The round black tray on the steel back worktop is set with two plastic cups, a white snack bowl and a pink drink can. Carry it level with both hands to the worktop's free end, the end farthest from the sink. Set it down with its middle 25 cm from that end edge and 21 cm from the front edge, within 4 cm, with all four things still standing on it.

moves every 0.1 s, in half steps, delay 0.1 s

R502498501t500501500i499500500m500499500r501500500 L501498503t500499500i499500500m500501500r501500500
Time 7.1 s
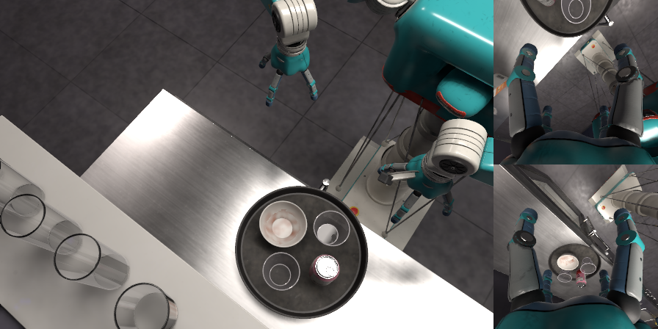C567 R521708387500600499579500439126t500427623i572500623m500572623r428500623e506680454 L581706317501600501421500561126t500573623i573500623m500427623r427500623e649659294

R500498500t500509500i491500500m500491500r509500500 L502498501t500491500i491500500m500509500r509500500
R499498497497498501500t500512500i488500500m500488500r512500500e502494501 L503498499499500502500t500488500i488500500m500512500r512500500
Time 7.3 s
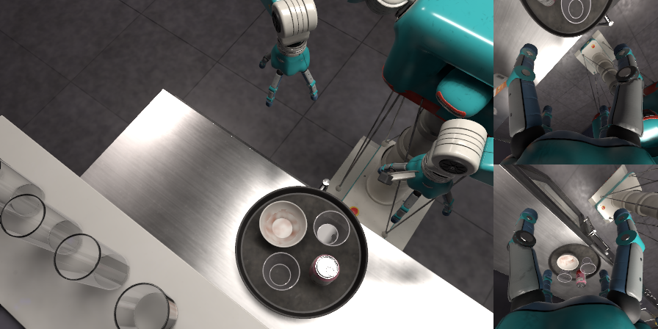C567 R521708387500600499579500439126t500428623i572500623m500572623r428500623e506680454 L581706318501600501421500561126t500572623i572500623m500428623r428500623e649659294

R495498490495496502500t500511500i489500500m500489500r511500500e503490499 L501498496499502508500t500489500i489500500m500511500r511500500
R492498480493494502500t500508499i490500499m500490499r510500499e501492492 L503498492499502515500t500492500i489500500m500511500r511500500
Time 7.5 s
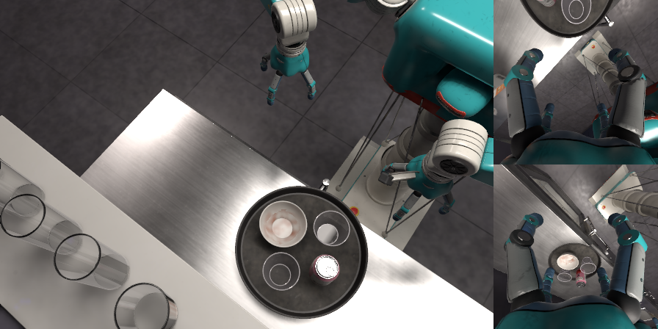C567 R520708386499600498580499440112t500437624i563500624m500563624r437500624e506679454 L581706317499600500421499561113t500563623i563500624m500437624r437500624e649659294

R488500468490490503500t500506500i490500500m500490500r510500500e496502486 L502500488499504521500t500494500i489500500m500511500r511500500
R485500459488488504500t500505500i489500500m500489500r511500500 L501502484500506525500t500495500i489500500m500511500r511500500
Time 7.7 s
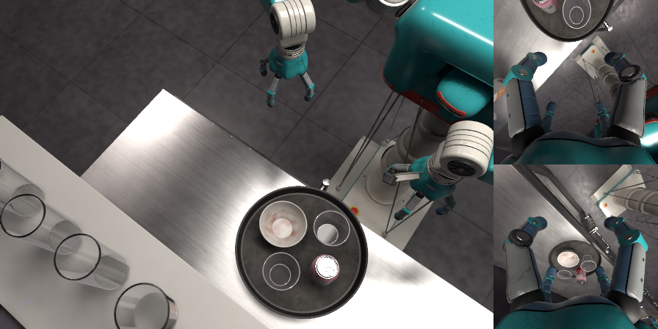C567 R519708383499600495582498442102t500442623i557500623m500557623r443500623e506678453 L581706316493600500421494562103t500559624i558500624m500442624r442500624e652659292

R482502454487486506500t500506500i488500500m500488500r512500500 L501502484501506528500t500495500i489500500m500511500r511500500
R482504454485486507500t500507500i489500500m500489500r511500500 L503504484500506530500t500494500i489500500m500511500r511500500
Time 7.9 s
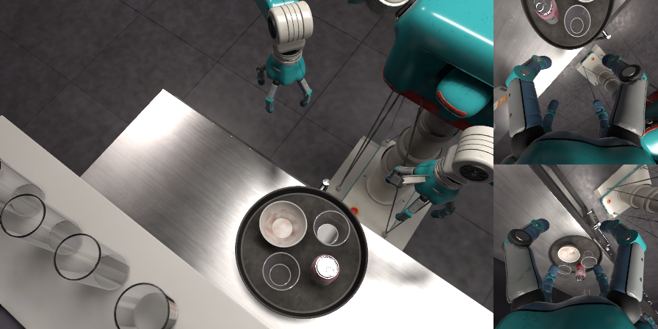C567 R517709378497600491585497447093t500445623i551500623m500551623r449500623e505679451 L581706314483599500424487564093t500555624i551500623m500449623r449500623e656660289

R482504455485486505500t500508500i489500500m500489500r511500500 L504504482498506529500t500492500i489500500m500511500r511500500
R482504455485486505500t500508500i488500500m500488500r512500500 L504506482498504529500t500492500i488500500m500512500r512500500
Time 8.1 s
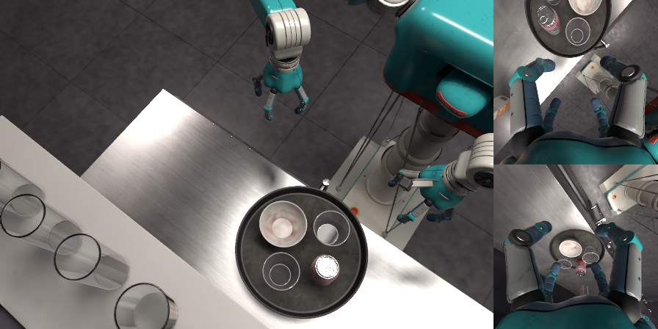C567 R515709373496599485587497452082t500449623i545500623m500545623r455500623e505681448 L581707312472596501427478565083t500552624i545500624m500455624r455500624e661662286

R482504455485486505500t500508500i488500500m500488500r512500500 L501508484498504529500t500491500i488500500m500512500r512500500
R482504454485486507500t500508500i490500500m500490500r510500500 L502508482499506527500t500492500i489500500m500511500r511500500
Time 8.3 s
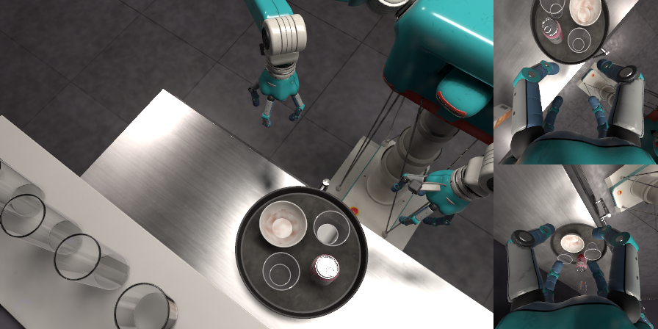C567 R513710367495598480590496457071t500454623i538500624m500538624r462500624e504683446 L581708310461592500431471566072t500547624i538500624m500462624r462500624e667664283

R480506453485486507500t500512500i494500500m500494500r506500500 L502508482501506528500t500489500i494500500m500506500r506500500
R482508455487486506500t500512500i496500500m500496500r504500500 L502510482500506530500t500488500i496500500m500504500r504500500
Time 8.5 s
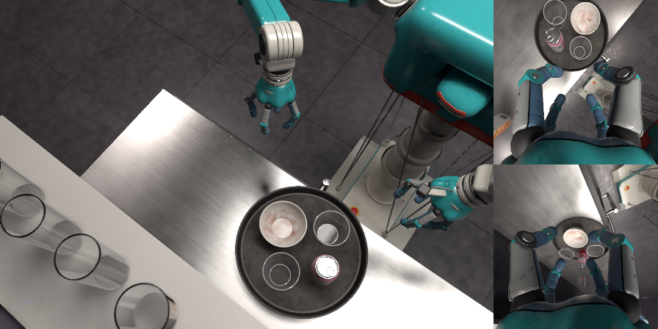C567 R510711362494596474592496462060t500459623i532500623m500532623r468500623e504684444 L581709308452588501436464568060t500541624i532500624m500468624r468500624e672667280

R482508455487486506500t500504499i493500498m500493498r507500498 L502510482498506529500t500496499i493500498m500507498r507500498
R482508454485484505500t500512496i480500493m500480493r520500493 L502512482498506529500t500488496i480500493m500520493r520500493
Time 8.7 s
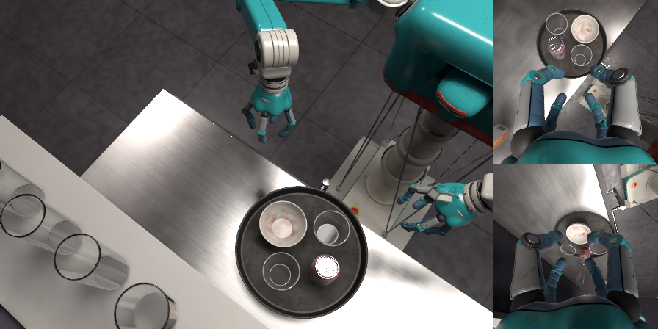C567 R508712356493595469594496467050t500467623i530500623m500530623r470500623e503686441 L580711306442582502442457569051t500534624i530500624m500470624r470500624e677670278

R482508455485486505500t500504499i495500499m500495499r505500499 L501512484500506530500t500496499i496500499m500504499r504500499
R480508455485486505500t500511497i489500496m500489496r511500496 L503514484500506530500t500489497i490500496m500510496r510500496
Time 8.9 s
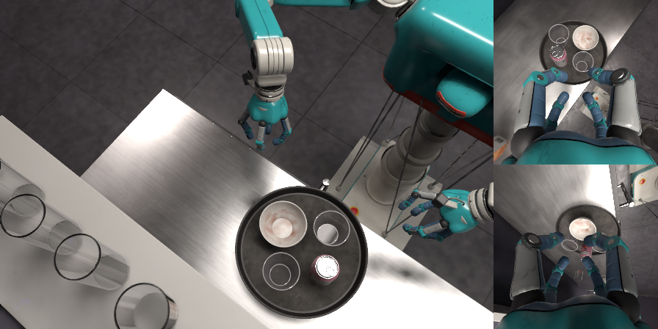C567 R506713351493593464596496473036t500471621i521500620m500521620r479500620e503688439 L580712304434575503449451571037t500530622i521500620m500479620r479500620e682674276

R482510455485486505500t500498502i511500503m500511503r489500503 L503514484499504527500t500501502i511500503m500489503r489500503
R483510458485486505500 L501514484499504527500
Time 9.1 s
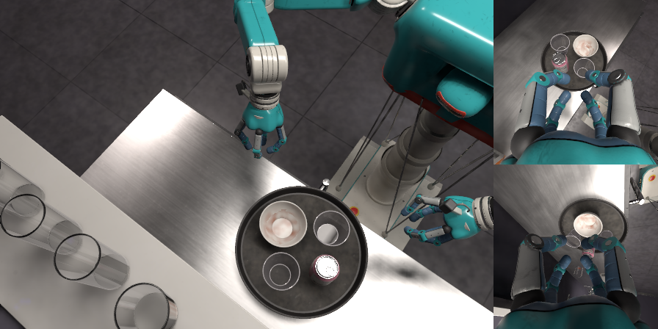C567 R504714346494591458598497479030t500475621i519500620m500519620r481500620e503690437 L580714302426567505456446572031t500526621i519500620m500481620r481500620e687678275

R485508465488490504500 L501512485498504523500
R488506473490492505500 L501510490498504518500
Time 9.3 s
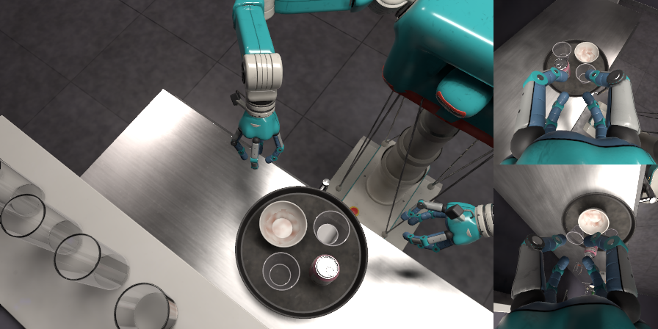C567 R502716341494588454599498484041t500472623i526500622m500526622r474500622e503692435 L580715300420559505462442573041t500528623i527500622m500473622r473500622e691683274

R493504483494494504500 L502504494500504513500t500501500
R498500493497496501500 L503500499500502506500
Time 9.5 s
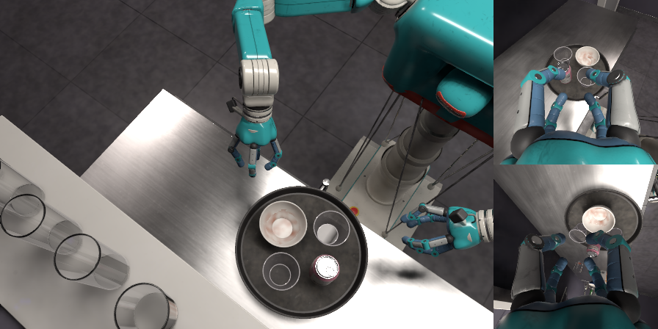C567 R501717338494587451599499486045t500471623i529500623m500529623r471500623e503694433 L580716299416555506467441573045t500529623i529500623m500471623r471500623e693686274

R499498497
hold
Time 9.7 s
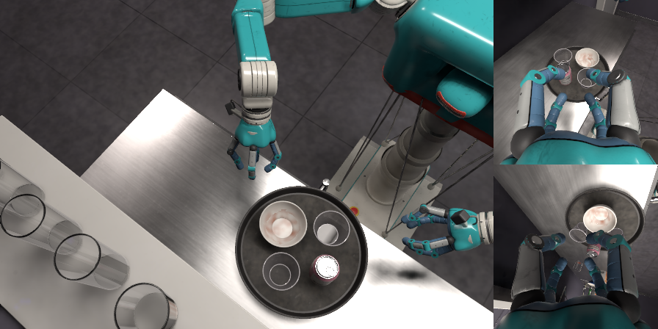C567 R500717337495586450599499488045t500471623i529500623m500529623r471500623e503694433 L580716298416553507468440574045t500529623i529500623m500471623r471500623e694687274

L500498500
hold
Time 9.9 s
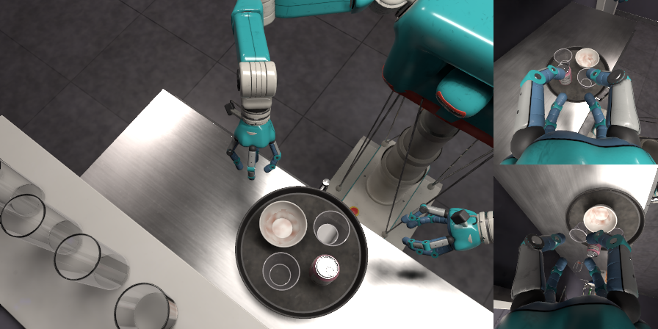C567 R500717337495586450599499488045t500471623i529500623m500529623r471500623e503694432 L580716298416553507468440574045t500529623i529500623m500471623r471500623e694687274

L501498503
hold
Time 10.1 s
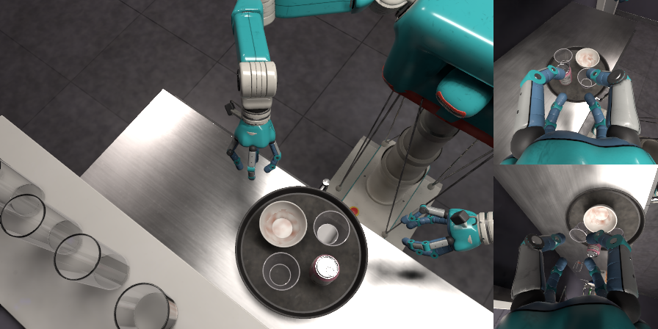C567 R500717337495586450599499488045t500471623i529500623m500529623r471500623e503694432 L580717298416553507468440574045t500529623i529500623m500471623r471500623e694687274

R503496503
R503494503
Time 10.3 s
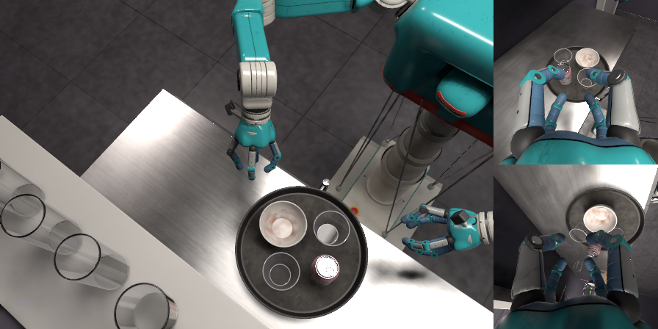C567 R500717337495586450599499488045t500471623i529500623m500529623r471500623e503694432 L580717298416553507468440574045t500529623i529500623m500471623r471500623e694687274

hold
hold
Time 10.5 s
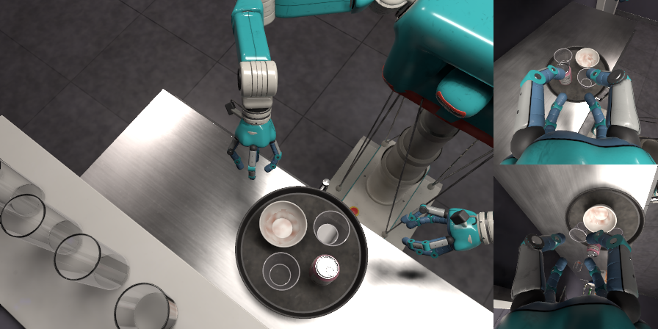C567 R500716337495586450599499488045t500471623i529500623m500529623r471500623e503694433 L580717298416553507468440574045t500529623i529500623m500471623r471500623e694687274

R501496503
R501498503 L502500501
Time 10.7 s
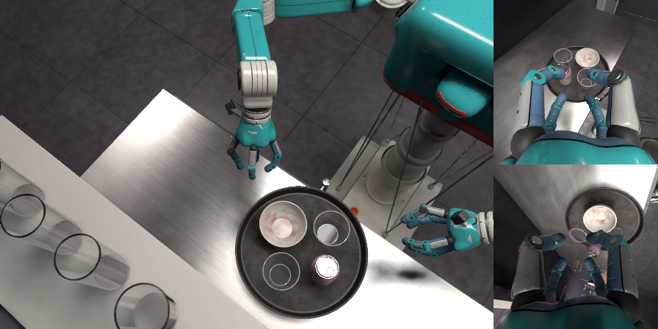C567 R500716337495586450599499488045t500471623i529500623m500529623r471500623e503694433 L580717298416553507468440574045t500529623i529500623m500471623r471500623e694687274

R501506503e501520498 L502508501e500522500
R501518503e501536498 L502518501e501546498
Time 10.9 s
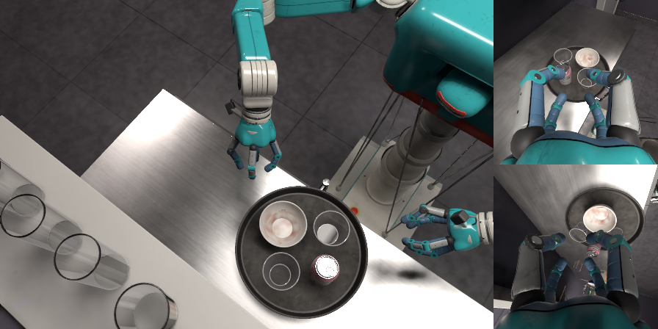C567 R500717337495586450599499488045t500471623i529500623m500529623r471500623e503694433 L580717298416553507468440574045t500529623i529500623m500471623r471500623e694688274

R502530501e501540498 L501528503e499558497
R501534498e500540500 L500534500e498560499
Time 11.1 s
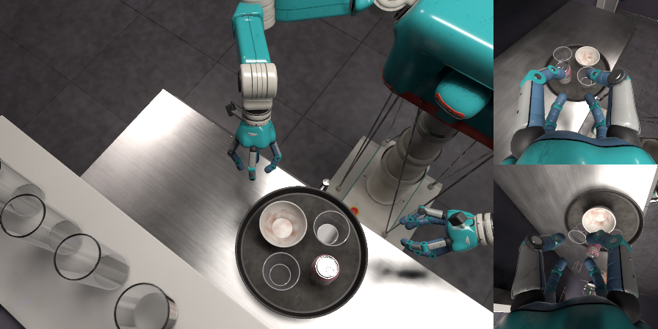C567 R500719337495586450599499488045t500471623i529500623m500529623r471500623e503698432 L580720298416553507468440574045t500529623i529500623m500471623r471500623e694693274

R501542503e500546500 L502542501e498562499
R501538503e500546500 L500538500e498558499
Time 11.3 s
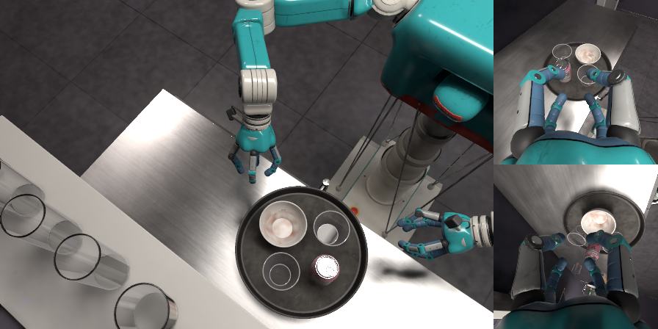C567 R500726337495586450599499488045t500471623i529500623m500529623r471500623e503705432 L580726298416553507468440574045t500529623i529500623m500471623r471500623e694702273

R502534501e500542500 L501534503e498554499
R502532501e500540500 L501534503e501552498
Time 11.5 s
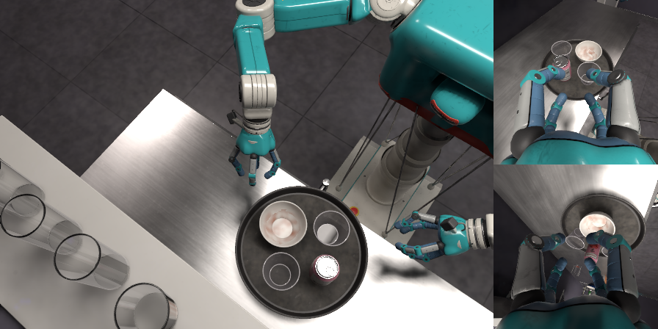C567 R500729337495586450599499488045t500471623i529500623m500529623r471500623e503707432 L580729298416553507468440574045t500529623i529500623m500471623r471500623e694706273

R502534501e498544499 L501536503e498552499
R501538503e498548499 L501538503e498554499
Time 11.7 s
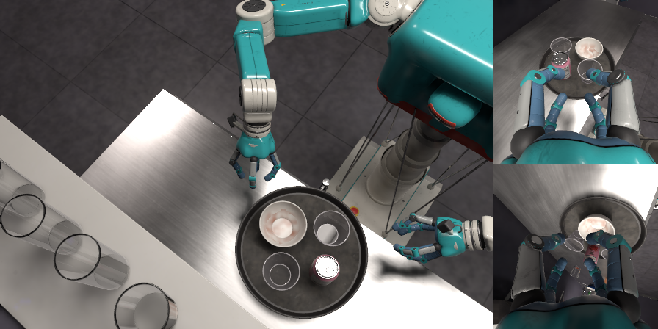C567 R500733337495586450599499488045t500471623i529500623m500529623r471500623e503712432 L580733298416553507468440574045t500529623i529500623m500471623r471500623e694711273

R499540502e498548499 L502538501e498556499
R500544500e498548499 L502542501e498560499
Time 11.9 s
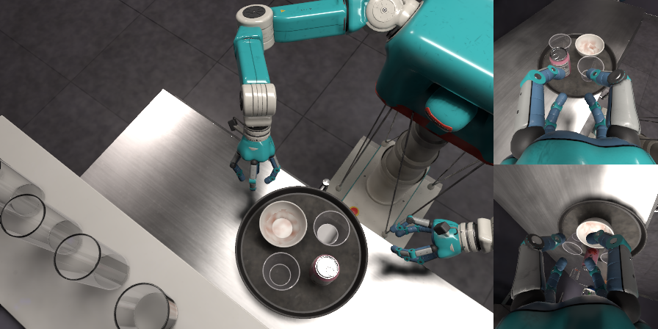C567 R500739337495586450599499488045t500471623i529500623m500529623r471500623e503720432 L580739298416553507468440574045t500529623i529500623m500471623r471500623e693720273

R502544501e498550499 L501546503e498560499
R502542501e498550499 L499542502e498556499
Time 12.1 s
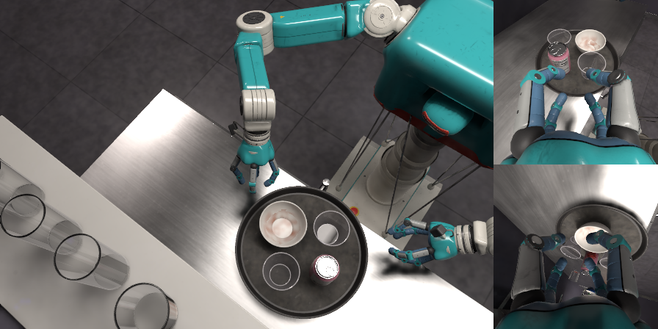C567 R500743337495586450599499488045t500471623i529500623m500529623r471500623e503722432 L580743298416553507468440574045t500529623i529500623m500471623r471500623e693724273

R501536503e498544499 L500538500e498552499
R501534503e498542499 L502534501e498550499
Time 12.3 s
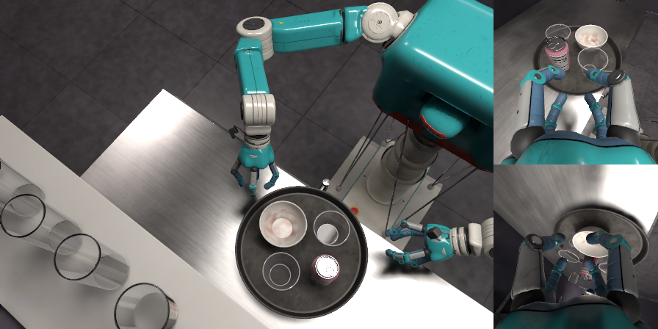C567 R500749337495586450599499488045t500471623i529500623m500529623r471500623e502730431 L580749298416553507468440574045t500529623i529500623m500471623r471500623e693733273

R502536501e498542499 L501536503502500501500e498550499
R502536501e498542499 L501536503e498548499
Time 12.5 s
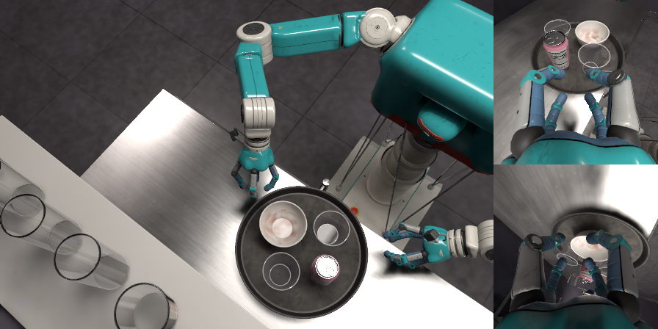C567 R500752337495586450599499488045t500471623i529500623m500529623r471500623e502732431 L580752298416553507468440574045t500529623i529500623m500471623r471500623e693735273

R502534501e498540499 L502532501e496546499
R501536503e498542499 L502536501e496550499
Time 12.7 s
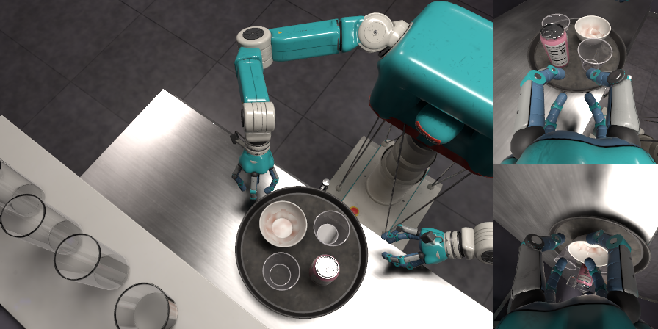C567 R500756337495586450599499488045t500471623i529500623m500529623r471500623e502737431 L580756298415553507468440573045t500529623i529500623m500471623r471500623e693741273

R501536503e498544499 L501538503e496552499
R499534502e498542499 L499534502e494548498
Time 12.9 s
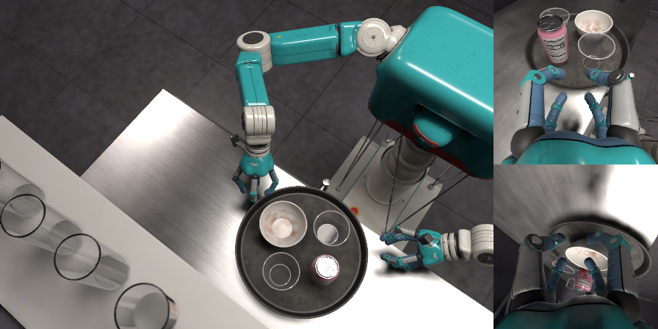C567 R500761337495586450599499488045t500471623i529500623m500529623r471500623e502741431 L580761298416553507468440573045t500529623i529500623m500471623r471500623e692746273

R502536501e496542499 L500534500e494550498
R502538501e496546499 L502538501e496556499
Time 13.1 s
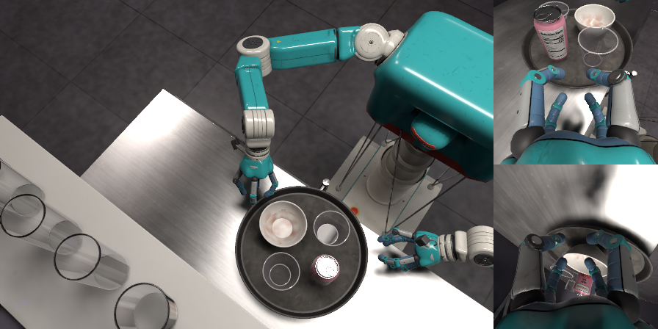C567 R500765337495586450599499488045t500471623i529500623m500529623r471500623e502746431 L580765298416553507468440573045t500529623i529500623m500471623r471500623e692752272

R502536501e496546499 L502538501e494558498
R501530503e497544497 L501530503e492552497
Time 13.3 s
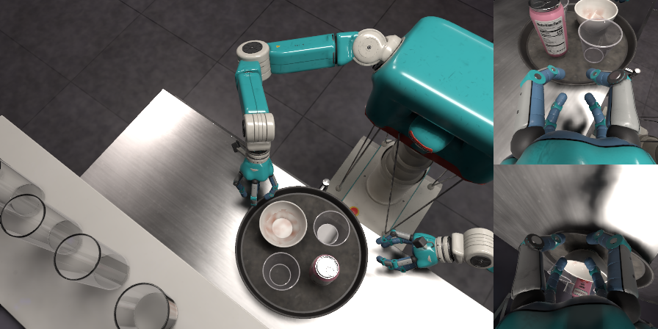C567 R500769337495586450599499488045t500471623i529500623m500529623r471500623e501751431 L580770298416553507468440573045t500529623i529500623m500471623r471500623e691758272

R501518503e497534497 L501518503e492542497
R501508503e499520497 L501508503e492528499
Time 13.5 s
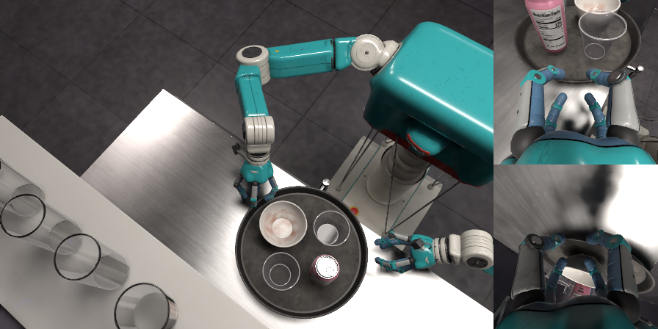C567 R500773337495586450599499488045t500471623i529500623m500529623r471500623e501756430 L580773298416553507468440573045t500529623i529500623m500471623r471500623e691764272

Le497514501
hold
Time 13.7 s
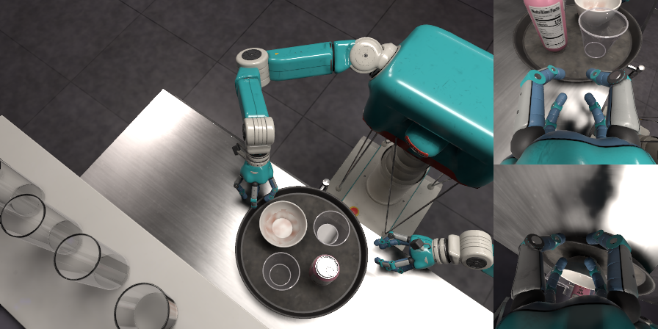C567 R500773337495586450599499488045t500471623i529500623m500529623r471500623e501758430 L580773298415553507469440573045t500529623i529500623m500471623r471500623e690767272

hold
hold
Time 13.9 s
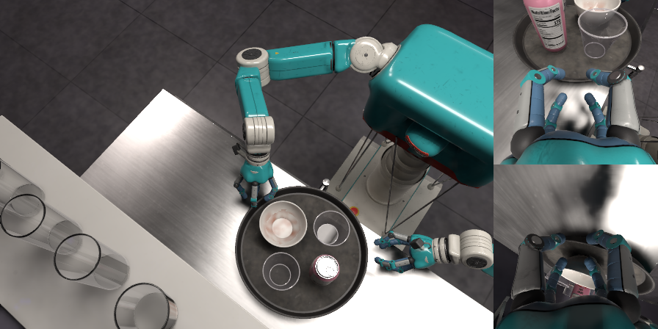C567 R500773338495586450599499488045t500471623i529500623m500529623r471500623e501758430 L580773299415553507469440573045t500529623i529500623m500471623r471500623e690767272

hold
R499504496498500499500t500505500i496500500m500496500r504500500 L494512504498500499500t500495500i496500500m500504500r504500500
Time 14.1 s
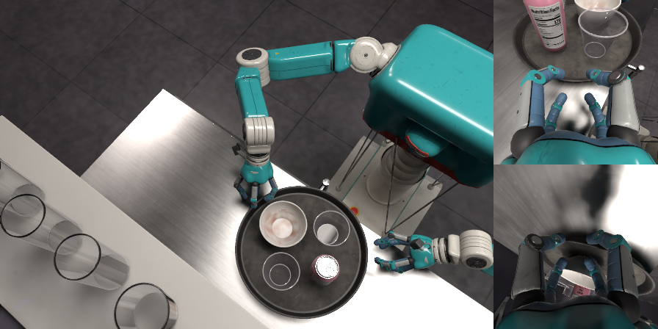C567 R500773337495586450599499488045t500471623i529500623m500529623r471500623e501758430 L580774298415553507469440573045t500529623i529500623m500471623r471500623e690767272

R499510491 L487524506
R501518492t500505500i496500500m500496500r504500500 L481528506t500495500i496500500m500504500r504500500
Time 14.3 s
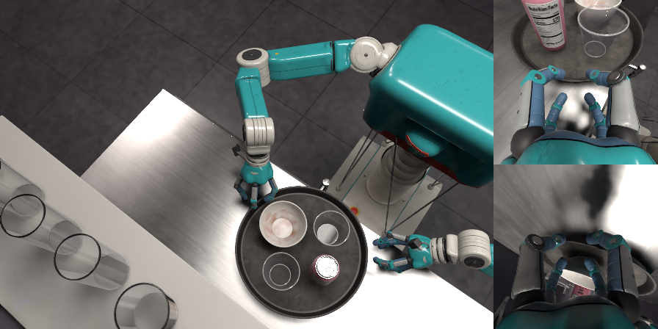C567 R500774337495586449599498488042t500473623i528500623m500528623r472500623e501758430 L579776299416553507468440574042t500527623i528500623m500472623r472500623e689768272

R506522494t500502499i497500499m500497499r503500499 L482526504t500495500i496500500m500504500r504500500
R508520494t500509497i487500496m500487496r513500496 L484520503t500496500i496500500m500504500r504500500
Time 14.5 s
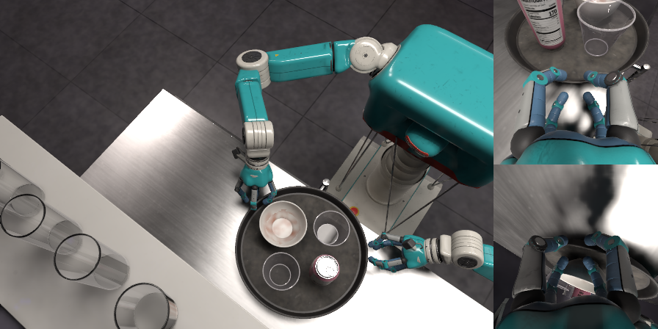C567 R500777336495586449599498488037t500476623i526500623m500526623r474500623e501760429 L577779299416553507468440574037t500524623i526500623m500474623r474500623e687770273

R506514496t500502499i497500499m500497499r503500499 L486514504i496500500m500504500r504500500
R506508496t500507498i491500497m500491497r509500497 L489508502t500497499i496500499m500504499r504500499
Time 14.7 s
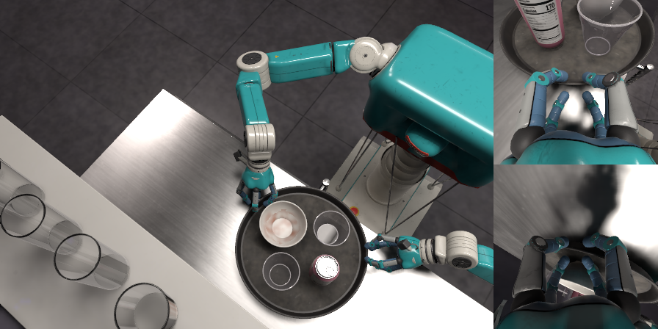C567 R501779335495586449599498488028t500480622i521500621m500521621r479500621e501761429 L575781299416553507468440574032t500522623i524500623m500476623r476500623e686772273

R505504498t500496502i505500503m500505503r495500503 L491506501t500491496i488500495m500512495r511500495
R503502499i504500502m500504502r496500502 Lt500486493i481500491m500518491r517500491
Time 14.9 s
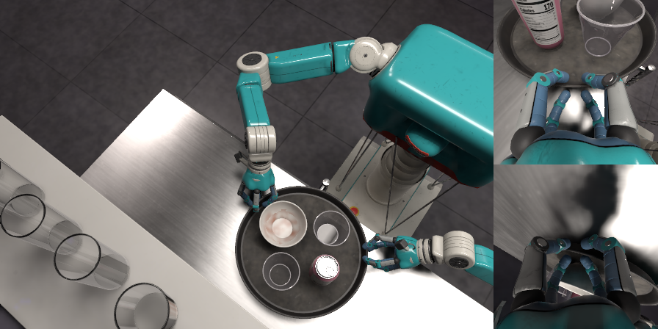C567 R502780334495586449599499488024t500481621i518500620m500518620r482500620e501762428 L574782300416553507469440574027t500520623i521500622m500479622r480500622e685773273

Lt500489495i485500493m500515493r514500494
Lt500507503i507500504m500493504r493500504
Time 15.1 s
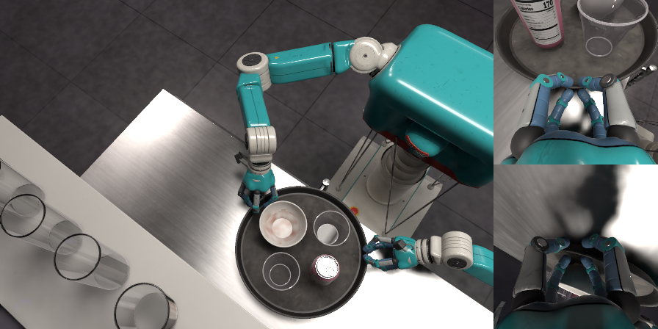C567 R502780334495586449599498488031t500478623i522500623m500522623r478500623e501762428 L573782299416553507468440574009t500512619i512500618m500490617r490500617e684773273

Lt500511505i512500506m500487507r487500507
Rt500504500i497500500m500497500r503500500 Lt500504503i504500503m500494504r494500504
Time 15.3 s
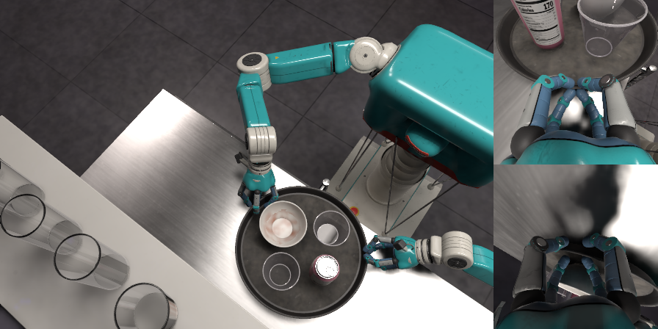C567 R502780334495586449599498488033t500477623i523500623m500523623r477500623e501762428 L573782299416553507468440574013t500515621i514500620m500488619r488500619e684773273

Rt500505500m500496500r504500500 Lt500488495i484500492m500515493r514500493
Rt500505500i496500501 Lt500476486i468500478m500530479r529500480
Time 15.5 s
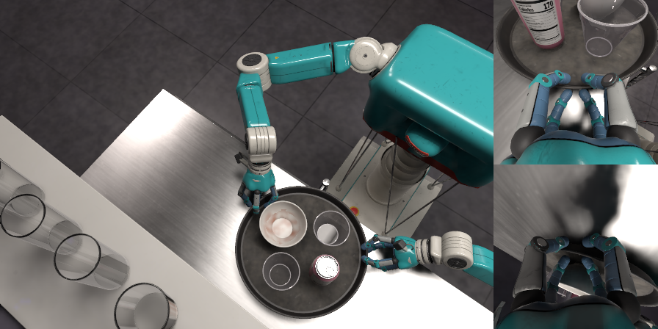C567 R502780334495586449599498488030t500478623i522500623m500522623r478500623e501762428 L573782299416553507468440574022t500519623i518500623m500484622r484500621e684773273

Rt500505500i496500500m500496500r504500500 Lt500474482i466500472m500533473r533500473
Rt500505500i496500500m500496500r504500500 Lt500479485i470500475m500526478r526500478
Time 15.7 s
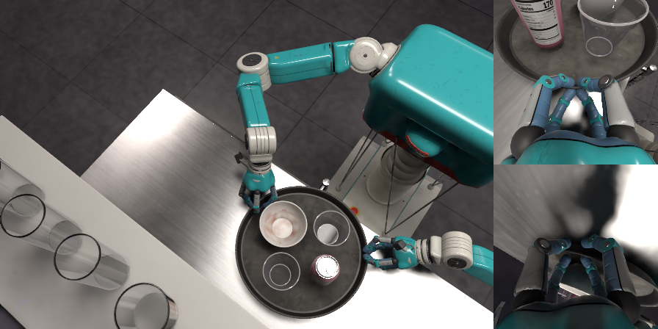C567 R502780334495586449599498488025t500482623i520500623m500520623r480500623e501762428 L573782299416553507468440574006t500512620i512500620m500493618r492500618e684773273

R502498501t500505500i495500500m500496500r504500500 Lt500481486i473500478m500523481r524500480
Rt500505500i495500500m500496500r504500500 L499502502500498500500t500485488r523500481
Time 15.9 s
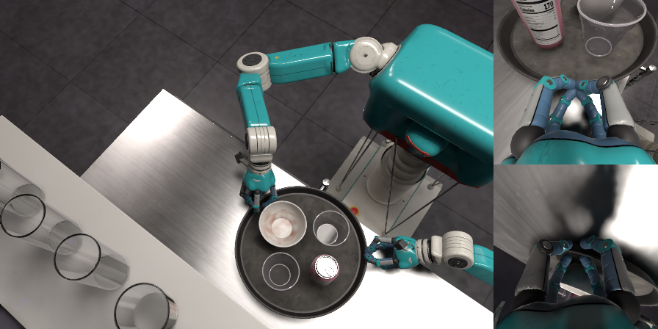C567 R502780334495586449599498488020t500485623i517500623m500518623r482500623e501762428 L573782299416553507469440574000t500507618i509500619m500494616r494500617e684773273

Rt500505500i495500500m500496500r504500500
Rt500500499i495500500m500496500r504500500 L499502502500500500500
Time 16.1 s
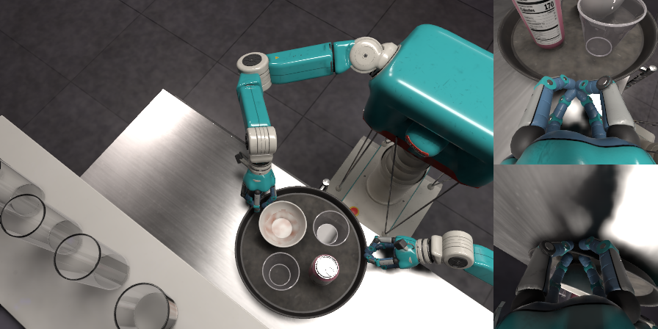C567 R502780334495586449599499487015t500487624i515500623m500516623r484500623e501762428 L574782299415553506468441574000t500507618i509500619m500494616r494500617e684773273

Rt500499499i500500499m500495500r505500500
Ri500500499m500495500r505500500
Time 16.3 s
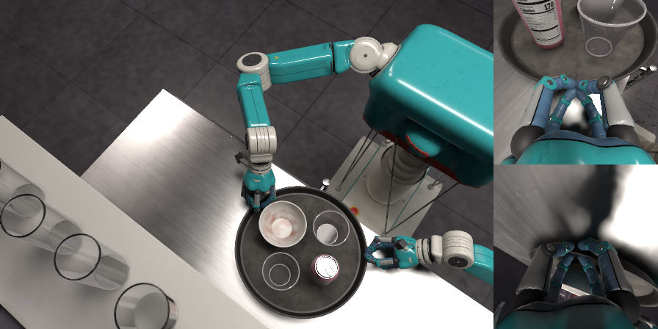C567 R502780334495586449599498487013t500487623i514500624m500513623r487500623e501762428 L574782299415553506469441574000t500507618i509500619m500494616r494500617e684773273

Rm500495500r505500500
Rm500495500r505500500
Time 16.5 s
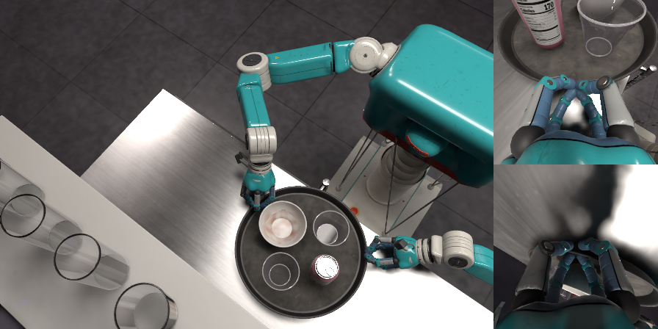C567 R502780334495586449599498488011t500486623i515500623m500511623r489500623e501762428 L574782299415553506469441574000t500507618i509500619m500494616r494500617e684773273

Rm500495500r505500500
Rm500495500r505500500
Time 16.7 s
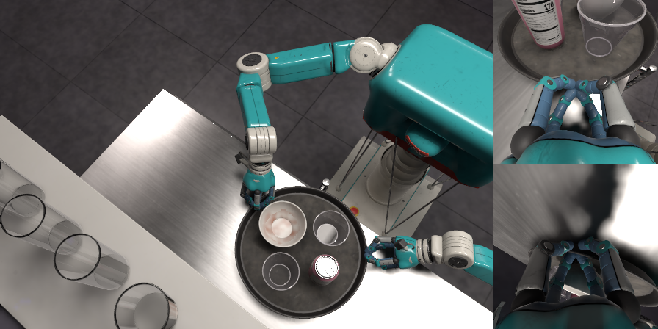C567 R502780334495586449599498488009t500486623i515500623m500508623r491500623e501762428 L574782300415553506469441574000t500507618i509500619m500494616r494500617e684773273

Rt500504498i494500497m500494496r506500496
Rt500511494i484500491m500483488r517500488
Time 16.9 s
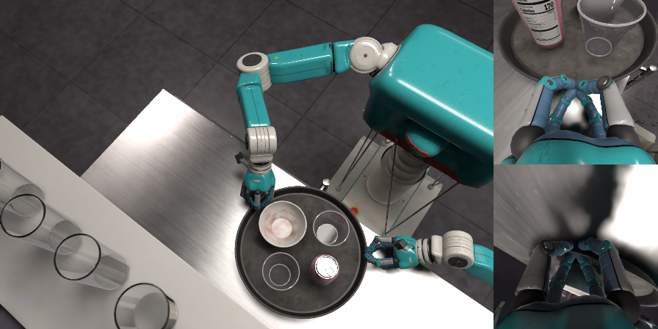C567 R502780334495586449599498488008t500486623i515500623m500507624r493500624e501762428 L574782300415553506469441574000t500507618i509500619m500494616r494500617e684773273

Rt500513492i480500488m500480485r520500485
Rt500514491i478500486m500478483r523500483
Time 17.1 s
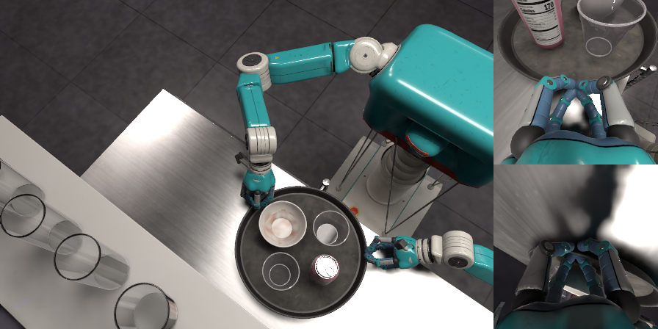C567 R502781334495586450599498488004t500489622i512500622m500506622r494500623e501762428 L574782300415553506469441574000t500507618i509500619m500494616r494500617e684773273

Rt500515490i476500484m500475480r526500480
Rt500518489i473500481m500472477r529500476
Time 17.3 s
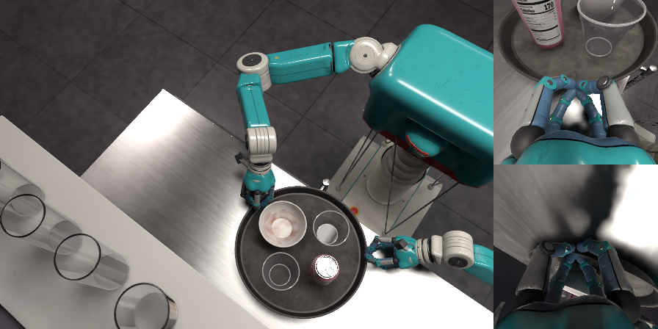C567 R502781334495586449599498488003t500490621i511500621m500506622r494500622e501762428 L574782300415553506469441574000t500507618i509500619m500494616r494500617e684773273

Rt500520487i471500477m500469472r531500472
Rt500522484i468500473m500467468r534500467
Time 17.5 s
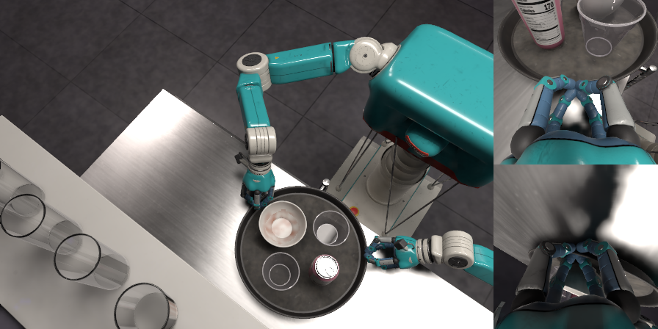C567 R502781334495586449599498488002t500490621i511500621m500506622r494500622e501762428 L574782300415553506469441574000t500507618i509500619m500494616r494500617e684773273

R502492501t500523483i467500471m500465466r535500465
R502488501499500502500t500522483m500465465 L499496502
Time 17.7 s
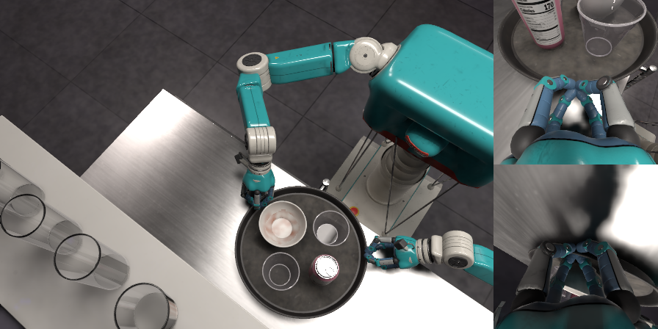C567 R502781334495586449599498488002t500490621i510500621m500506622r494500622e501762429 L574782299415553506469441574000t500507618i509500619m500494616r494500617e684773273

R502480501 L499486502498500499500
R501464503497502503500 L499468502495500502500
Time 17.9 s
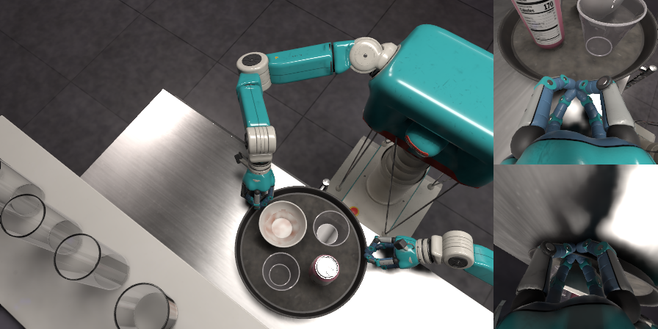C567 R502780334495586449599498488002t500491621i510500621m500505622r494500622e501762429 L574782299415553506468441574000t500507618i509500619m500494616r494500617e684773273

R503452503494502504500 L499452504494500504500
R503458503494500504500i468500472 L501456504494500504500
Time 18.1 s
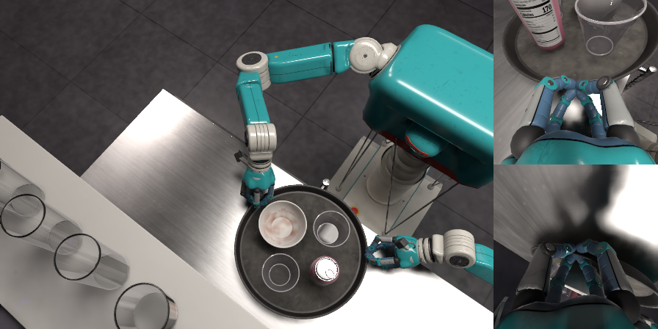C567 R502776334494585447599499488001t500491621i510500621m500505622r494500622e501761429 L573779299415553505468442575000t500508618i508500619m500494616r494500616e684772273

R502472501497500503500 L500468506
R502484501 L501482504497500503500
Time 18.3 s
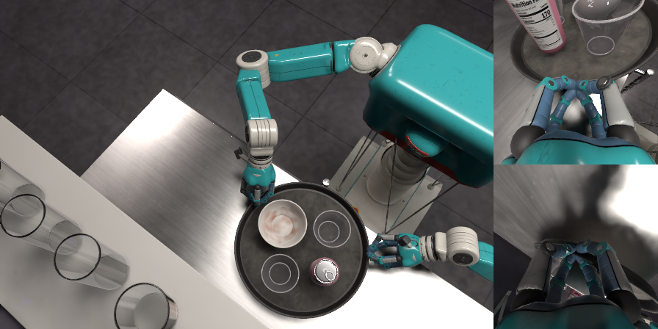C567 R502772334494584446599500488001t500491621i510500621m500505622r495500622e501759429 L573775299415552504469443576000t500507618i507500619m500495616r494500616e683769272

L501488504
hold
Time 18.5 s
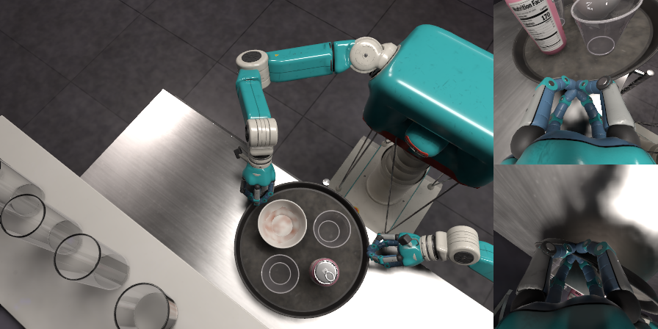C567 R502772334494584446599500488001t500491621i510500621m500506622r495500622e501759429 L573774299414552503469443576000t500507618i507500619m500495616r494500616e683769272

Rt500521484i469500473m500465464
hold
R504500501 L501496504
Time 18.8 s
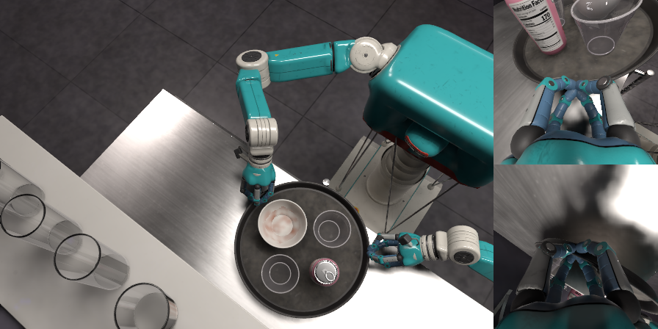C567 R502772334494584446599500488001t500491621i510500621m500506622r495500622e501759429 L573774299414552503469444577000t500507618i507500619m500495616r494500616e683769272

R504508501 L501502504
R502520501 L499510504
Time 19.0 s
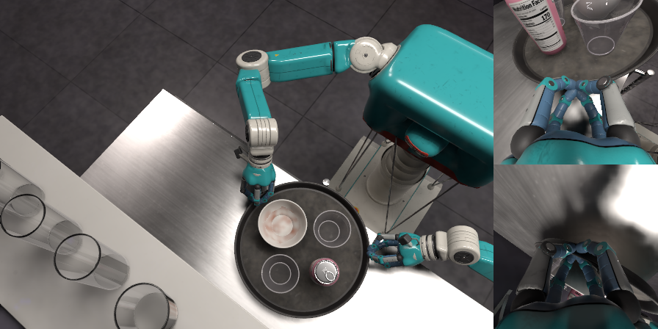C567 R502772334494584446599500488001t500491621i510500621m500505622r495500622e501759429 L574775299414552503469444577000t500507618i507500619m500495616r494500616e683769272

R502526501 L499516504
R504528501 L499518504
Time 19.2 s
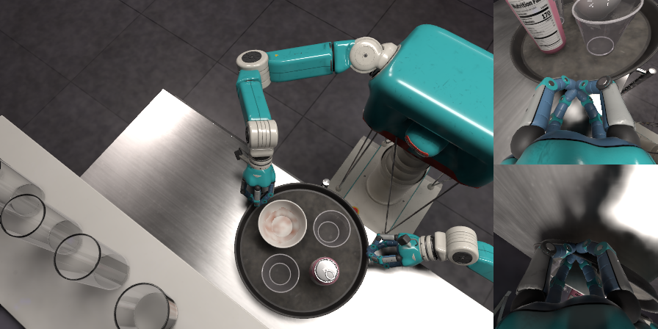C567 R502775334493584445599500488001t500491621i510500621m500505622r495500622e501760429 L573777299414552503469444577000t500507618i507500619m500496616r494500616e683770273

R504524501i469501474m500465463 L499516504
R504516501 L499508502
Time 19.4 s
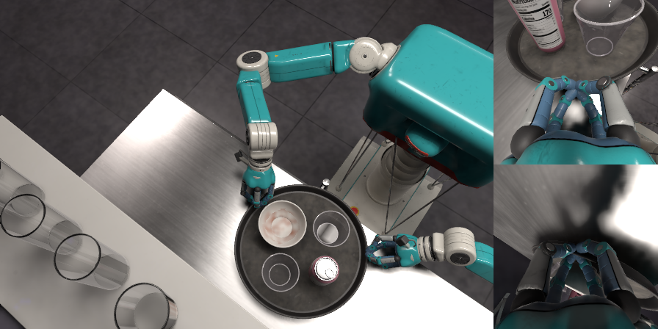C567 R502778334493583445599500488001t500491621i510500621m500505622r494500622e501762430 L573780299414551503469444577000t500507617i508500619m500496616r493500617e684772273

R504506501 L499500502
R504500501
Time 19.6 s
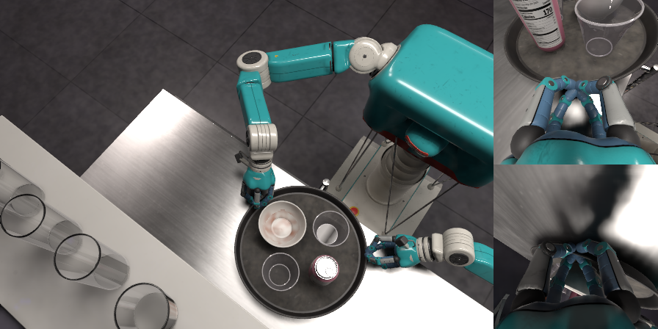C567 R501780334493583445599500488001t500491621i510500621m500505622r494500622e501763431 L573781299414551503470444577000t500507617i508500619m500496616r493500617e684773273

L499496502
R504498501
Rt500521485i469501474m500464462r535500465
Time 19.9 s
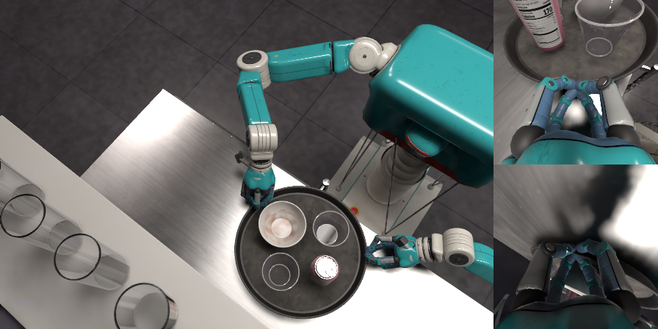C567 R502780334493583445599500488001t500491621i510500621m500505622r494500622e501763431 L573781299414551503470444577000t500507617i508500619m500496616r493500617e684773274

Lt500486489m500520483r523500482
L501494503t500492495i483500486m500512491r516500490
L504492501t500506502i501500498m500495502r498500501
L509486499503498497500t500517505i515500503m500481507r484500506
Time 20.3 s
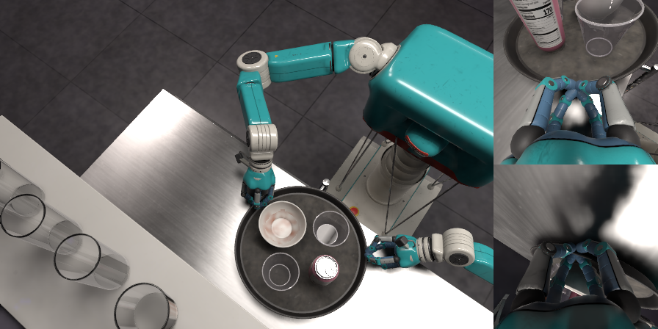C567 R502780334493583445599500488001t500491621i510500621m500505622r494500622e501763431 L574781299414551504470444577000t500507618i508500619m500496616r493500617e684773274

R504496501501502503500 L515480493502500494500t500517505i518500504m500480507r482500506
R501496503t500520485i469501475m500464461r535500464 L513482475500506489500i515500505
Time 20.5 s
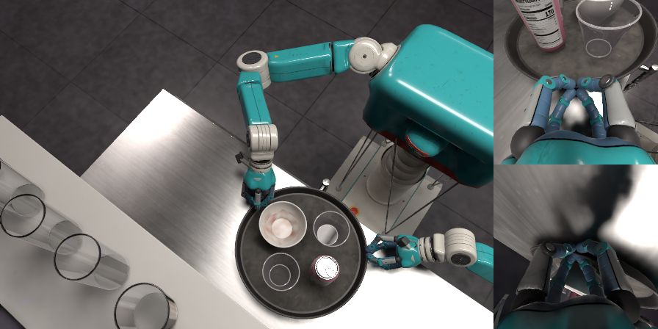C567 R502780334493583444599500488001t500491621i510500621m500505622r494500622e501763431 L575780299415553504468444576016t500516621i513500620m500487620r487500620e685772273

R501496503501504504500 L506484458496514486500m500492502
R499496502501504504500 L496488450493520483500
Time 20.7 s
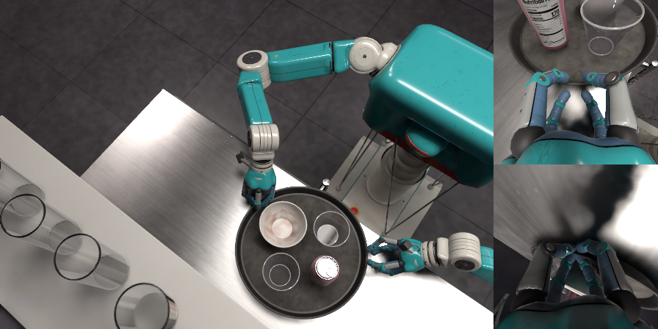C567 R502780334492583444599501487001t500491621i510500621m500505622r494500622e501763431 L576778295418556506469445578033t500524623i523500623m500477623r477500622e686769272

R501496503501504504500 L489490452491524482500i501500500
R501496503501504504500 L484494456490524486500
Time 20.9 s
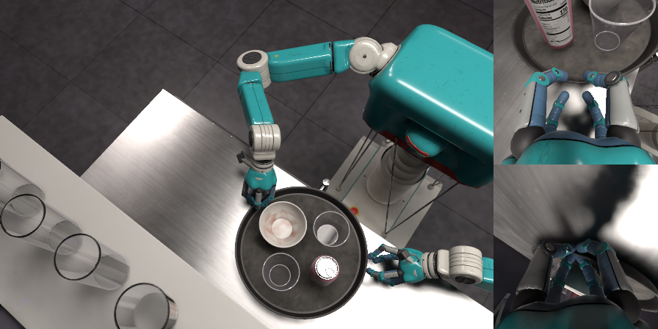C567 R502781334491582444599502486002t500491621i510500621m500505622r494500622e501763431 L575777290422562511472450582035t500524623i524500623m500476623r476500623e686764271

R501496503501504504500i470501475r535500463 L483500464491522488500
R499496502501504504500 L488500475494516492500
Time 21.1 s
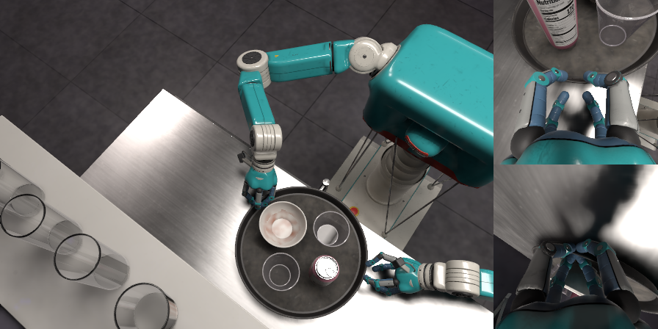C567 R502781334489582444599503485002t500490621i510500621m500505622r494500622e501763432 L573777285427566516477454586035t500524623i525500623m500476623r475500623e683761271

L491500488495510496500
L495500496
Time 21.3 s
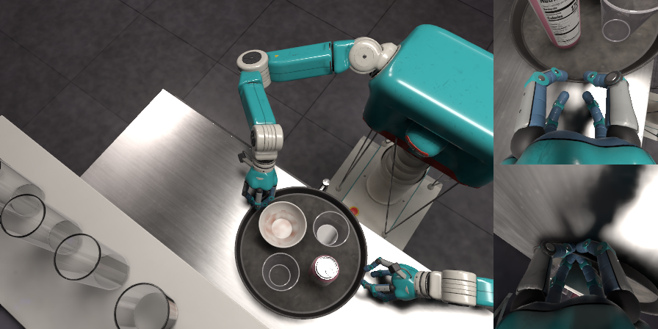C567 R502781334488582443599504484002t500490621i510500621m500505622r494500622e501763432 L572778283429568519481456587035t500524623i525500623m500476623r475500623e680760271

hold
L502496501
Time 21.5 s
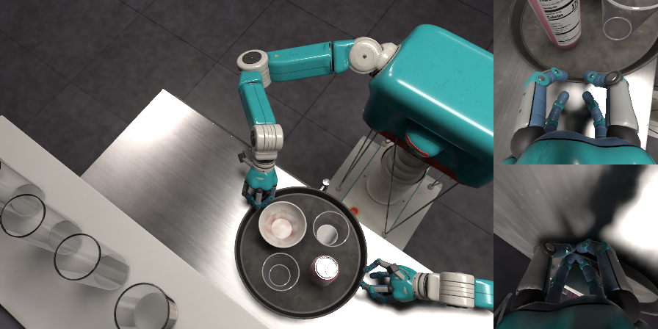C567 R502781334488582443599504484002t500490621i510500621m500505622r494500622e501763432 L571778282430569519481456588035t500524623i525500623m500476623r475500623e679760271

Rt500520486i470501476m500464460r536500462
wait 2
L501494503
hold
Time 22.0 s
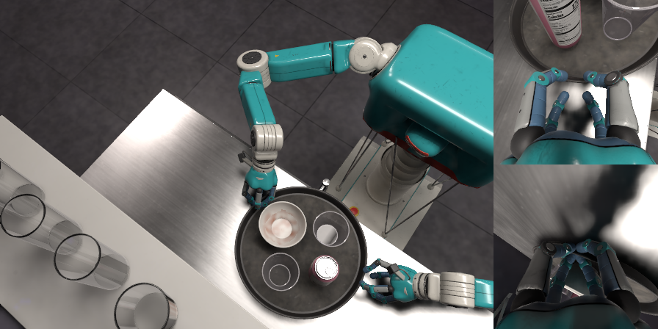C567 R502781334488582443599504484002t500490621i510500621m500505622r494500622e501763432 L571778282430569519481457588035t500524623i525500623m500476623r475500623e679760271

hold
L502496501
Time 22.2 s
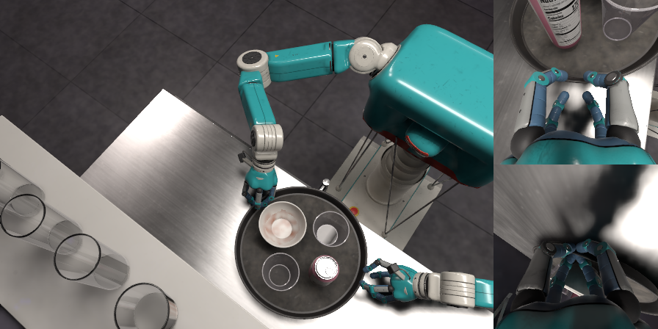C567 R502781334488582443599504484002t500490621i510500621m500505622r494500622e501763432 L571778282430569519481457588035t500524623i525500623m500476623r475500623e679760271

Ri470501477m500464459r536500461
hold
L499500502t500496500i495500500m500505500r504500500
L495506502
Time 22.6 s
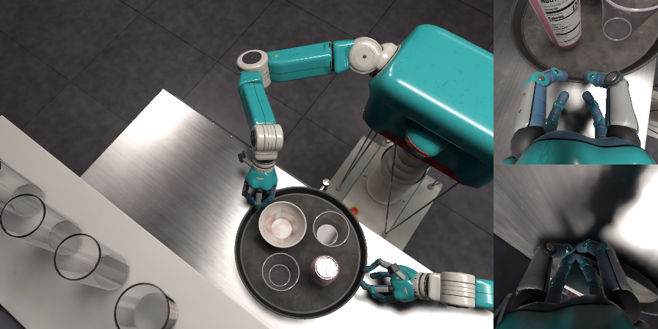C567 R502781334488582443599504484002t500490621i510500622m500505622r494500622e501763432 L572778282430569519481457588035t500524623i525500623m500476623r475500623e679760271

L492510504t500496500i495500500r504500500
L492510506t500496500i496500500m500504500r504500500
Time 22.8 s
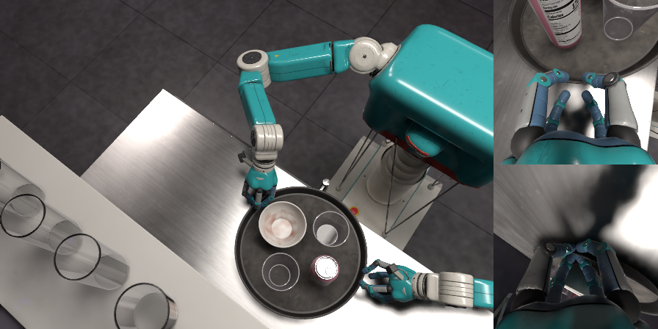C567 R502781334488582444599504484002t500490621i510500622m500505622r494500622e501763432 L570779283430569519481457588028t500521623i521500623m500480623r479500623e678761272

Ri471501477r536500460 L491510507t500497499i495500498m500505498r505500498
L494508506t500490496i485500493m500515493r515500494
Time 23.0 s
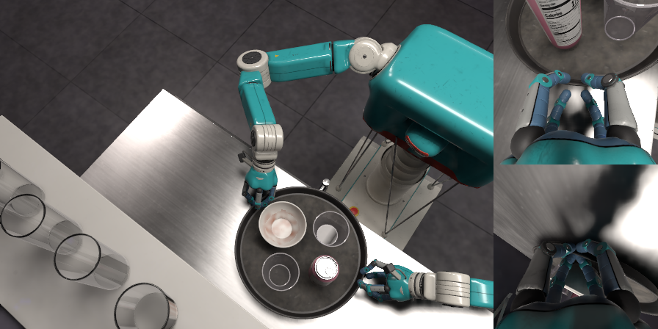C567 R502781334488582444599504484002t500490621i510500622m500505622r494500622e501763432 L570780283430569519481457588025t500519623i519500623m500481623r480500623e677761272

L496504505t500498500i496500499m500504499r503500499
Lt500494497i491500496m500509496r509500496
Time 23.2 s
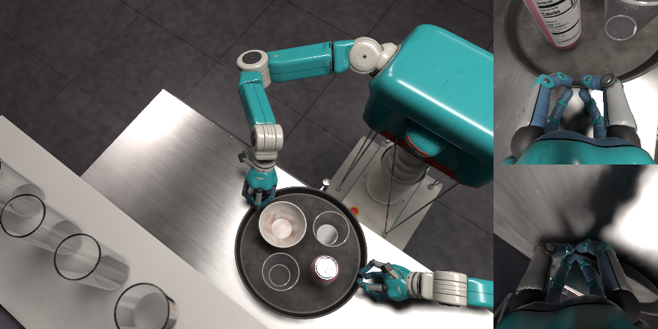C567 R502781334488582444599504484002t500490621i510500622m500505622r494500622e501763432 L569781283430569519481457588013t500514621i512500620m500488620r487500620e677762272

Lt500502501i503500502m500497502r497500502
Lt500504502i506500503m500493503r495500503
Li509500504m500492504
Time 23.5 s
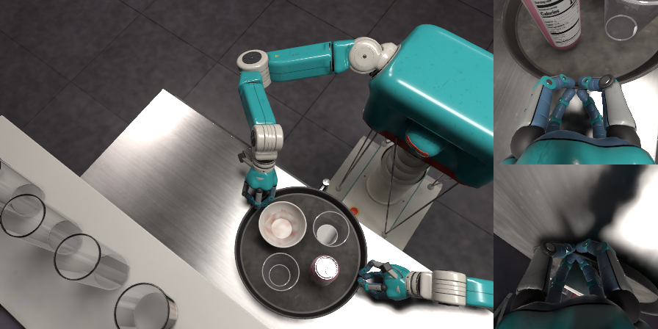C567 R502781334488582444599504484002t500490621i510500622m500505622r494500622e501763432 L569781284430569519481457588009t500513620i510500620m500490619r489500619e676762272

Rt500519487i471501478m500463458r536500459 Lt500505502i509500503m500492503r493500503
Ri471501478 Li505500501m500495501r495500501
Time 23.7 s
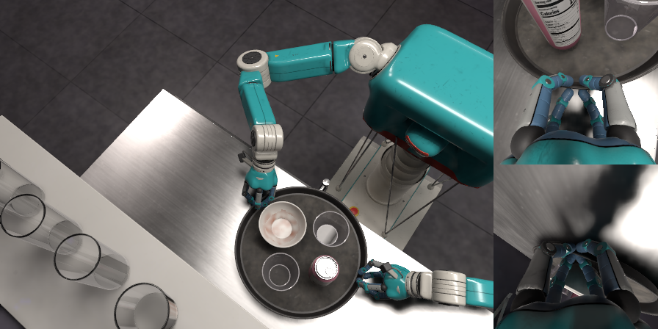C567 R502781334488582444599504484002t500490621i510500622m500505622r494500622e501763432 L569782284430569519481457588019t500517623i515500622m500485622r484500622e676762272

Ri471501478 Lt500502500
Ri471501478
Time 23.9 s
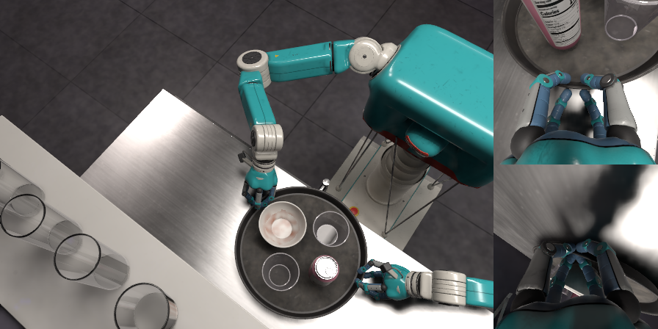C567 R502781334488582444599504484002t500490621i510500622m500505622r494500622e501763432 L569782284430569519481457588024t500519623i520500623m500481623r481500623e676762272

Ri471501478 L499498502
L499500502
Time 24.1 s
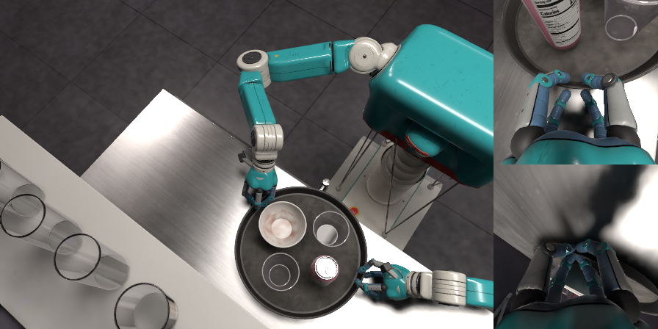C567 R502781334488582444599504484002t500490621i510500622m500505622r494500622e501763432 L569781284430569519481457588026t500520623i520500623m500480623r480500623e676762272

Ri471501478r537500458 L499500504
Ri471501478
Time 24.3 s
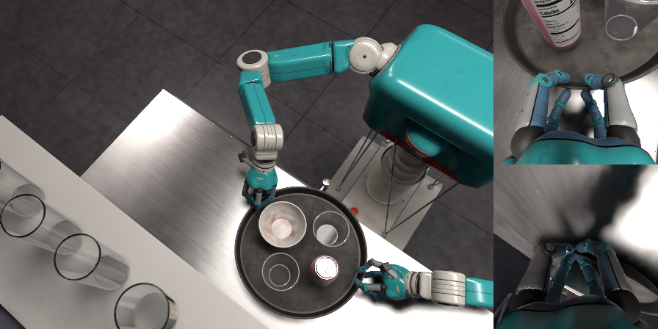C567 R502781334488582444599504484002t500490621i510500622m500505622r494500622e501763432 L568782284430569519481457588027t500520623i520500623m500480623r480500623e676762272

Ri471501478m500463457
Ri471501478
Ri471501478
Ri471501478 L500498500t500495500i495500500m500505500r504500500
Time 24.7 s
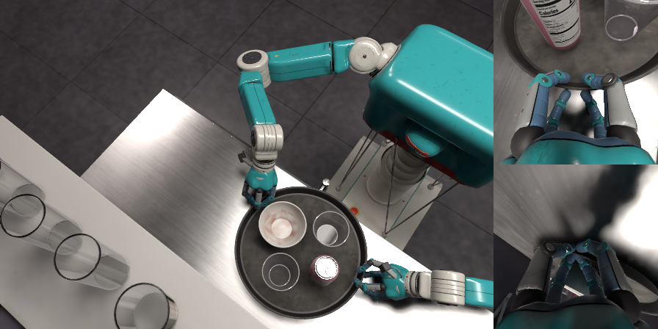C567 R502781334488582444599504484002t500490621i510500622m500505622r494500622e501763432 L568782284430569519481457588027t500520623i520500623m500480623r480500623e676762272

Ri472501478 L499500502
Ri472501479 Lt500495500i494500500m500505500r505500500
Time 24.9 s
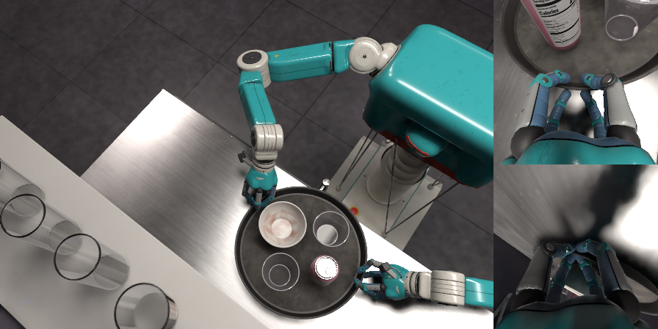C567 R502781334488582444599504484002t500490621i510500622m500505622r494500622e501763432 L568782284430569519481457588023t500518623i519500624m500481623r481500623e676762272

Ri472501479 L499500502t500495500i494500500m500506500r505500500
Ri472501479r537500457 Lt500495500i494500500m500505500r505500500
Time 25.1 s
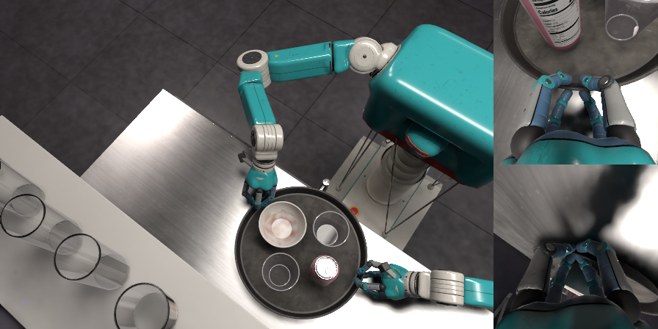C567 R502781334488582444599504484002t500490621i510500622m500505622r494500622e501763432 L568782284430569519481457588017t500515623i516500624m500484623r484500623e676762272

Rt500519488i472501479 Lt500495500i494500500m500506500r505500500
Ri472501479 Lt500495500i494500500m500506500r505500500
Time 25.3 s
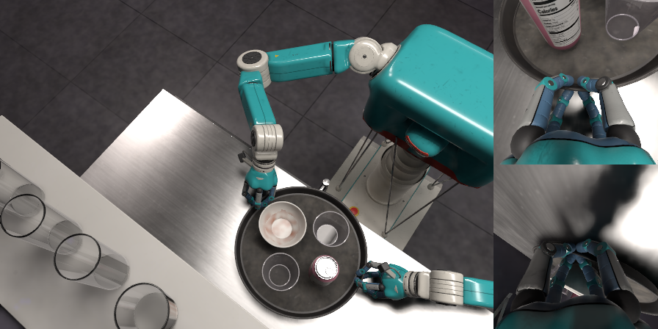C567 R502781334488582444599504484002t500490621i510500622m500505622r494500622e501763432 L568783284430569519481457588011t500512623i512500624m500487624r487500623e676763272

Ri472501479 Li494500500m500506500r505500500
Ri472501479m500463456 Lt500500499i497500499m500501499r505500500
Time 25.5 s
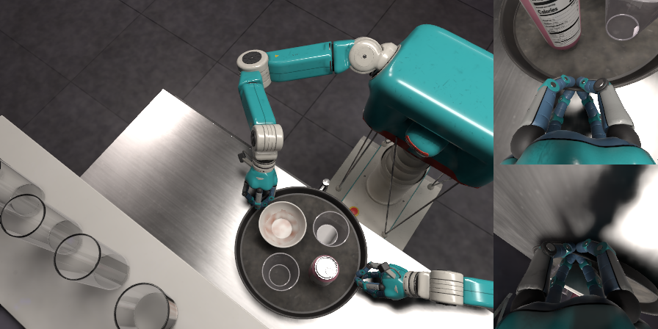C567 R502781334488582444599504484002t500490622i510500622m500505622r494500622e501763432 L568783284430569519481457588007t500510624i510500624m500489624r489500623e676763272

Ri472501479 Lt500494496i490500494m500510494r508500495
Ri472501479r537500456 Lt500482489i475500482m500525483r523500484
Ri472501479 Lt500473480i464500467m500535469r534500469
Ri472501479 L501496503500500500500t500472478i462500463m500537465r536500466
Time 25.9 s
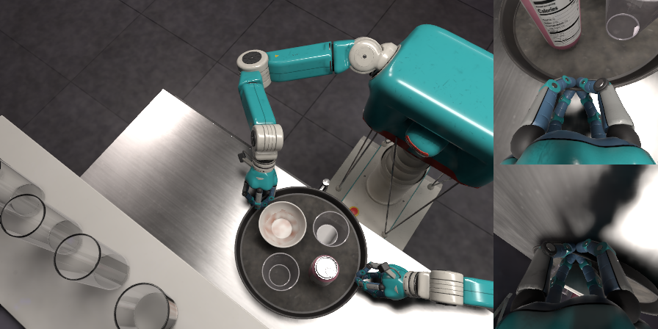C567 R502781334488582444599504484002t500490622i510500622m500505622r494500622e501763432 L568783284430569519481457588004t500509623i508500624m500491623r491500623e675762272

Ri472501480
Ri472501480 Li463500464
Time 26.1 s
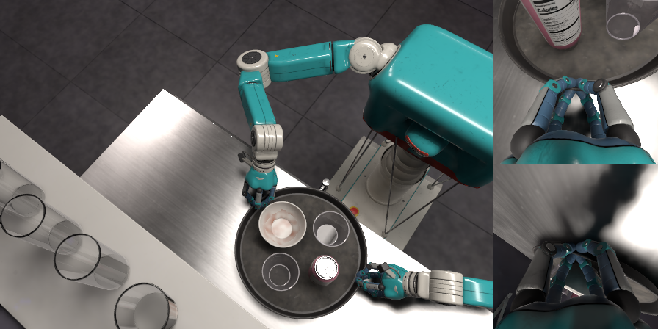C567 R502781334488582444599504484002t500490622i510500622m500505622r494500622e501763432 L568783284430569519481457588003t500508623i508500623m500491623r491500623e675762272

Ri472501480
Ri472501480
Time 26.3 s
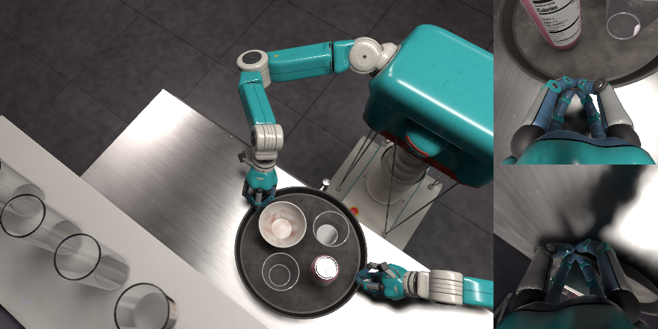C567 R502781334488582444599504484002t500490622i510500622m500505622r494500622e501763432 L568783284431570518480457588003t500508623i508500623m500491623r491500623e675762272

Ri472501480
Ri472501480
Rt500518487i472501479r537500455 L503494503
Ri472501479
Ri472501480
R501494503t500518488i472501480
R501490503501502503500i472501480 L501490503
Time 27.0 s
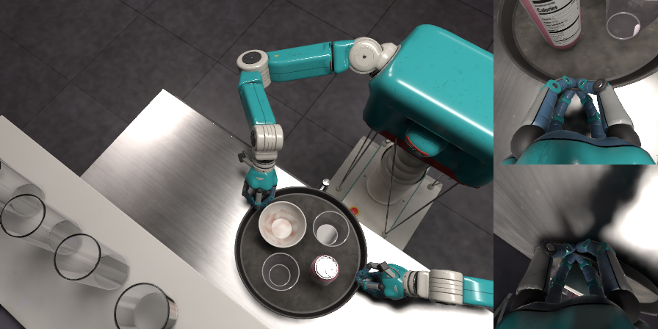C567 R502781334488582444599504484002t500490622i510500622m500505622r494500622e501763432 L568783284431570518480457588003t500508623i508500623m500491623r491500623e675762272

R501482503i473501480m500463455 L501482503504500508500
R501472503499502504500i473501480 L504470501506500519500
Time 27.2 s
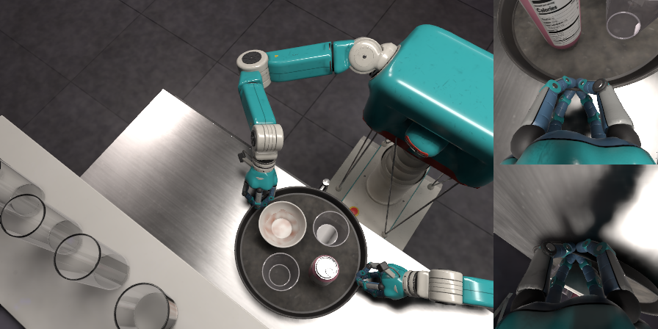C567 R502780334487582444599504484002t500490622i510500622m500505622r495500622e501763431 L568783284431570518480457588003t500508623i508500623m500491623r491500623e675762272

R504464501496502505500i473501480 L506460502507502528500
R504466501i473501481 L506464502505502527500
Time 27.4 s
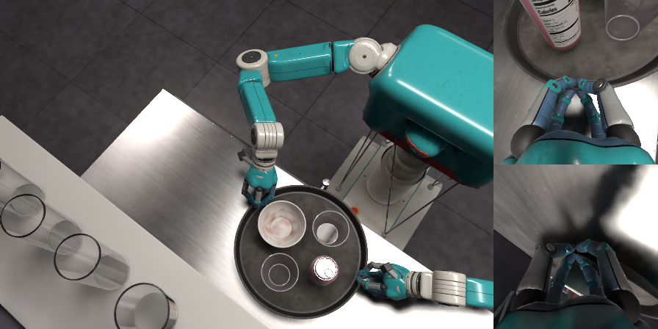C567 R502777334487581443599505484002t500490622i510500622m500505622r495500622e501762431 L568780284426564520483454587004t500509623i508500624m500491623r491500623e677763272

R503476503499500504500i473501481 L503472503505502521500
Ri473501480 L503480503504500514500
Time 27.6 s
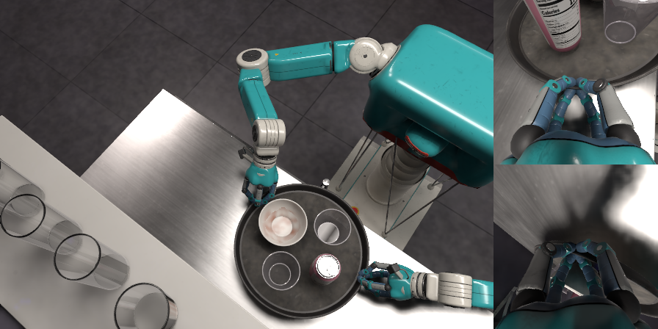C567 R502774334486580442599506484002t500490622i510500622m500505622r495500622e501761431 L568777284422558521487451586005t500509623i509500624m500491623r491500623e679765272

Ri473501481 Li462500462m500536466
Rt500516490i476501484m500464459r536500459
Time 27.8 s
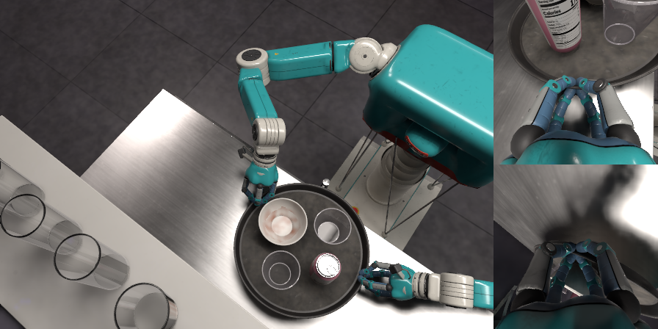C567 R502774334486580442599506484002t500490622i510500622m500505622r495500622e501760431 L568776284421557521488450586005t500510624i509500624m500491623r491500623e680765272

Rt500510494i483502490m500468468r532501468 L501492503502502507500
Ri483502490r532501468
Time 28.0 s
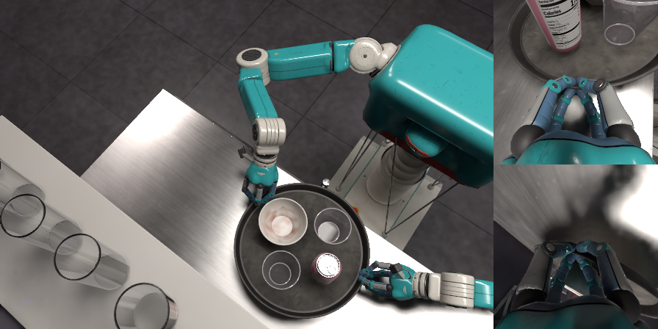C567 R502774334486580442599506484002t500490622i510500622m500505622r495500622e501760431 L568776284421557521488451586005t500510624i509500624m500491623r491500623e680765272

Rt500512493i482501489r526500479
Ri482501489 L503492503
Rt500514491i479501486m500470473
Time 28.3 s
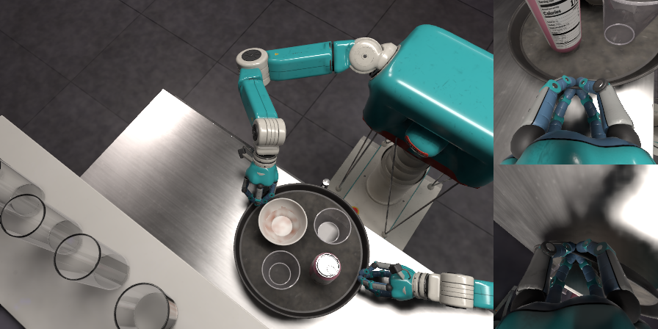C567 R502774334486580442599506484002t500490622i510500622m500505622r495500622e501760431 L568776284421557522488451586005t500510624i509500624m500491623r491500623e680765272

Ri479501486
Ri479501486 L502492505
hold
Rt500515490i478501484m500469470r528500476
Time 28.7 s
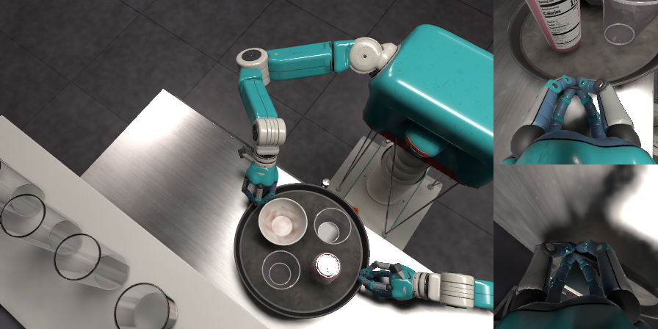C567 R502774334485580442599506484002t500490622i510500622m500505622r495500622e501760431 L568776284421557521488451586005t500510624i509500624m500491623r491500623e680765272

Rt500517488i474501481m500466466r531500472 Lt500471477i461501461m501536467r535501466
Rt500520486i471501477m500464461r533500468
R501494503t500521485i470501476m500464459r534500466 L501492504
R499494504i470501476 L498492506
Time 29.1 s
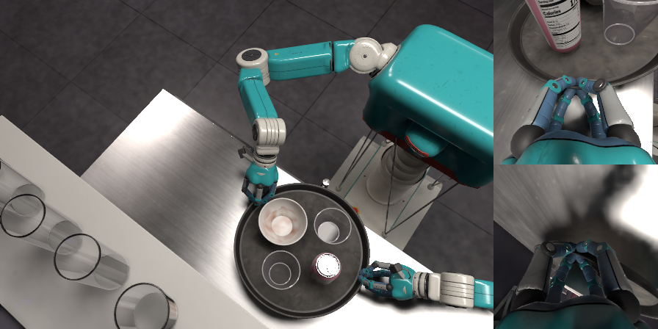C567 R502774334486580442599506484002t500490622i510500622m500505622r495500622e501760431 L568776284421557521487451586005t500510624i509500624m500491623r491500623e680765272

R492496506t500520486i471501478m500464460r536500461 L492490510
R483494511 L484488516501500504500
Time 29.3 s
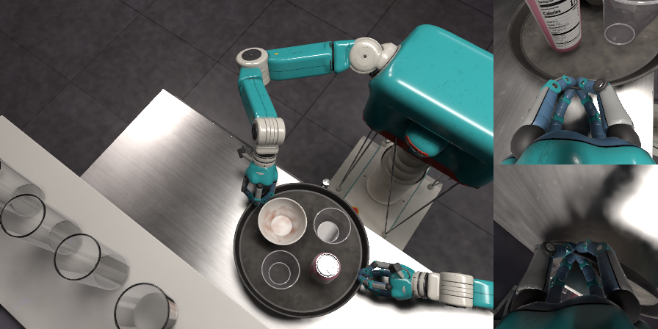C567 R501773334486580442599506484002t500490622i510500622m500505622r495500622e501760431 L568776284421557521487451586005t500510624i509500624m500491623r491500623e680765272

R469490521 L472486526498500499500
R456488529 L458482536496500494500
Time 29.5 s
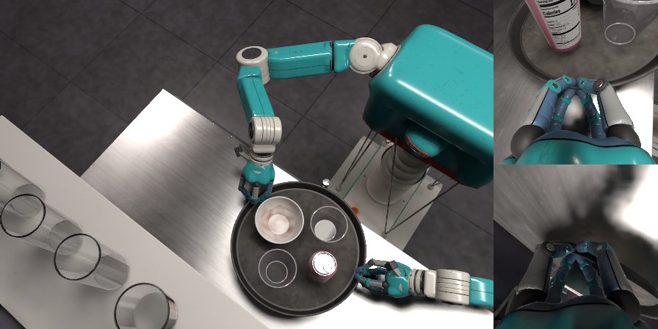C567 R499773336486580442599506484002t500490622i510500622m500505622r495500622e501760433 L565775286422559520486451586005t500509623i509500624m500491623r491500623e678764272

R443488537499498502500 L444482544494500494500i461501461r535501467
R430490543 L434486551495500496500
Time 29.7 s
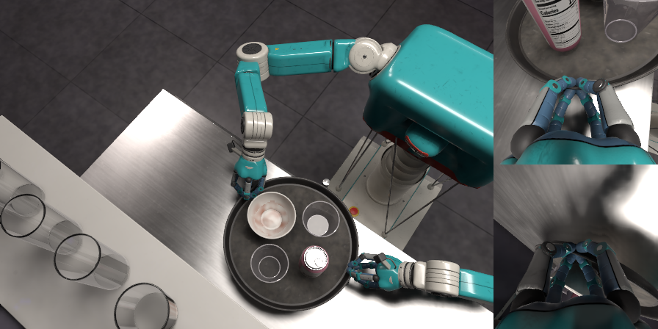C567 R493772339486580442599506484002t500490622i510500622m500505622r495500622e501759436 L560774290424563519483454587004t500509623i508500624m500491623r491500623e671761273

R422492547501498503500 L427492557498498499500
R419494550502498501500 L425494558
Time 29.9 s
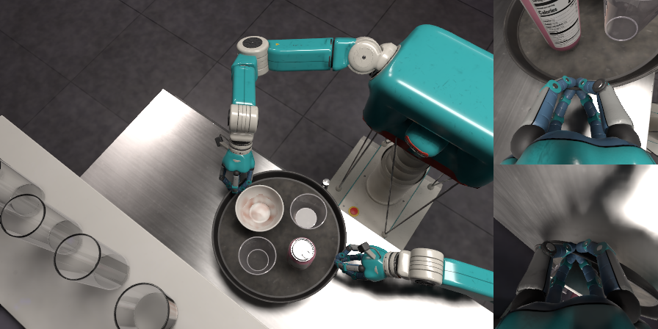C567 R485772344487580441599506486002t500490622i510500622m500505622r495500622e501758440 L552774295426565517482456588004t500509623i508500624m500491623r492500623e663758275

R419494550 L423494558499498504500
R419494550501498503500i472501478m500464459r536500460 L423492558
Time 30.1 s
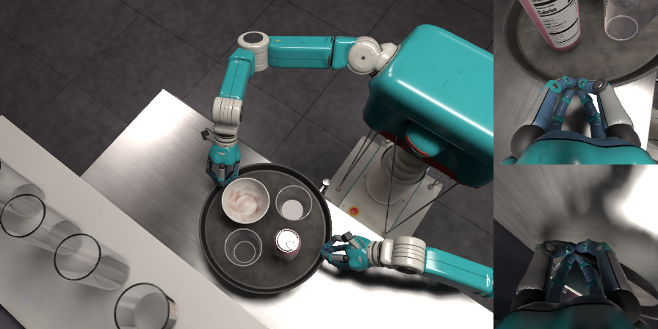C567 R475772349488580441599505487002t500490622i510500622m500505622r495500622e501757444 L543774301426566517480456588004t500509623i508500624m500491623r492500623e654757278

R419494550 L425492558500498506500
R419494550501498503500i472501479 L423494558500498506500
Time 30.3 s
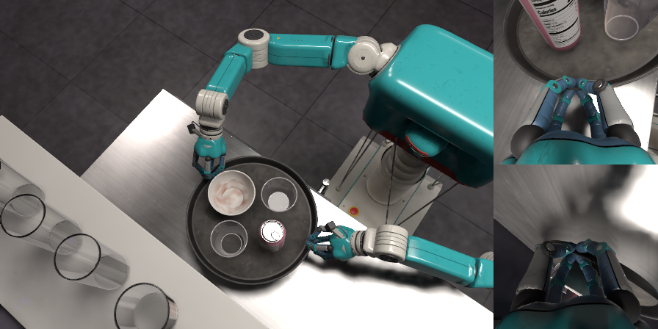C567 R466772354489580441599505489002t500490622i510500622m500505622r495500622e501757446 L534774307426566516479456587004t500509623i508500624m500491623r492500623e645755283

R420494548 L425494557500498506500
R420494546499500502500 L427494557501498509500
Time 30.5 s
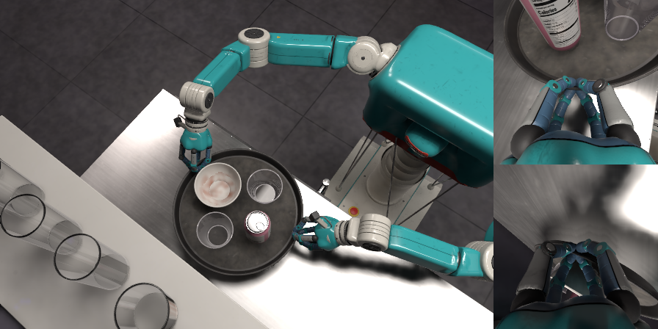C567 R457772360489580441599506490002t500490622i510500622m500505622r495500622e501756447 L526774313426565515479456587004t500509623i508500624m500491623r492500623e637754290

R425496546499498502500 L431496552504498514500i462501461m501536467r535501467
R432500542 L437500548505498521500i462501461m501536467r535501467
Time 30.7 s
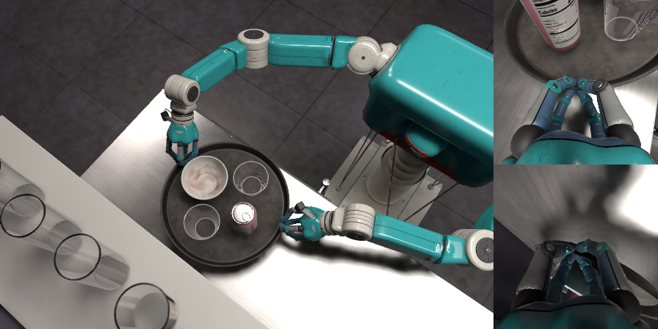C567 R448772365490580440599505491002t500490622i510500622m500505622r495500622e501756445 L517774319424564515478454586004t500509623i508500624m500491623r491500623e629753297

R441504537 L446506540505498521500i462501460m501536467r535501467
R454512528503500503500 L457510534505500517500i461501460m501536467r535501467
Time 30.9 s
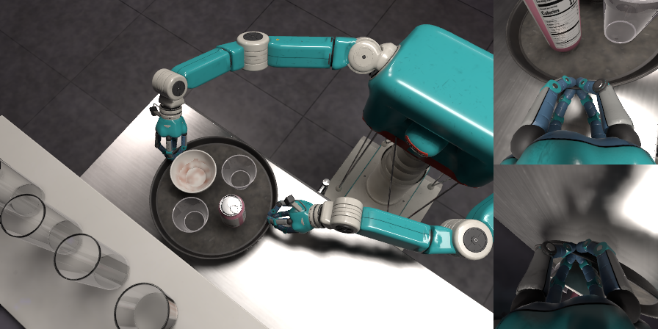C567 R439773370491579440600505492002t500490622i510500622m500505622r495500622e501754441 L509776325420558515480451585005t500509624i509500624m500491623r491500623e623754306

R467518522 L468512525502500513500t500471476i461501460m501536468r535501467
R476520515t500519487i472501480 L476516519i461501460m501536468r535501467
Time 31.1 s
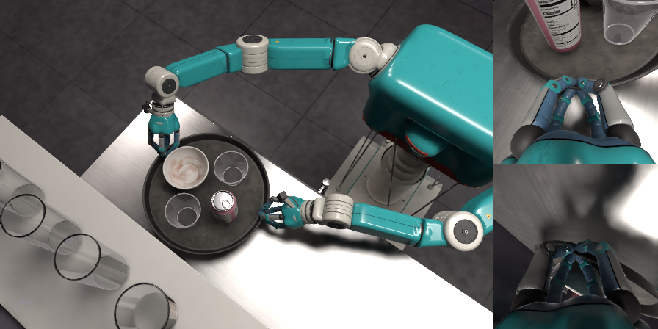C567 R435776372491580441600506492002t500490622i510500622m500505622r495500622e500754438 L505778328419556515481450584005t500510624i509500624m500491623r491500623e620755310

R486520510 L485516512501500509500i461501459m501536468r535501467
R494516504 L494512506i461501460m501535469r535502468
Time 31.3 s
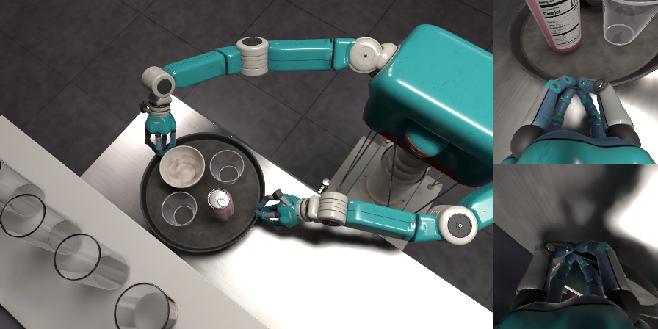C567 R433778373491580441600506492002t500490622i510500622m500505622r495500622e500754437 L503780329419556515481450584005t500510624i509500624m500491623r491500623e619756312

R499510502 L499508504i461501460m501535469r535502468
R502506501 L501504503i461501460m501535469r535502468
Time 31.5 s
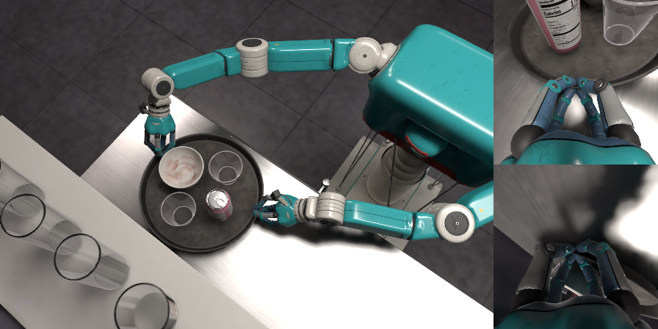C567 R432780373491580441600506492002t500490622i510500622m500505622r495500622e500755437 L503782329419556515481450584005t500510624i509500624m500491623r491500623e618757314

R504504501i473501480m500463458r536500459 L501500503i461502459m501535469r535502468
Li461502459m501535469r535502468
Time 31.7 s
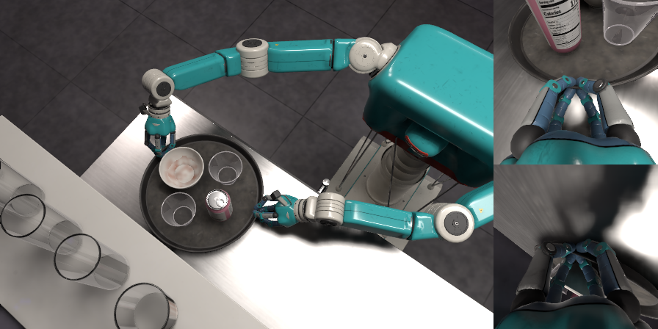C567 R432781374490580441599506492002t500490622i510500622m500505622r495500622e500756437 L503783329418556515481450584005t500510624i509500624m500491623r491500623e618757314

Lt501471476i461502459m501535469r535502468
Li461502459m501535469r535502468
Li461502459m502535469r534502468
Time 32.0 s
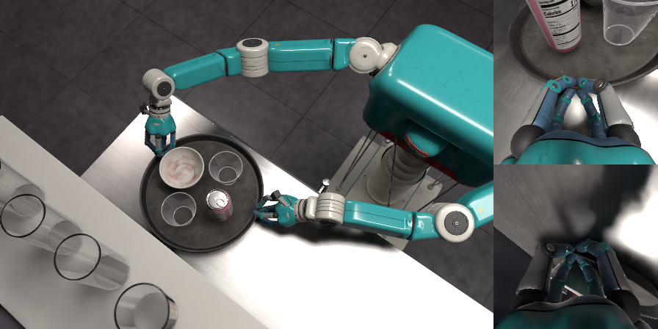C567 R432781374490580441599506492002t500490622i510500622m500505622r495500622e500756437 L503783329419556515481450584005t500510624i509500624m500491623r491500623e618757314

L500500500t500483490i476501483m501520487r520501487
L500498500t500499500i499500500m500501500r499500500
R503498499 L500496500t500501500i501500500m500498500r498500500
R503496499500500500500 Lt500503499i502500499m500497500r497500500
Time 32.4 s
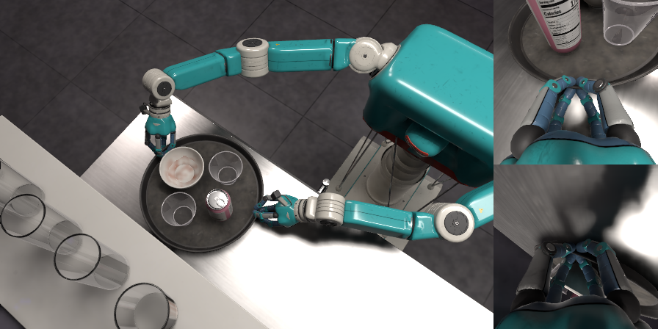C567 R432781374490580441599506492002t500490622i510500622m500505622r495500622e500756437 L503783329418556515481450584006t500511624i510500625m500491623r491500623e618757314

L502494501t500503499i503500499m500496500r496500500
R503496499i473501481m500463457r537500458 L504494501t500507499i509500499m500492500r492500500
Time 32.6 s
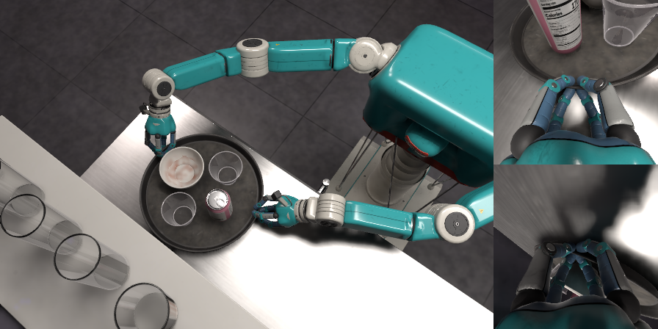C567 R432781374491580440600506492002t500490622i510500622m500505622r495500622e500756437 L503783329418554515482449584010t500512625i511500625m500489623r489500623e618758314

L506494500t500515499i518500498m500482499r482500499
L512492496t500521499i523500498m500477499r471500498
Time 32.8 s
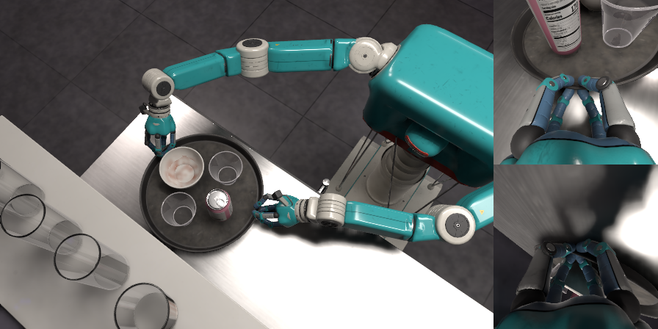C567 R432781374491580440600506492002t500490622i510500622m500505622r495500622e500756437 L503782329417554516483449584015t500515624i513500624m500487623r487500623e619758313

R500496500501502503500 L519482494t500516499i517500499m500482500r469500498
R497496501500502506500 L526472492t500509500i510500500r471500498
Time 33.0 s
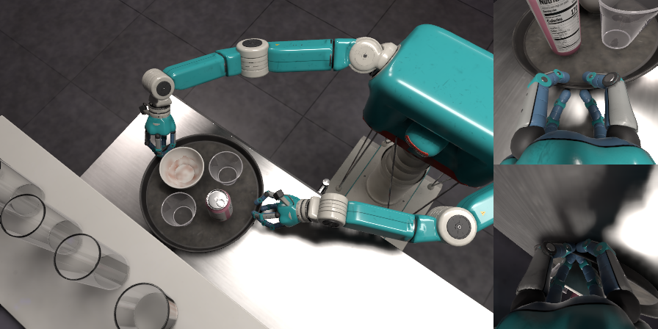C567 R432781374491580440600506492002t500490622i510500622m500505622r495500622e500756437 L504781329417553516483449584037t500526623i525500623m500476623r479500621e620758311

R491496507497504509500 L530456498r478500498
R480496516494508513500 L532436507m500499500r494500501
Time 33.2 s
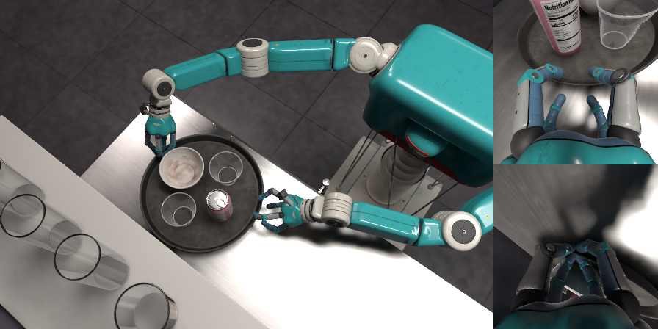C567 R432781374490579440599507492002t500490622i510500622m500505622r495500622e500756438 L506778328417553516483449584054t500534623i533500623m500466623r460500621e622757308

R471496522493508514500t500518487i474501481m500463456 L534426523r509500503
R469496523495508513500 L536428536r513500503e514456477
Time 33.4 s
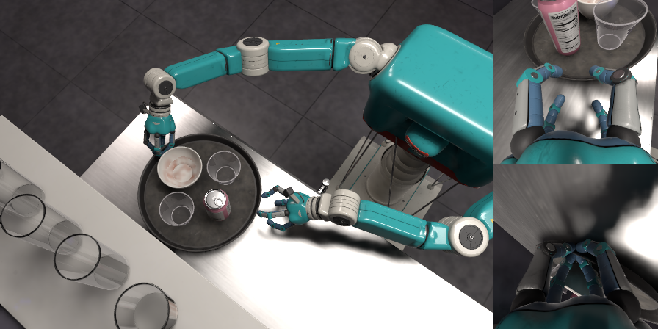C567 R430781375485577438599511490002t500490622i510500622m500505622r495500622e501757440 L510772329417553516483449584056t500535623i534500623m500465623r451500620e624754304

R472496520496506511500t500520485i473501479m500462453r534500466 L536438538r512500502e512462483
R474496519496506511500 L531452534
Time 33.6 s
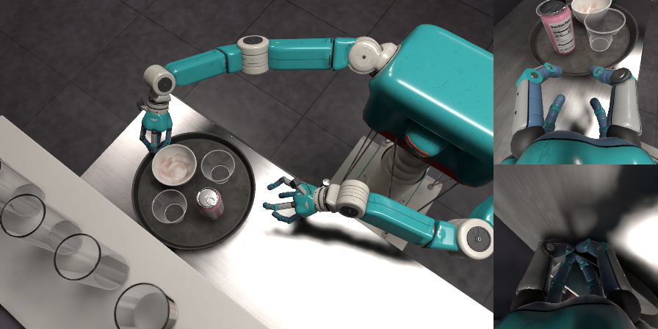C567 R427781377481575437598514487003t500489622i510500622m500506622r495500622e501758441 L513764332417553515483449584056t500535623i535500623m500465623r458500622e625750302

R480496514i473501480 L521466526
R488498509500502506500 L514480520
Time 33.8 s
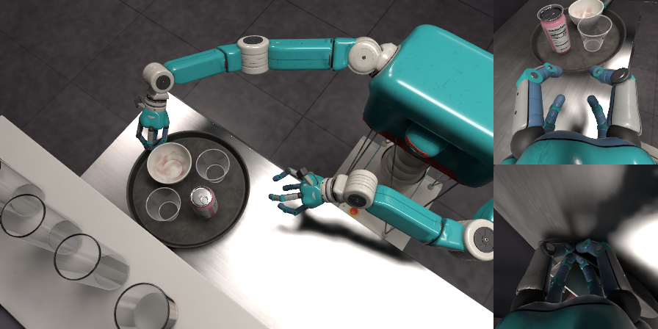C567 R423781379477573436597518485003t500489622i510500622m500506622r495500622e501758441 L517758337417553515483449584056t500535623i535500623m500465623r464500623e626746300

R495498502 L509490512
R497496501501502504500
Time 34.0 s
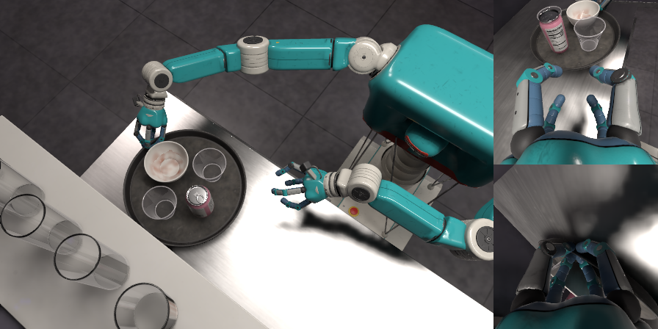C567 R422781380476573436597518485003t500489622i510500622m500506622r495500622e501757441 L518757338417553515483449584056t500535623i535500623m500465623r465500623e626745300

hold
R499496502 L500496500
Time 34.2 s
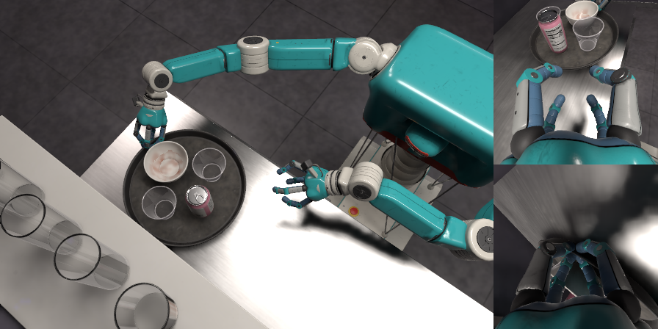C567 R422781380476573436597518484003t500489622i510500622m500506622r495500622e501758441 L519757339417553515483449584056t500535623i535500623m500465623r465500623e626745300

Ri474501481
Rt500511494i486501492m500475480r520500486
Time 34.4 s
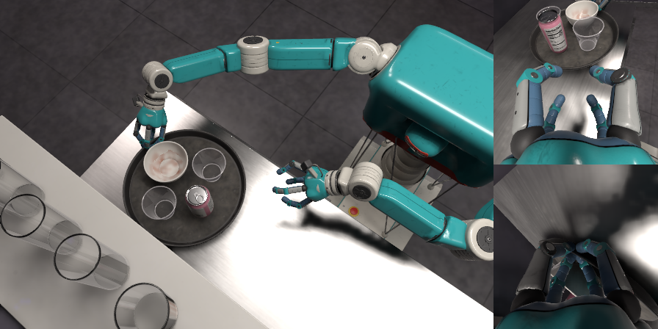C567 R422781380476573436597519484003t500489622i510500622m500506622r495500622e501758441 L519757339417553515483449584056t500535623i535500623m500465623r465500623e626745300

Rt500501500i499500500m500499500r501500500
R499494502t500498500i501500500m500501500r499500500
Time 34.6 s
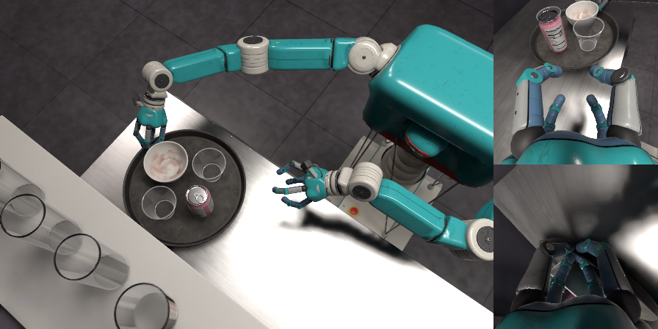C567 R422781380475573436597519484004t500489622i510500622m500506622r495500622e501758441 L518756339417553516483449584056t500535623i535500623m500465623r465500623e626745300

R499492502t500497500i503500500m500503500r497500500
R499492502500500500500t500496499i504500499m500503499r497500499
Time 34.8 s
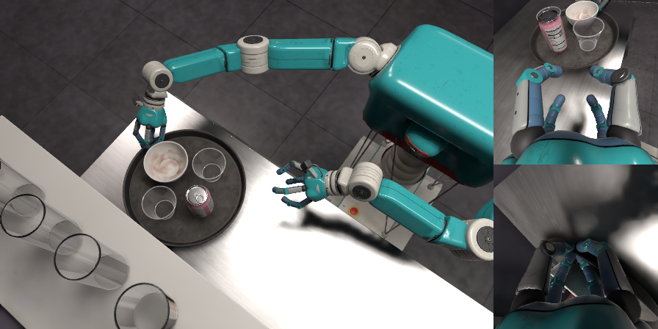C567 R422780380475573436597519484007t500487623i511500622m500508623r493500623e501758441 L518756339417553516483449584056t500535623i535500623m500465623r465500623e626745300

R499492502t500492500i508500500m500510500r489500500
R501492504t500483500i517500500m500519500r480500500
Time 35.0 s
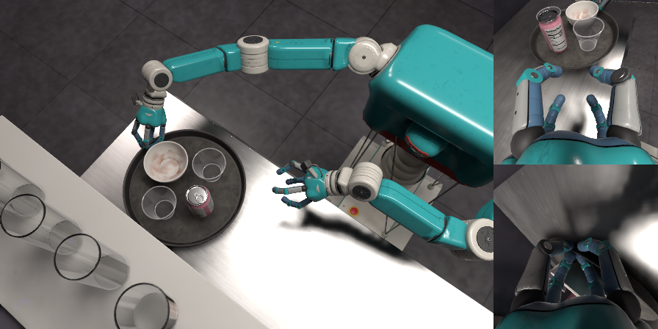C567 R422780380475573436597519484011t500485622i513500622m500510622r491500622e501757441 L518756339417553516483449584056t500535623i535500623m500465623r465500623e626745300

R501488509t500481501i520500502m500524501r476500501
R501478515t500486500i516500501
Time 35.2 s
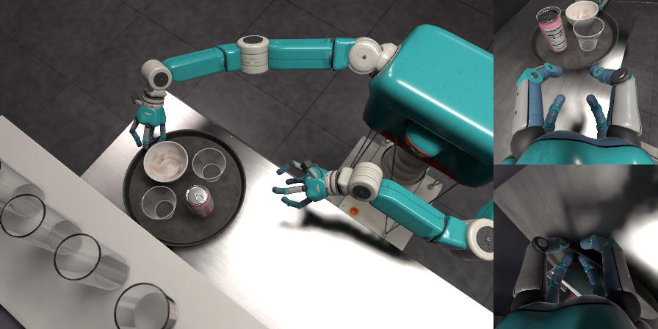C567 R421779380475573436597519484031t500475623i522500622m500519623r481500623e501757441 L518757339417553516483449584056t500535623i535500623m500465623r465500623e626745300

R503466522r488500500
R506452532t500498500
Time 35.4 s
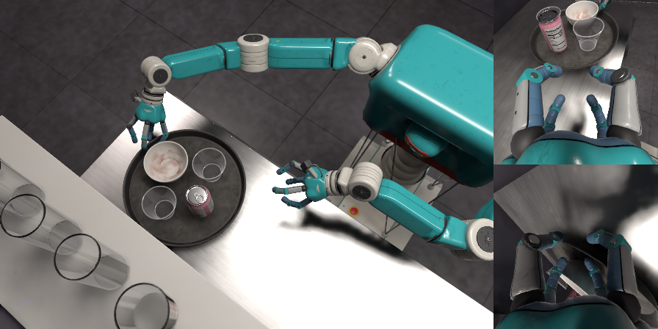C567 R421777382475573436597519484052t500466623i532500623m500532623r469500623e501756441 L518757339417553516483449584056t500535623i535500623m500465623r465500623e626745300

R512436538
R519428543r499500500
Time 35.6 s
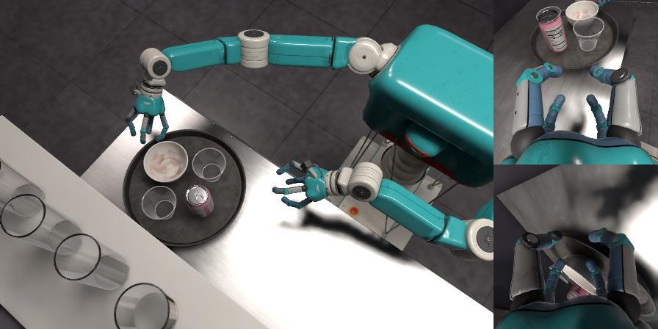C567 R422771386475573436597519484056t500465623i534500623m500534623r466500623e501754443 L518757339417553516483449584056t500535623i535500623m500465623r465500623e626745300

R527426545e511468548
R529438544
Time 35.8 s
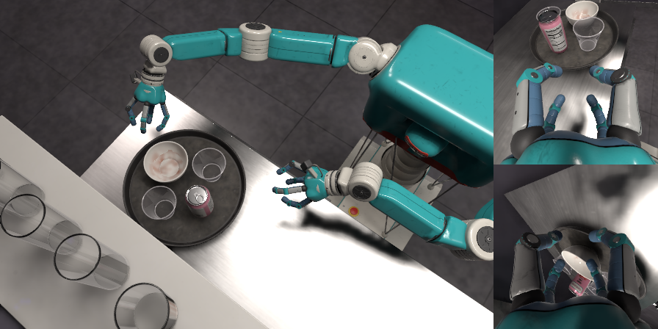C567 R424763391475573436597519484056t500465623i534500623m500535623r465500623e501751447 L518756339417553516483449584056t500535623i535500623m500465623r465500623e626745300

R527454537
R519470524
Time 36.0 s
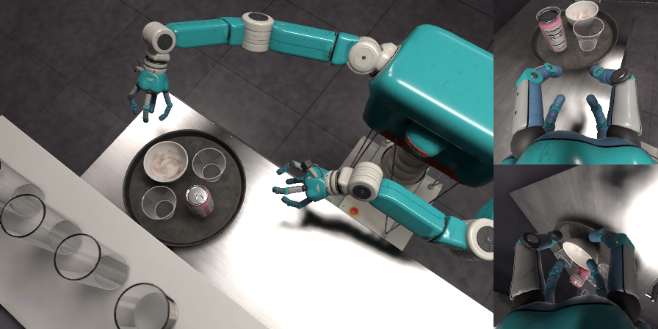C567 R428757395475573436597520484056t500465623i534500623m500535623r465500623e503747453 L519756339417553516483449584056t500535623i535500623m500465623r465500623e626745300

R509484512
hold
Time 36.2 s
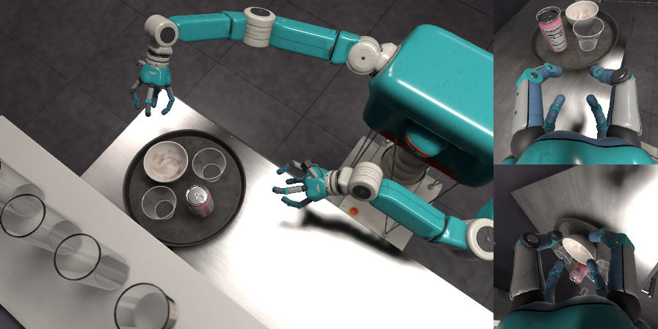C567 R429755397475573436597519484056t500465623i534500623m500535623r465500623e504746456 L518756339417553516483449584056t500535623i535500623m500465623r465500623e626745300

hold
hold
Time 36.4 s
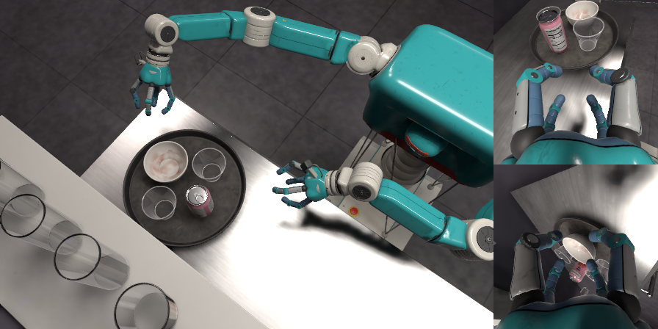C567 R429755397475573436597519484056t500465623i534500623m500535623r465500623e504746457 L518757339417553516483449584056t500535623i535500623m500465623r465500623e626745300

hold
hold
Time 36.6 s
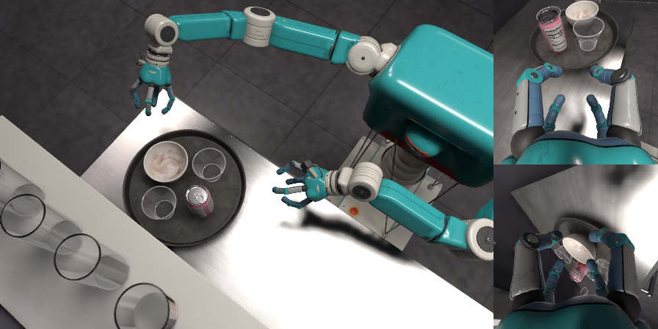C567 R429755397475573436597519484056t500465623i534500623m500535623r465500623e504746456 L518757339417553516483449584056t500535623i535500623m500465623r465500623e626745300

hold
hold
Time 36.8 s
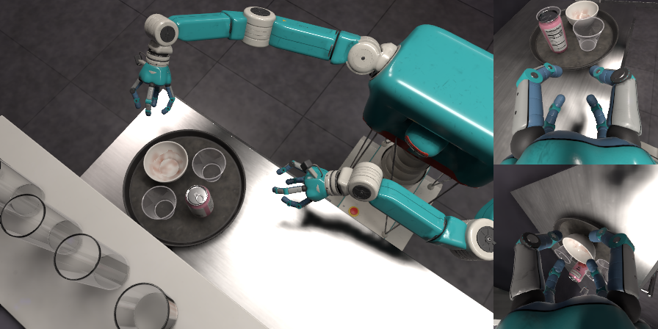C567 R429755397475573436597519484056t500465623i534500623m500535623r465500623e504746456 L518757339417553516483449584056t500535623i535500623m500465623r465500623e626745300

hold
hold
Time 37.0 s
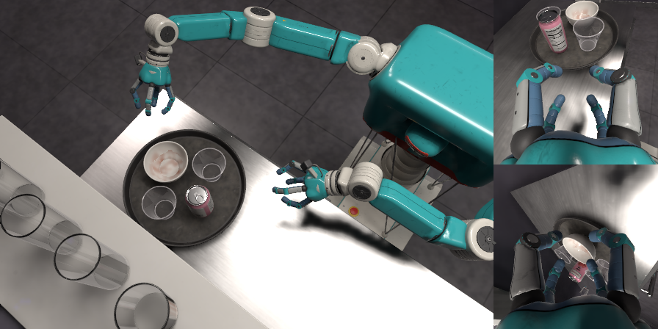C567 R429755397475573436597519484056t500465623i534500623m500535623r465500623e504746456 L518756339417553516483449584056t500535623i535500623m500465623r465500623e626745300

done
